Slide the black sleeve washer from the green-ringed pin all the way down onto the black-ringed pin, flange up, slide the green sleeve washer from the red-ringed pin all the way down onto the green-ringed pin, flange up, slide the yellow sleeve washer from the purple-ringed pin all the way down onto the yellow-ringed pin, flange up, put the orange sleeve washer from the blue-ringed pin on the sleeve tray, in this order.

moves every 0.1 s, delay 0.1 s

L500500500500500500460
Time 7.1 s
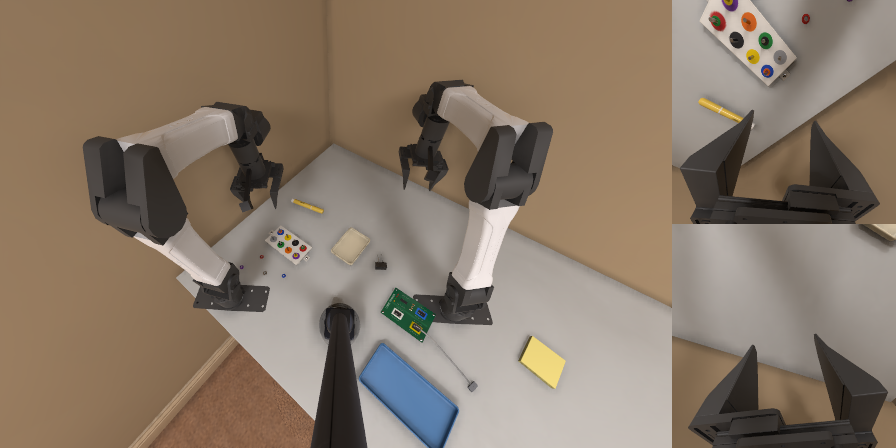C557 R560633368499600498400499504075 L444634352501600499400501506075

L500500499501503500460
L501501499501507500460
L501502497502513500481
L502503495502518501500
L503505493502522501500
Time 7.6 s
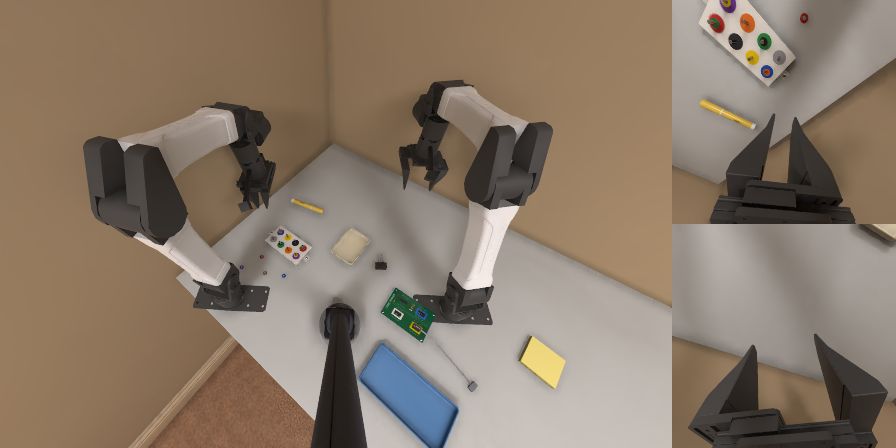C557 R560633368499600498400499504075 L444635351501600499401501511023

L503505493502525501500
L503506493502527500500
L503507493502528500500
L503509492502528500500
L503509492502528500500
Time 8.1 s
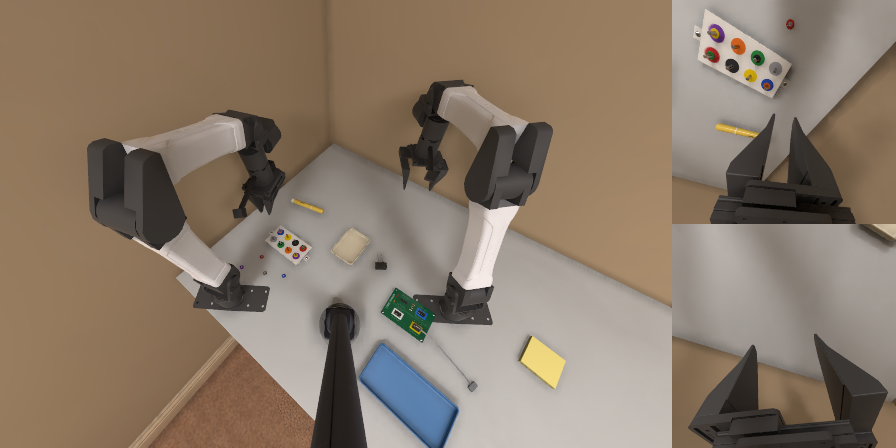C557 R560633368499600498400499504075 L446637348500600498407501537023

L504510492502528500500
L504509493502528500500
L504509493502528500500
L503509493502528500500
L503509493502528501500
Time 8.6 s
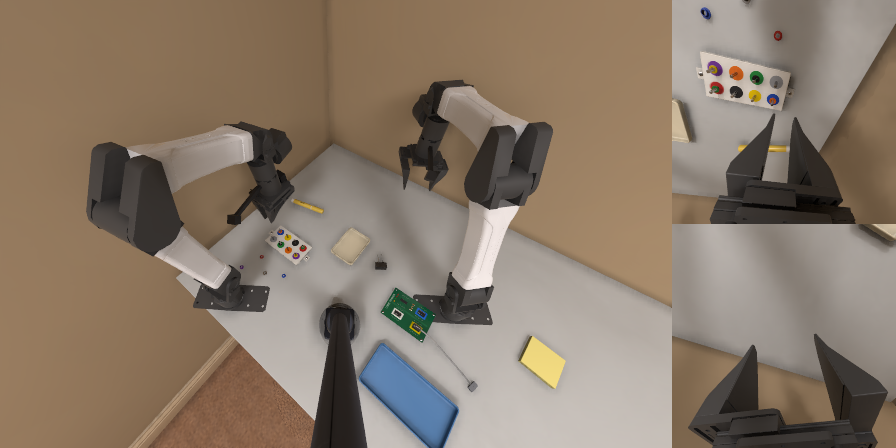C557 R560633368499600498400499504075 L448641344500600498422501563023

L503509492502528501500
L504509492501528501500
L504508492501528500500
L504507493501528500500
L504507493502528500500
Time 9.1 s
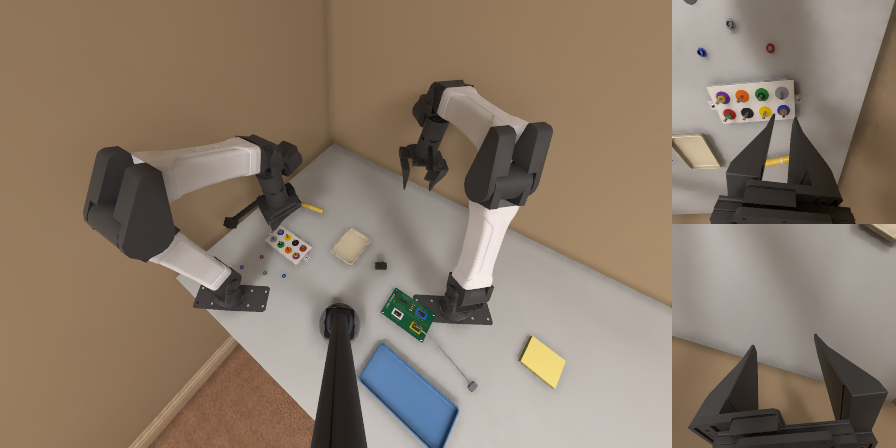C557 R560633368499600498400499504075 L450644340498600497445502583023

L504507493502528500500
L504507493501528500500
L504506493501527500500
L504505493501527501500
L504504492501527501500
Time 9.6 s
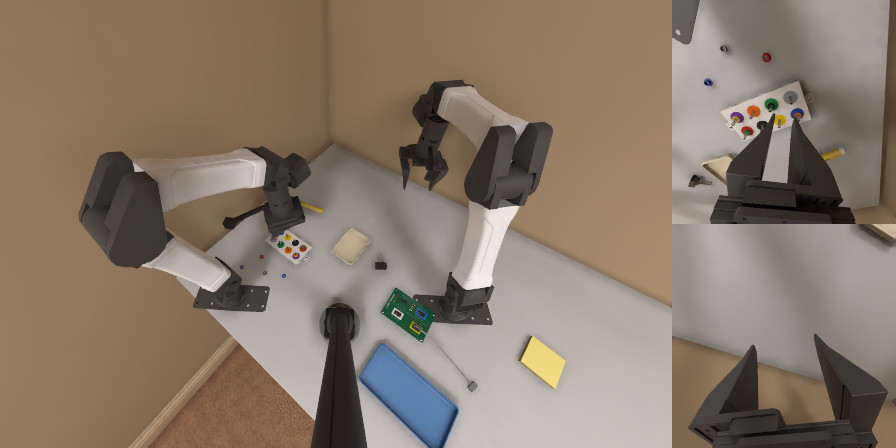C557 R560633368499600498400499504075 L452647337497600497472503596023

L503503492501527501500
L502502493501525500500
L502502494501522500500
L501501496501517500500
L501501497
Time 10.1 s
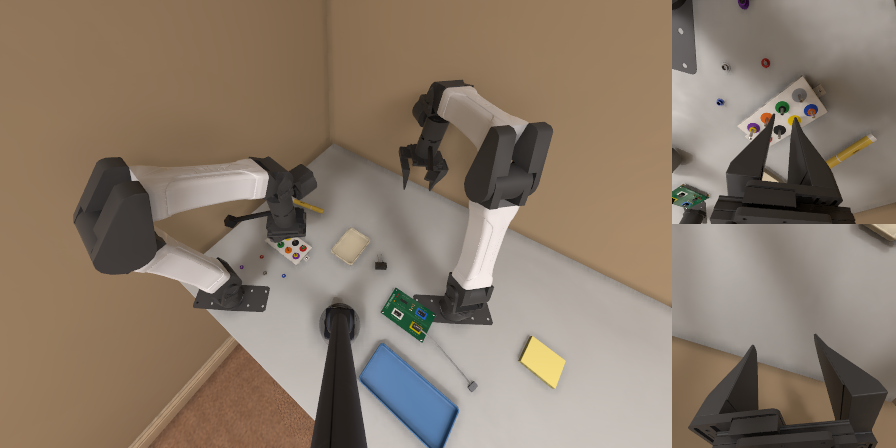C557 R560633368499600498400499504075 L453648333496600497499503600023

hold
L499501500501505500500
hold
hold
hold
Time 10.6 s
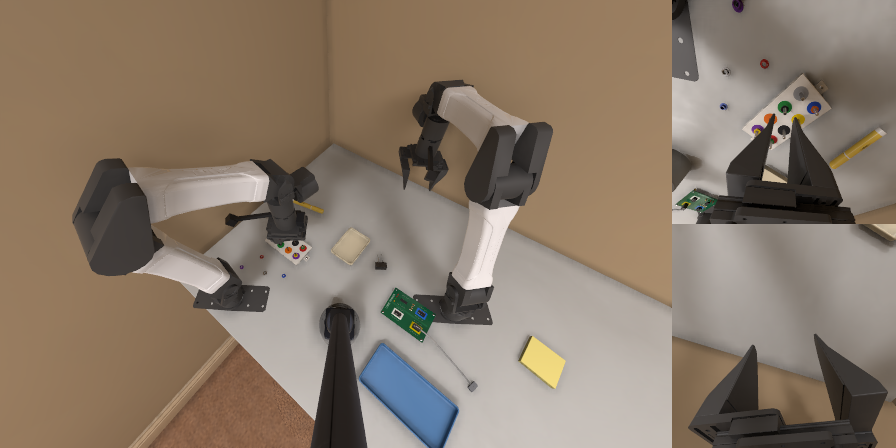C557 R560633368499600498400499504075 L454648333496600497506503600023

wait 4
L501504500500502500500
L503509501
L504514501499502499500
L504519502499501498500
L503522501
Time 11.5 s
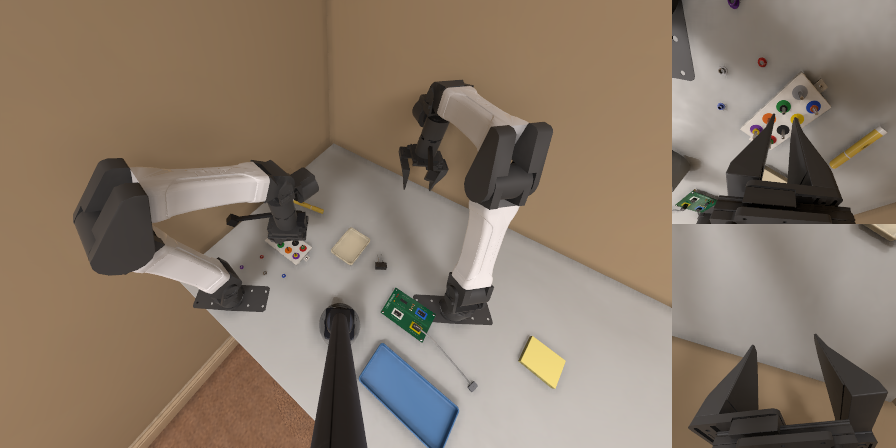C557 R560633368499600498400499504075 L454650333496600497506503600023

L501522500
L500519499499500499500
L498516498498500500500
L498512498
L498509498
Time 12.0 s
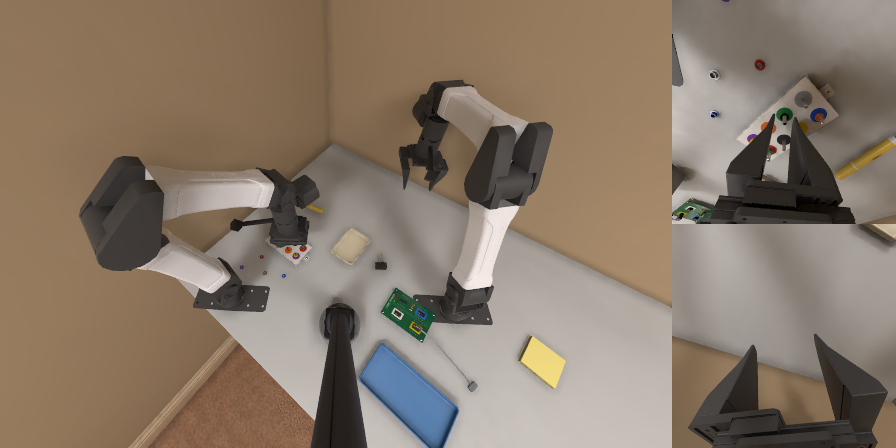C557 R560633368499600498400499504075 L454655333497600496506504600023

L498507498
hold
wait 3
L498505499498502501500
L499505499498503501500
hold
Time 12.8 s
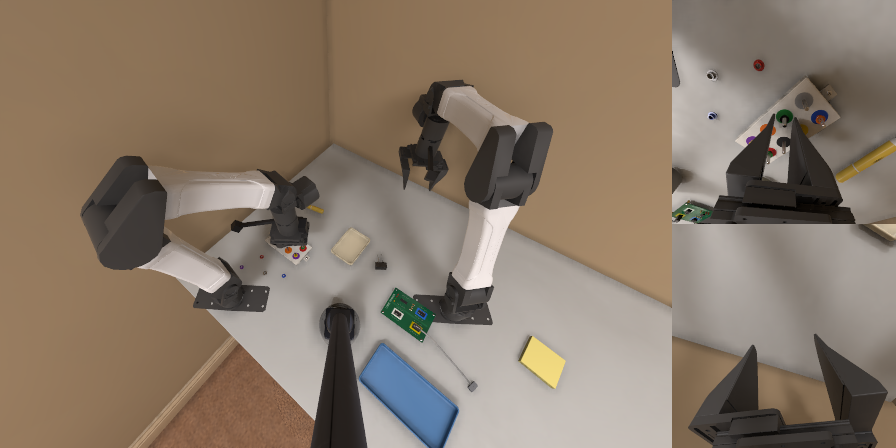C557 R560633368499600498400499504075 L454656333497600496506504600023

hold
L499503499499502501500
hold
L499503499499501501476
hold
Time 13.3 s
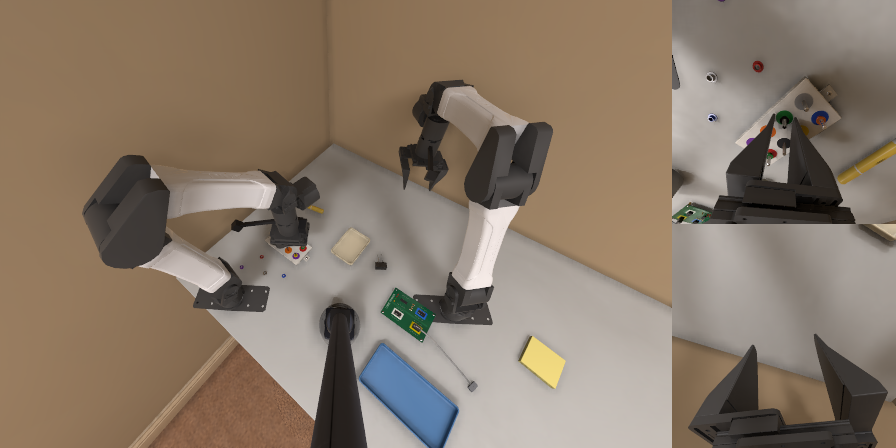C557 R560633368499600498400499504075 L454656333496600496508505600019

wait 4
L498496499499501500500
L498489500
L498483500
L499477500
L504475499501500498500
L510477499502499497500
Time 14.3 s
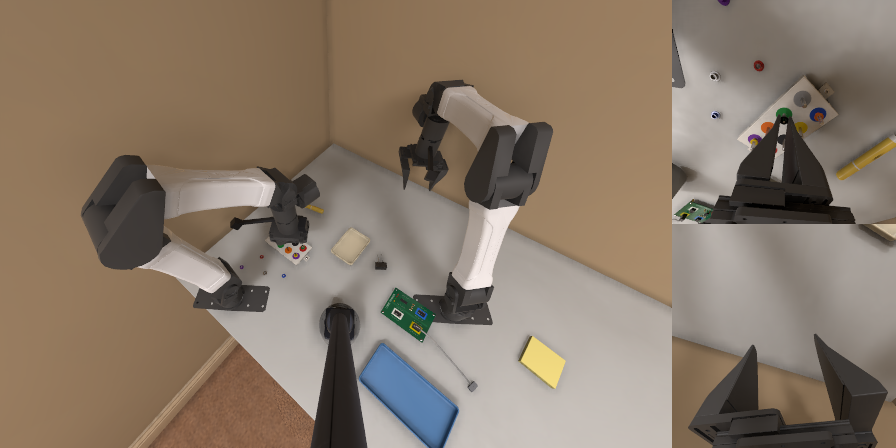C557 R560633368499600498400499504075 L454653333496600495508505600011

L519483499501499498500
L527490501
L533497503
L534504505500498499500
L528506505
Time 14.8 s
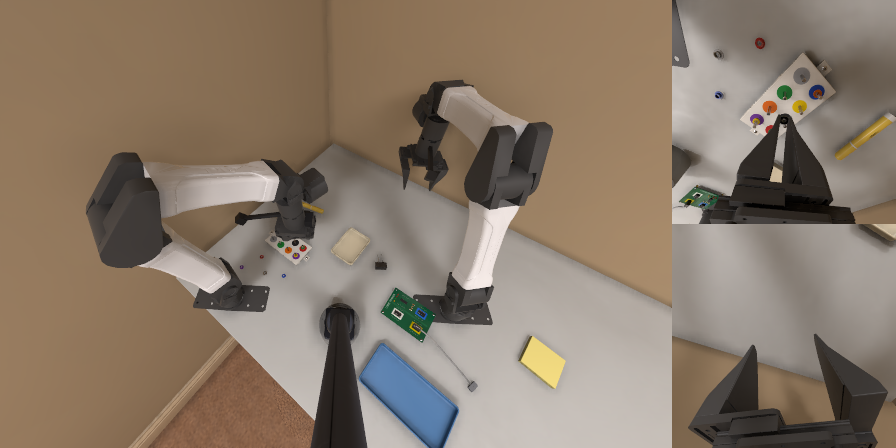C557 R560633368499600498400499504075 L461649334497600497510503599011

L522505505501498498500
hold
hold
hold
hold
hold
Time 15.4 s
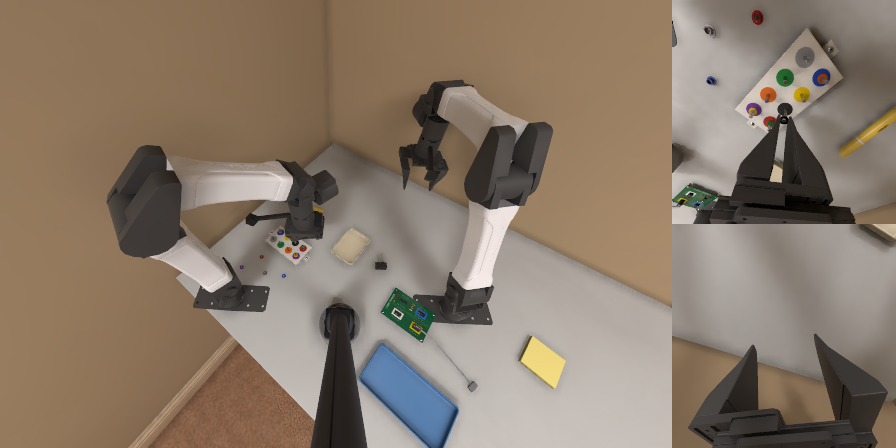C557 R560633368499600498400499504075 L465650334497600497508503600011

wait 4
L505500502500504498500
L504500503499508498500
L504500503499509498500
hold
hold
hold
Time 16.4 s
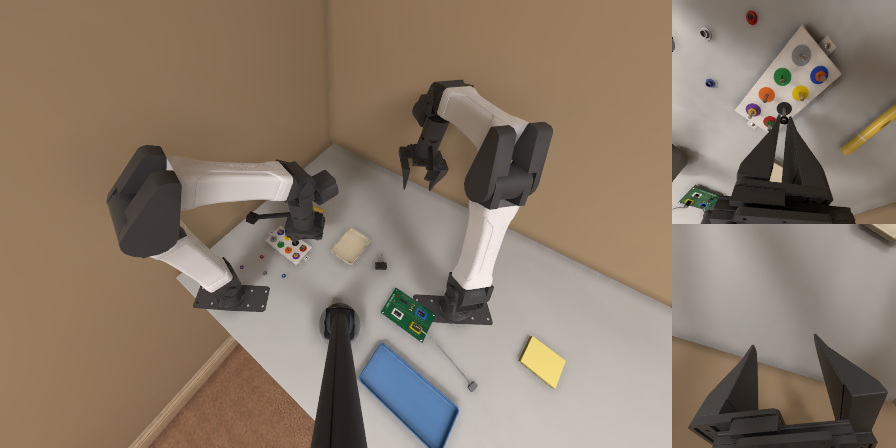C557 R560633368499600498400499504075 L465651335497600496514504599011

hold
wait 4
L501502500499501500500
L500504500499502502500
L499506499498502502500
L498508498497502503500
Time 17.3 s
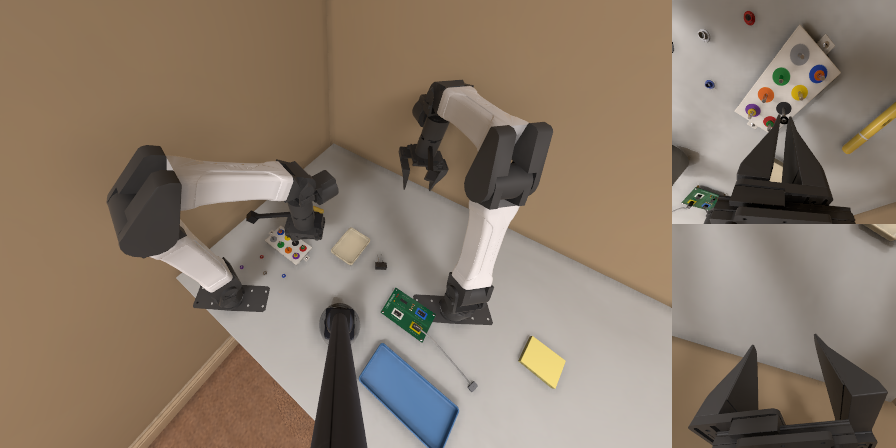C557 R560633368499600498400499504075 L465651335497600496515504599011

L498510499
L499511499
L499512500499501501500
L499513500
L500514500500501500500
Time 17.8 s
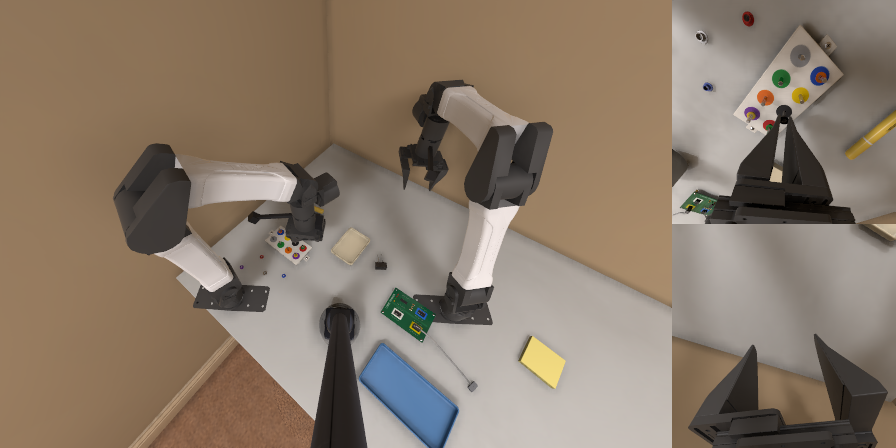C557 R560633368499600498400499504075 L465653335495600495515506599011

L500514500
L499514499499502501500
L498513498
hold
L498508498
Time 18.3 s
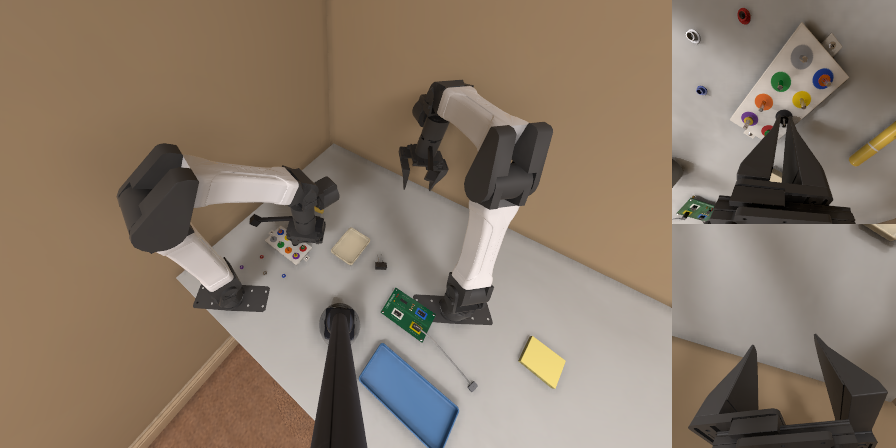C557 R560633368499600498400499504075 L465656335495600495516506599011

hold
hold
L498506498499501501513
hold
hold
hold
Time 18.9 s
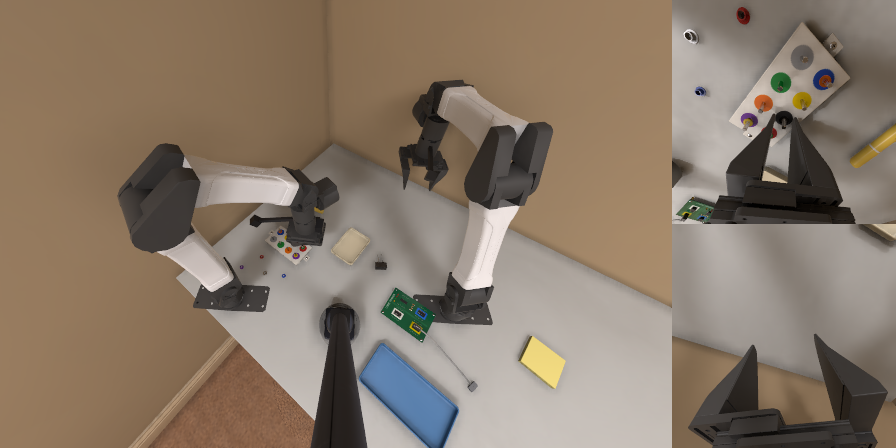C557 R560633368499600498400499504075 L465656335496600495516505599024

L499500499
L500491500500502500500
L500483501500502499500
L500477501
L504473502502500498500
L508473501503497497500
L510479497503494499500
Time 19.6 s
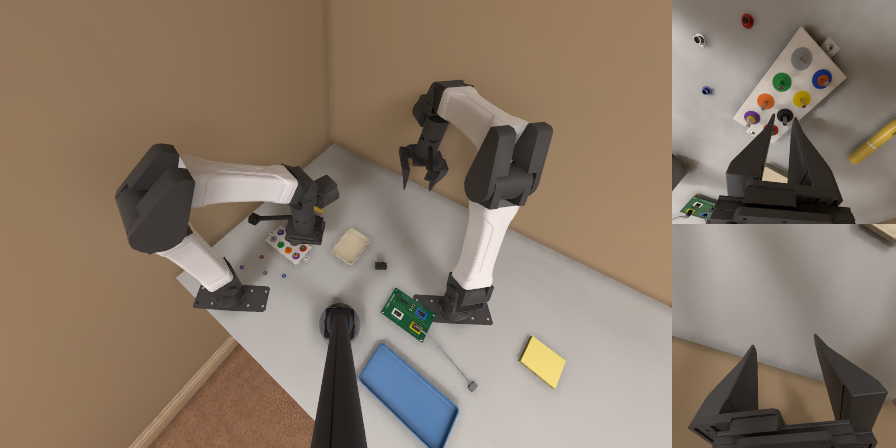C557 R560633368499600498400499504075 L465653335495600495516506598024

L512488492503491501500
L514497489502491502500
L516507488503491501500
L514515490
L511519494
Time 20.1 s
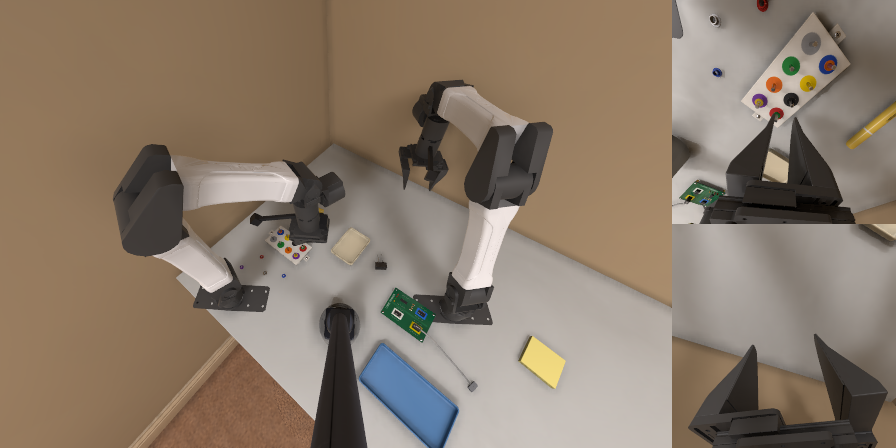C557 R560633368499600498400499504075 L469649332496600497511504599024

L505520497502496501500
L499518497501497502500
L497515498500498503500
L497511498
hold
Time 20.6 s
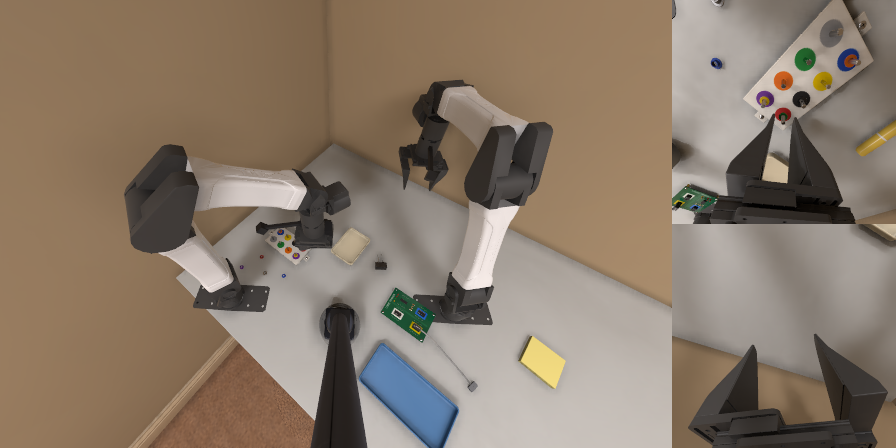C557 R560633368499600498400499504075 L471654331496600498507503600024

hold
hold
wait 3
L499506499500497502500
L501507499500495502500
L501508499500494502500
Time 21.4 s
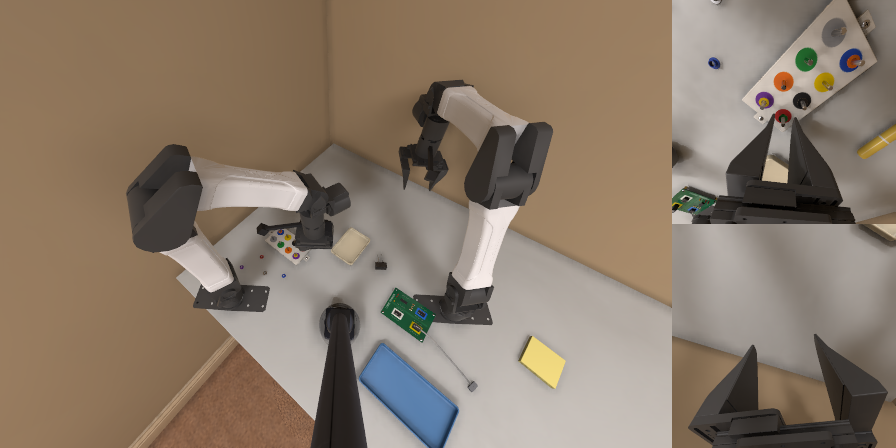C557 R560633368499600498400499504075 L471655331496600498506503600024

hold
hold
hold
hold
L500503501500499501476
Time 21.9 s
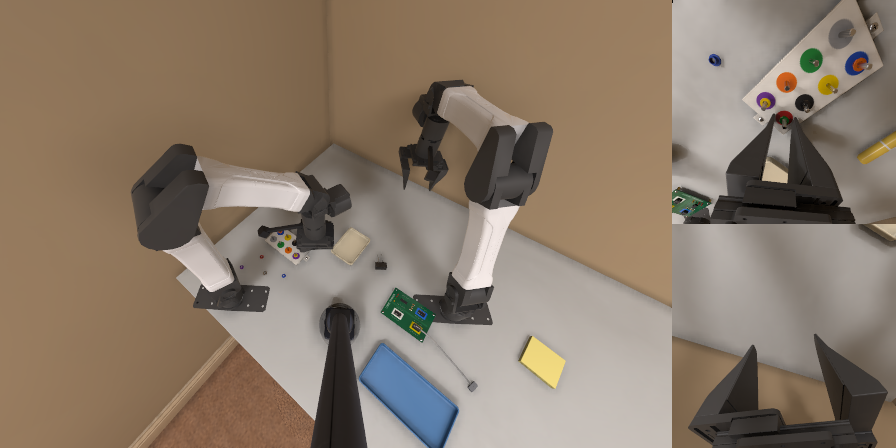C557 R560633368499600498400499504075 L471656330495600497502503600024

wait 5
L500495500500499500500
L500487500501499499500
L499480500
L498475501501500500500
L498472504502500499500
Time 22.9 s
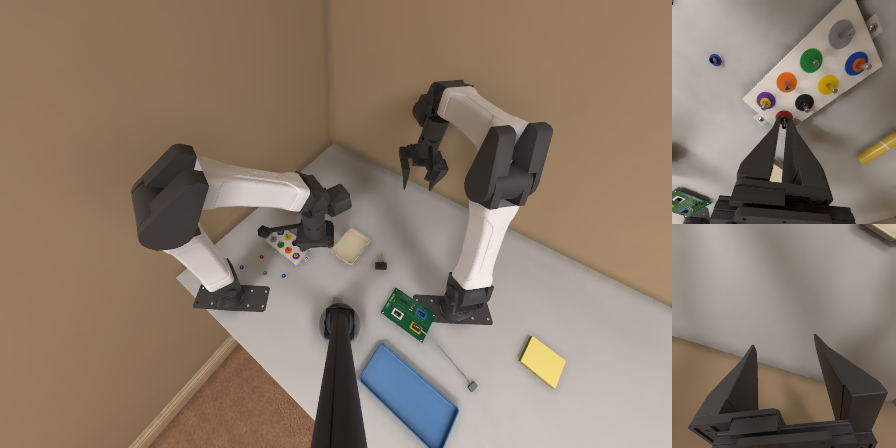C557 R560633368499600498400499504075 L471656330495600497502503600011

L495474506502501499500
L484482506501502500500
L473489506
L466494508501502500500
L461500507501503500500
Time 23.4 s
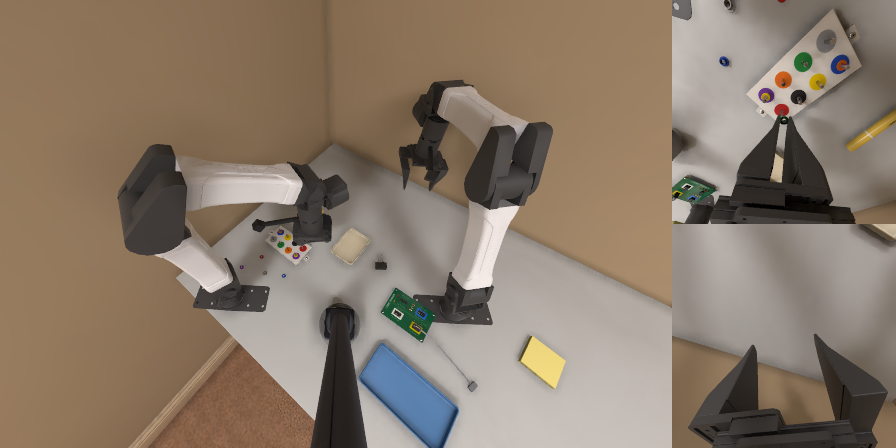C557 R560633368499600498400499504075 L469649332497600498502502600011

L461504505501503500500
L465505504501503500500
L474505503502502500500
L483504503
L491504503
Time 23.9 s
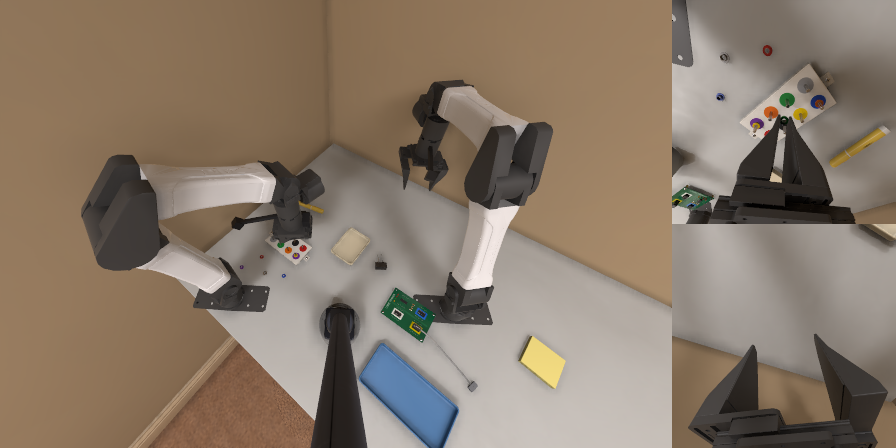C557 R560633368499600498400499504075 L455650333497600498501502600011

hold
L497501503501501499500
hold
hold
L498500502
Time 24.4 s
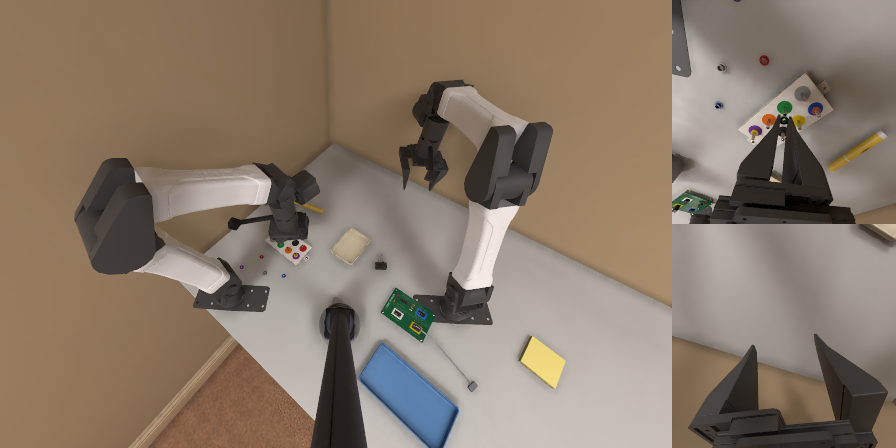C557 R560633368499600498400499504075 L454650333497600498502502600011

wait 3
L499501501500502500500
L500503501499504501500
L500504501498504502500
L499505500
L499506500497503503500
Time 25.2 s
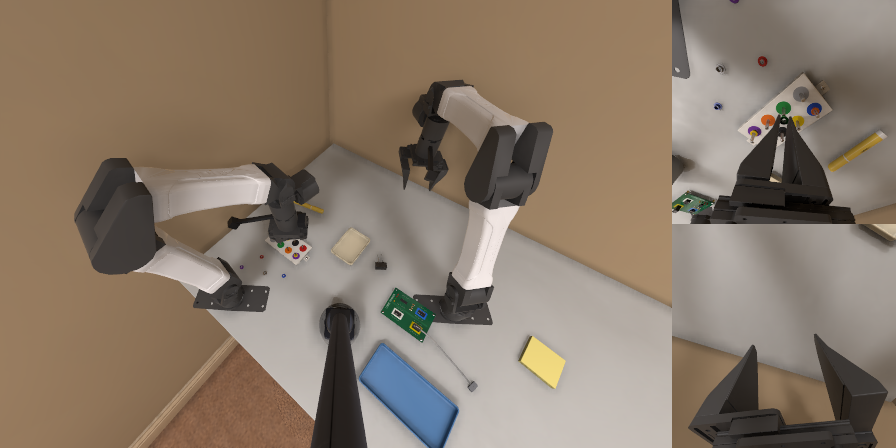C557 R560633368499600498400499504075 L454650333496600498503502600011

L498506500
L499508500498502502500
L500509501
L500510501
L500512501
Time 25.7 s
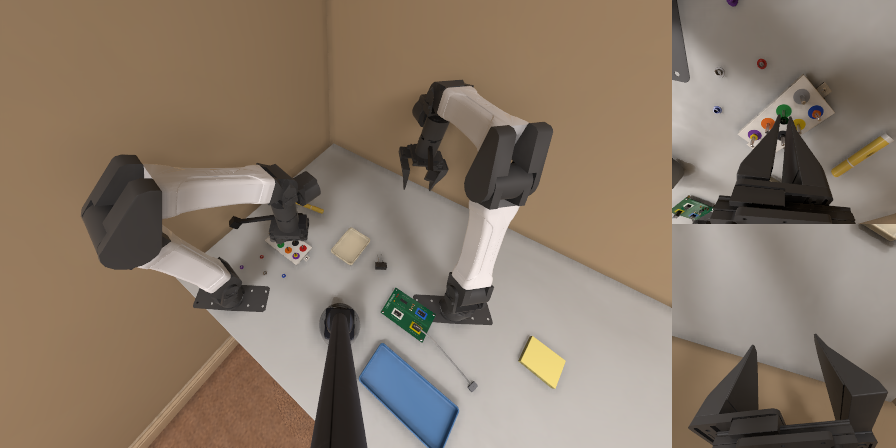C557 R560633368499600498400499504075 L454652333494600496505504600011

L500514501500501500500
L500515501
L499515500500501500500
L498513500499501501500
L497510499
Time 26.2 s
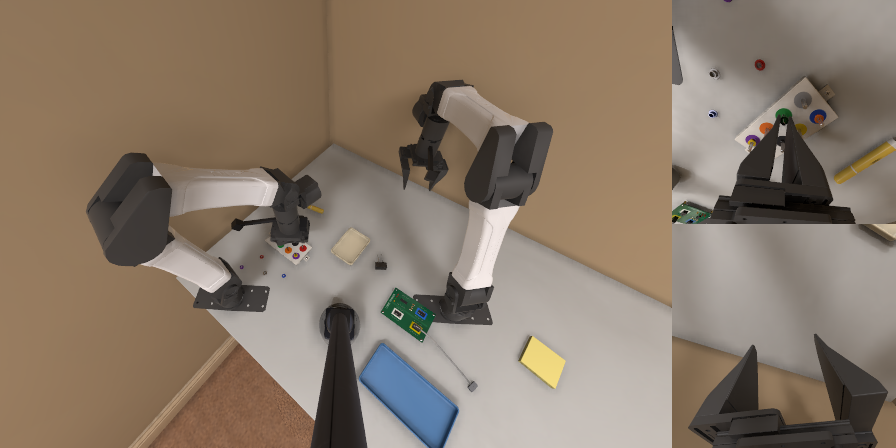C557 R560633368499600498400499504075 L454655333494600496505505600011

hold
L498506499
hold
L498506499499501501513
hold
hold
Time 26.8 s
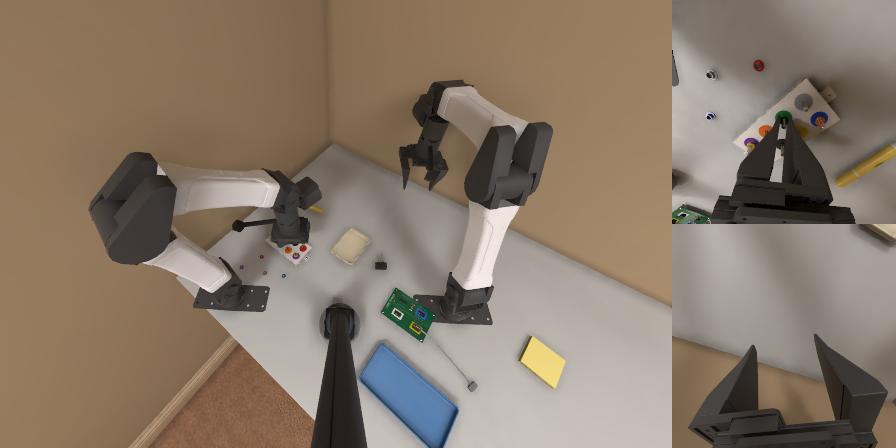C557 R560633368499600498400499504075 L454656333494600495505505600017

L497505499
L497503499
L498496500500501500500
L499487501
L499481501500500499500
L500475501
L506473500502499497500
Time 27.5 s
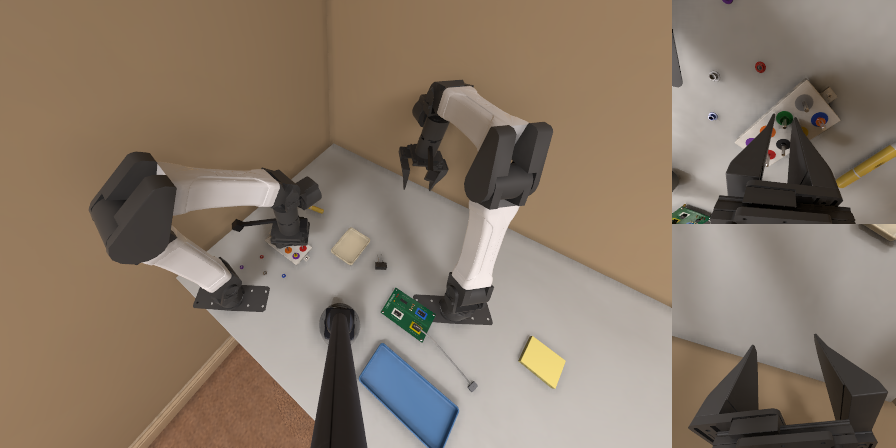C557 R560633368499600498400499504075 L453655333493600495505506600024

L510475496502498497500
L516482490
L522489484
L529495481500498498500
L533501480501497497500
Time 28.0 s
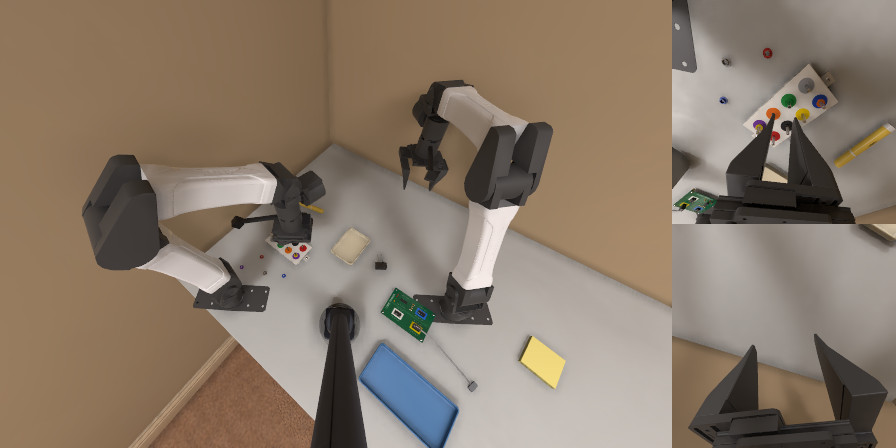C557 R560633368499600498400499504075 L459649330496600497506503600024

L530508481500498498500
L525515482500498499500
L518518487500498499500
L511519491500498499500
L504518494
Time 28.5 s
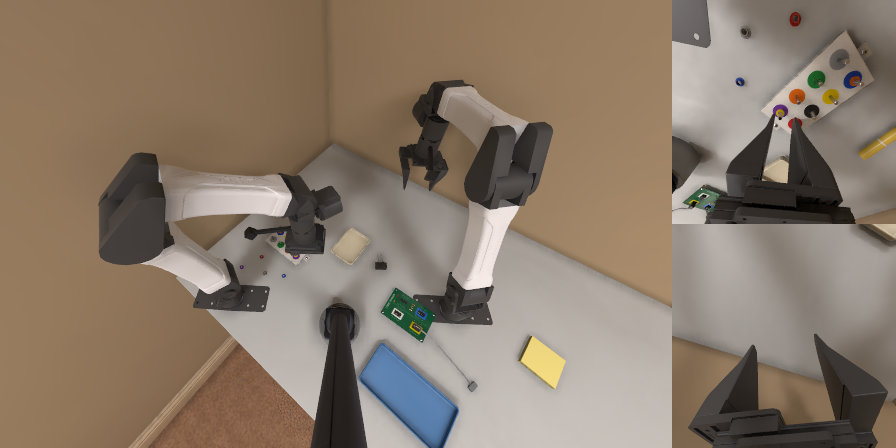C557 R560633368499600498400499504075 L467651325496600498508503600024

L499516494499498501500
L499513495
L499509496498499501500
hold
hold
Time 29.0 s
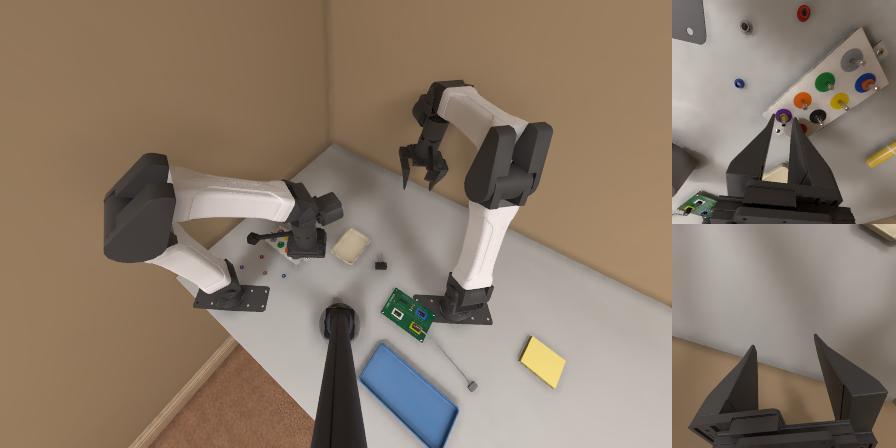C557 R560633368499600498400499504075 L467655324496600497506503600024

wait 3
L500506498499498501500
L500506500499498502500
hold
L500506500
L501504500500498501500
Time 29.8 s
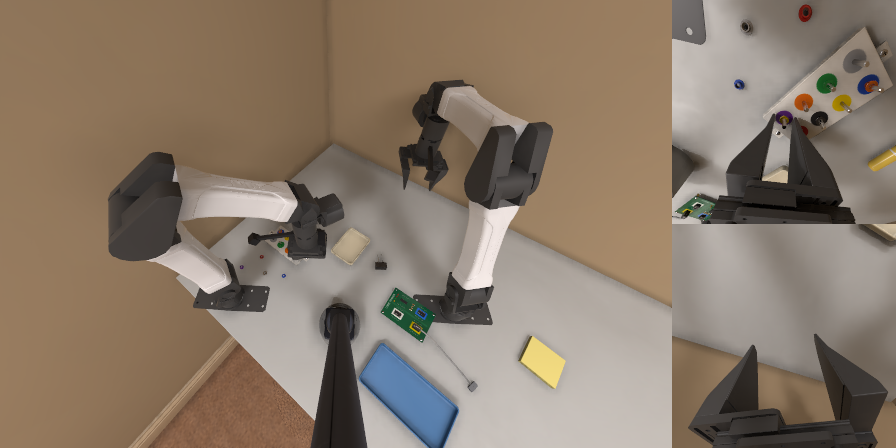C557 R560633368499600498400499504075 L466656324495600496506504600024

hold
L501503500500498500476
hold
hold
hold
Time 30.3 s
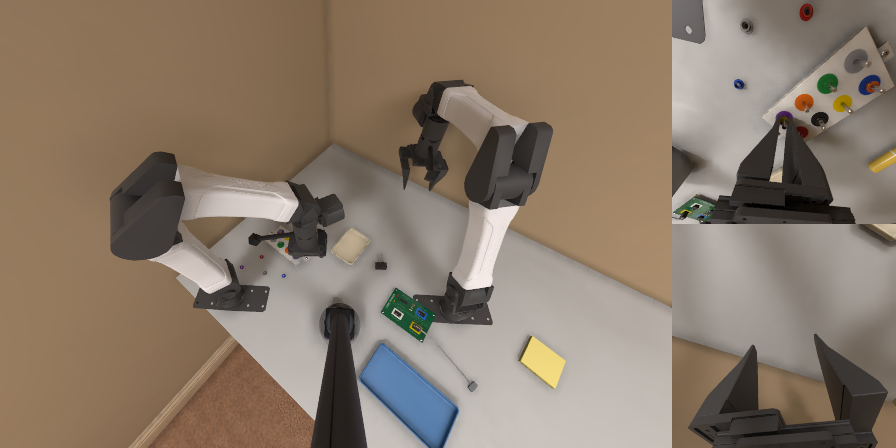C557 R560633368499600498400499504075 L466656324495600497505504600011

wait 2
L500495500
L499488499
L498481499500499500500
L498476500500500500500
L498474504501501499500
L498475509501502498500
L494482516501503500500
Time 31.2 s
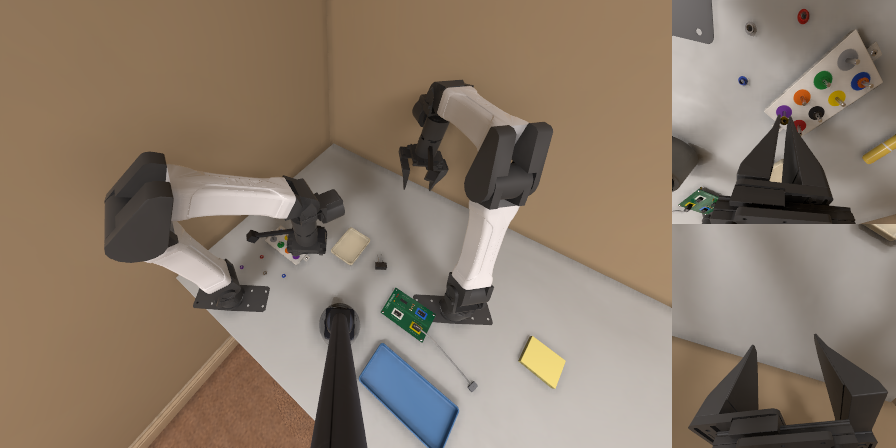C557 R560633368499600498400499504075 L466652324495600497505504600011

L490489525
L488495534501503500500
L487499540502503499500
L487502541502503499500
L489505537502503499500
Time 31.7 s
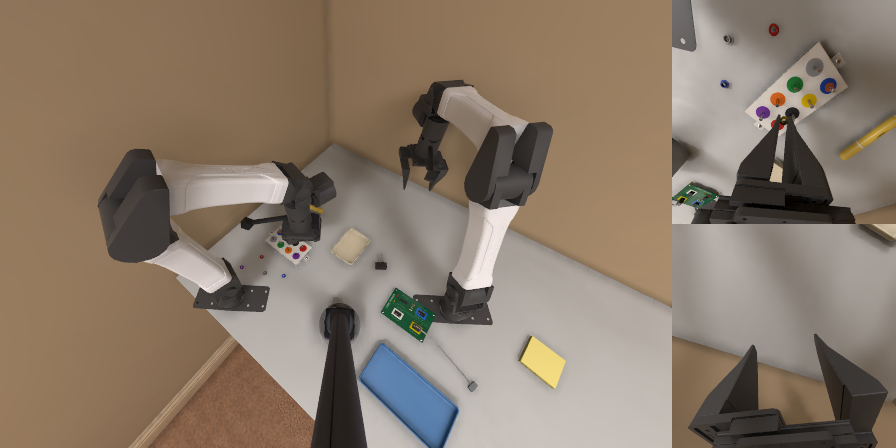C557 R560633368499600498400499504075 L462649333495600497503503600011

L490507526501503500500
L492508515500503501500
L495507508
L497506504
L497505502499502501500
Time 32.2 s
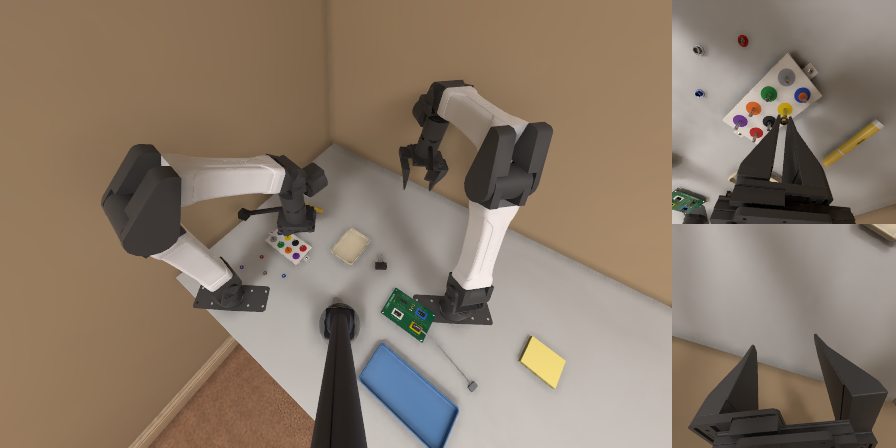C557 R560633368499600498400499504075 L459651339496600497504503600011

hold
hold
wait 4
L498505500
L499506500498501502500
L499507499
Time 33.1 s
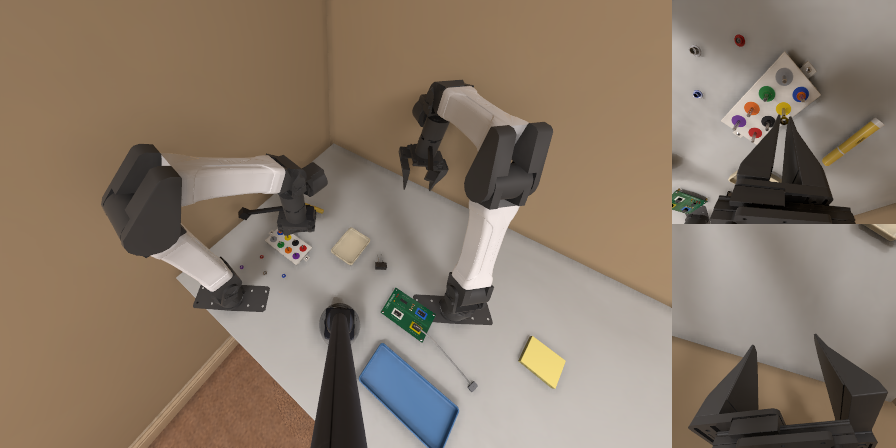C557 R560633368499600498400499504075 L459651340496600497505503600011

L498508499497501503500
L499508500498501502500
L499510500
L500511501
L500512501500501500500
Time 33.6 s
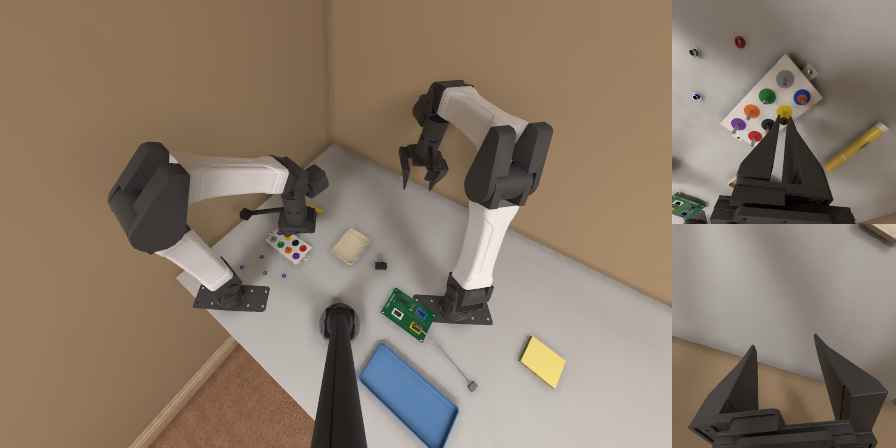C557 R560633368499600498400499504075 L459652340494600495506505600011

L500514501
L500515500
L499514499499501501500
L498513498
hold
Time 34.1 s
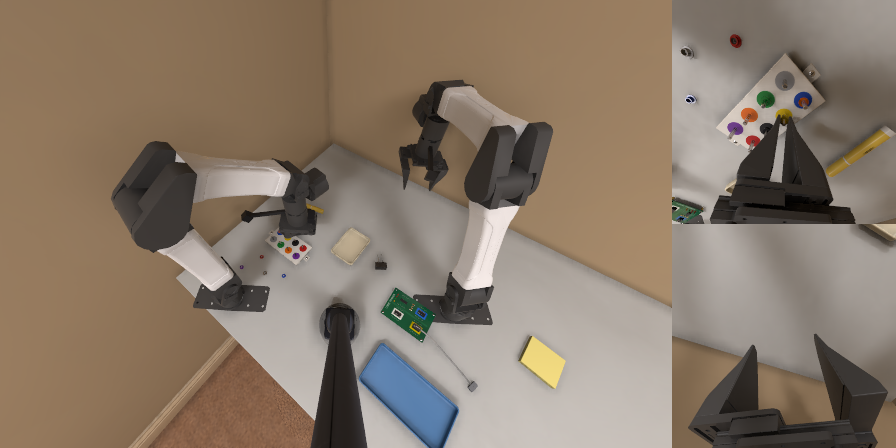C557 R560633368499600498400499504075 L459655340494600495506505600011

hold
hold
L498506499499501501513
hold
hold
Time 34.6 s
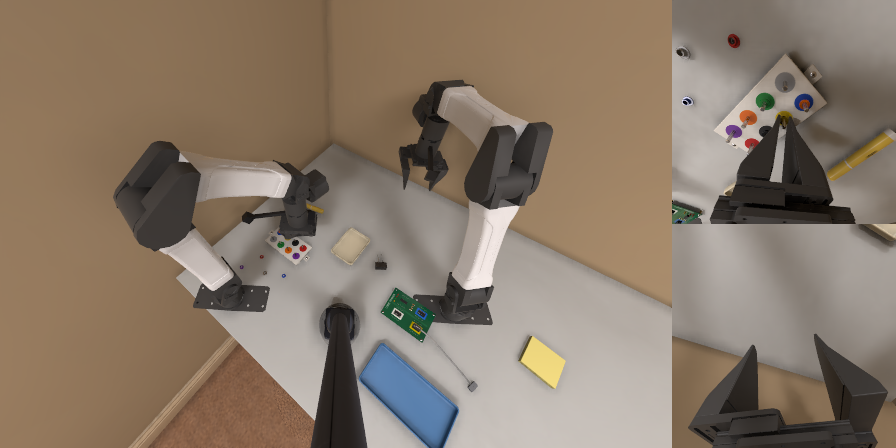C557 R560633368499600498400499504075 L459657340494600495506505600024

hold
L497504498
L498496500500501501500
L499488501500501500500
L498481501
L498475503501501500500
L501472506503501498500
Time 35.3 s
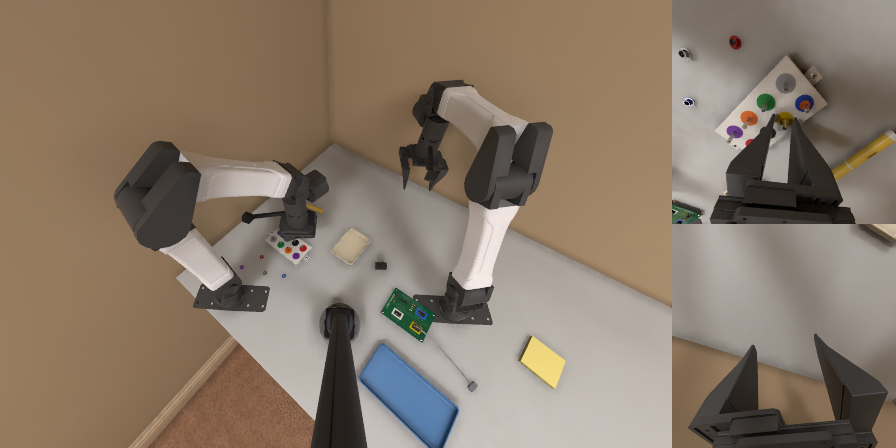C557 R560633368499600498400499504075 L458656339493600494506506600024

L500475509503502496500
L493483509
L486491509500502497500
L484499512501501496500
L486506514502501496500
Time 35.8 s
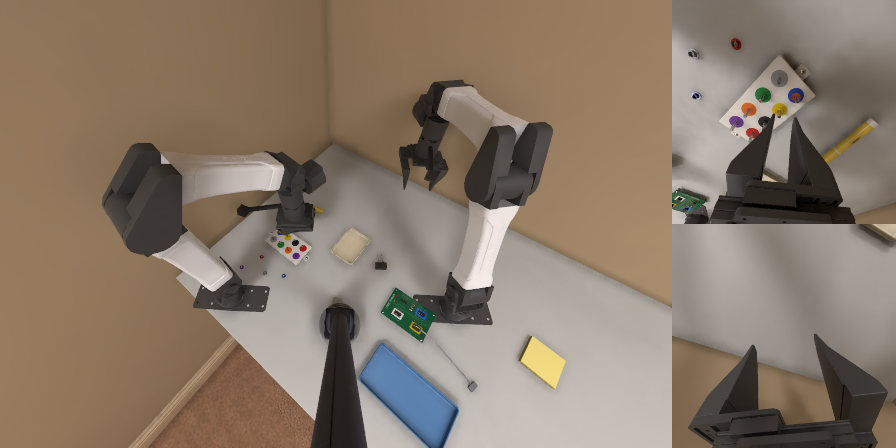C557 R560633368499600498400499504075 L457650341495600496506504600024

L490514510501501497500
L493521504499502499500
L496521501498502500500
L497519498497502500500
L497515498
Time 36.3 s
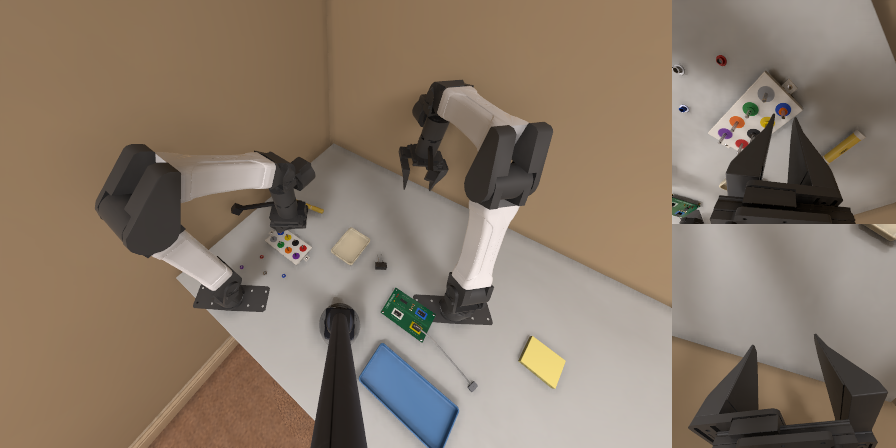C557 R560633368499600498400499504075 L453653344497600497505503600024

L498510498498501500500
hold
hold
hold
hold
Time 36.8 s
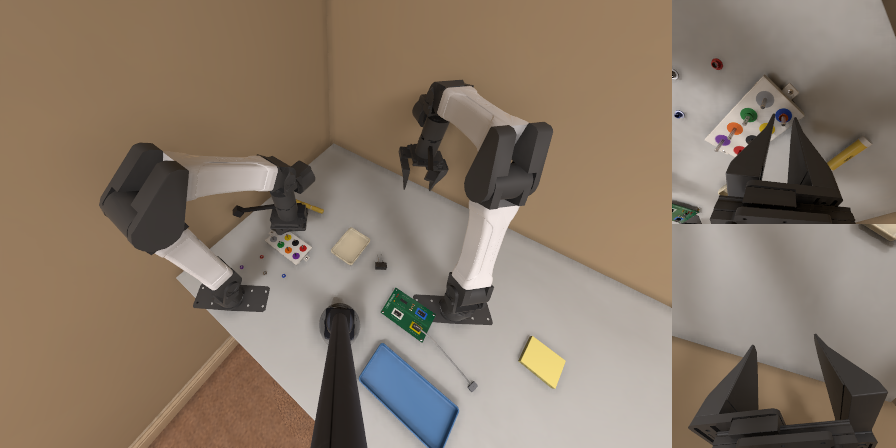C557 R560633368499600498400499504075 L453655344497600496506504600024

hold
L498506498497501501500
L498506499497502502500
L498507499
L499506499
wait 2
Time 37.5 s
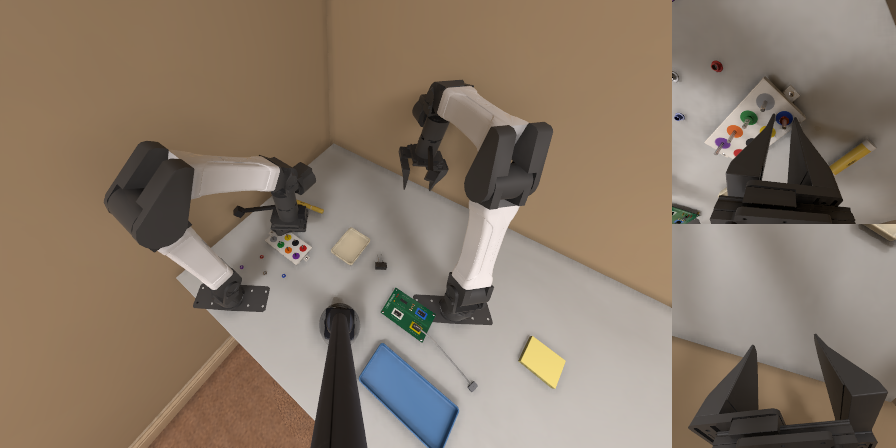C557 R560633368499600498400499504075 L452656344495600495507506600024

L500503500499501500476
hold
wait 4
L499495500
L499488500500501500500
L498481500
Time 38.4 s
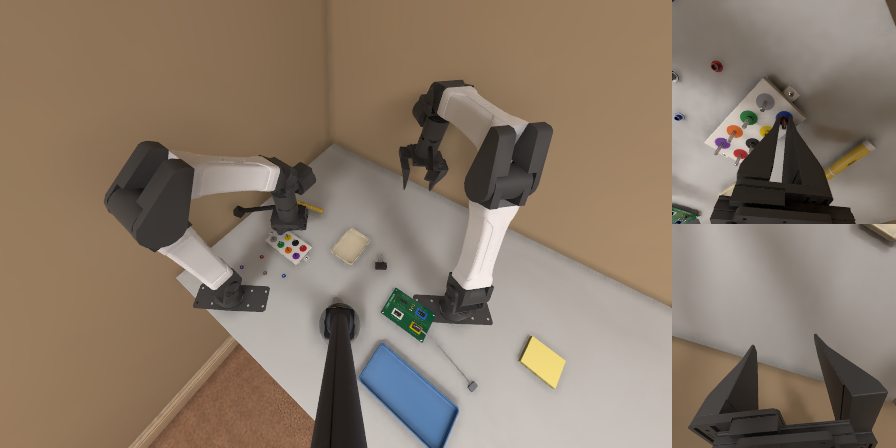C557 R560633368499600498400499504075 L452656344495600494507506600011

L499475499500500500500
L503471497500499499500
L509471494500498499500
L520477491499497500500
L532484488499496500500
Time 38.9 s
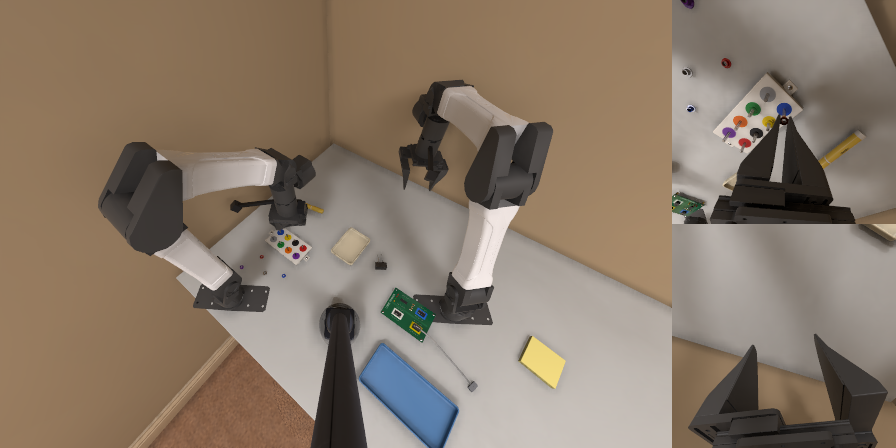C557 R560633368499600498400499504075 L453650344495600494507506600011

L544490485499496501500
L550497482
L554501480498495502500
L556501478499495502500
L557500478
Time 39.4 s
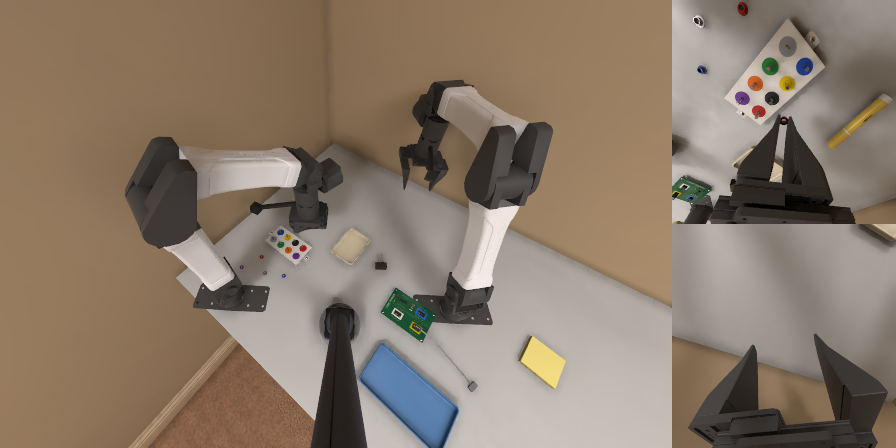C557 R560633368499600498400499504075 L469647339494600495508506600011

L559500478
L559501480500495501500
L559503483500496500500
L556508486
L550513488500497499500
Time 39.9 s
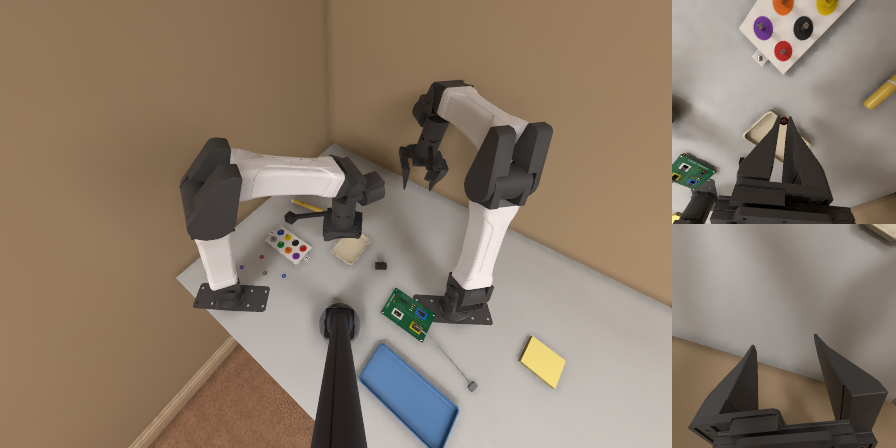C557 R560633368499600498400499504075 L492647333495600496508504600011

L539518491500497499500
L527520493500498500500
L513520494499498501500
L504519495498499502500
L501515496498499502500
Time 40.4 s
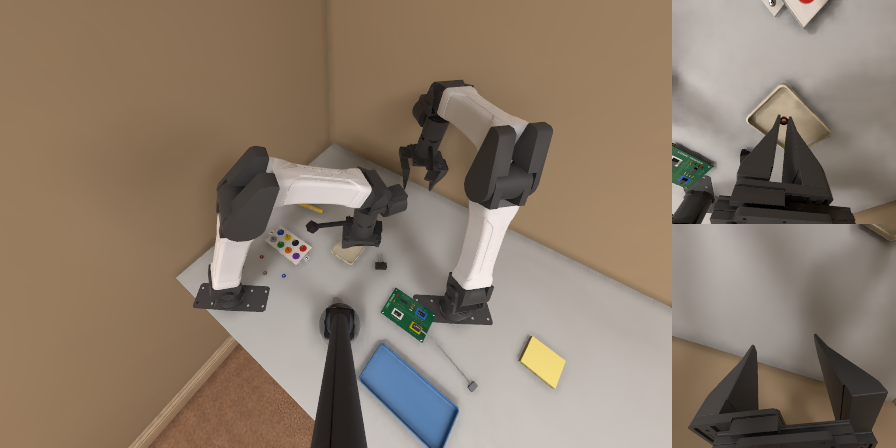C557 R560633368499600498400499504075 L503652330495600496507504600011

L499512496
hold
hold
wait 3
L500511496
L501514496499499501500
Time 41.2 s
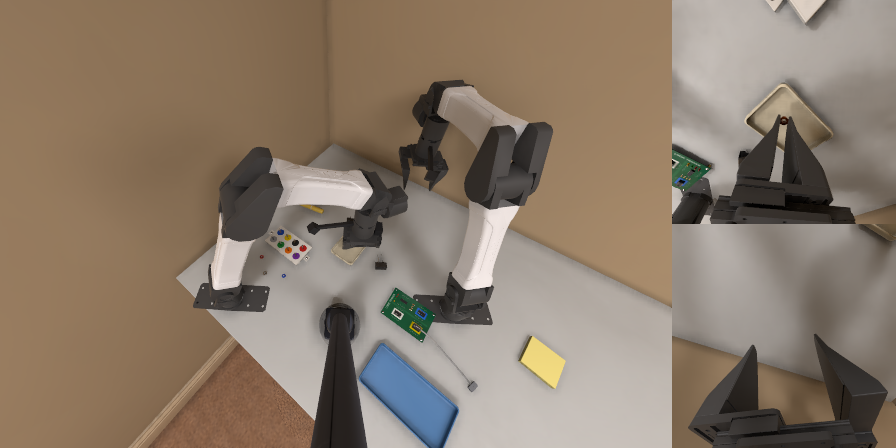C557 R560633368499600498400499504075 L503654330495600496507504600011

L501517496
L500519496
L499519495
L498518495498499502500
L498516495
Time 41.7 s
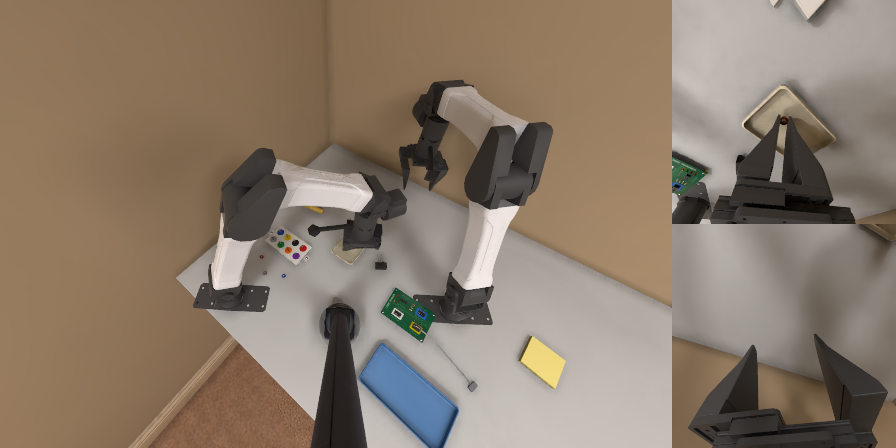C557 R560633368499600498400499504075 L503657330495600496507504600011

L498513495
hold
hold
L498512495498499502513
hold
hold
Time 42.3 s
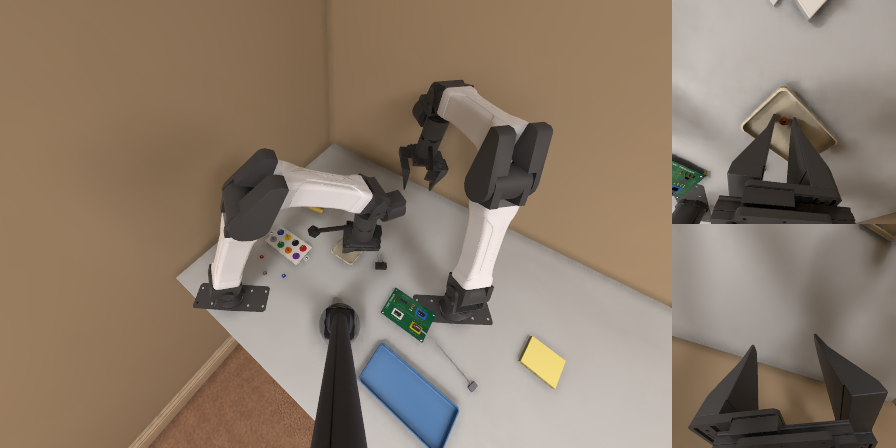C557 R560633368499600498400499504075 L503658330495600496507504600024

hold
L499502496499500502500
L500489496499500500500
L499476496
L497465494
L497454494499500500500
L497446494
L499443494500499499500
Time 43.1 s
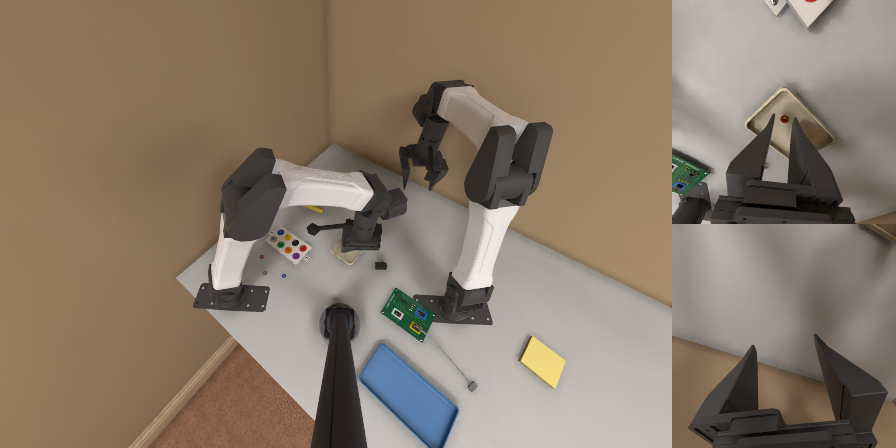C557 R560633368499600498400499504075 L502653330493600495507505600024

L500446495500499498500
L501454495501499498500
L502464496501499497500
L502473496501500497500
hold
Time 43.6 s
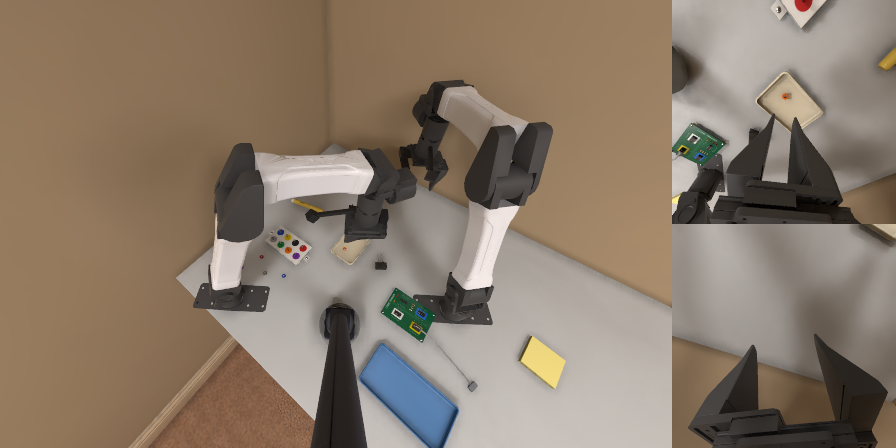C557 R560633368499600498400499504075 L504637330496600496507504600024

hold
hold
L502489498
hold
hold
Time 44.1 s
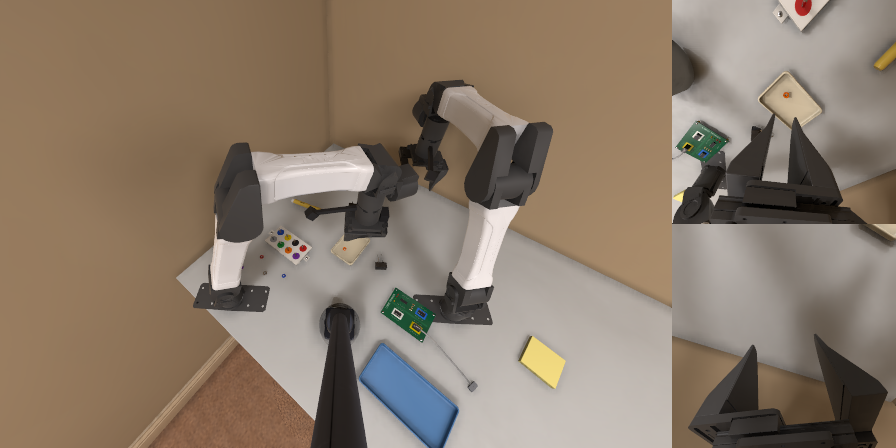C557 R560633368499600498400499504075 L503636330495600496507504600024

hold
hold
hold
hold
hold
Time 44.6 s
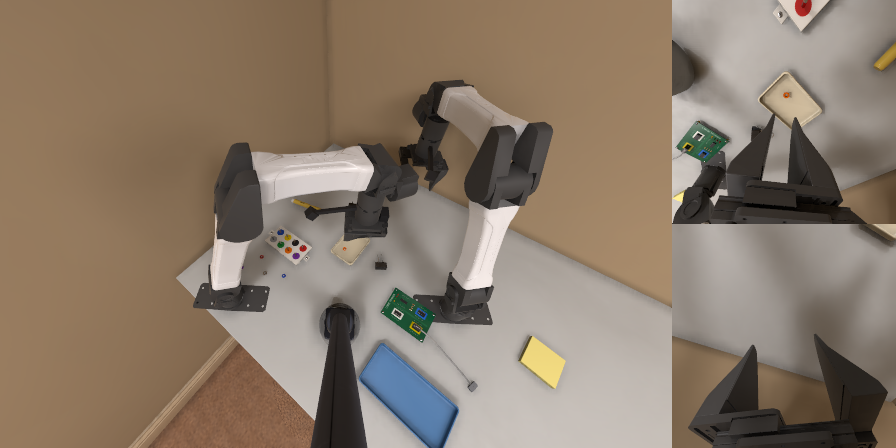C557 R560633368499600498400499504075 L503636330495600496507504600024

done
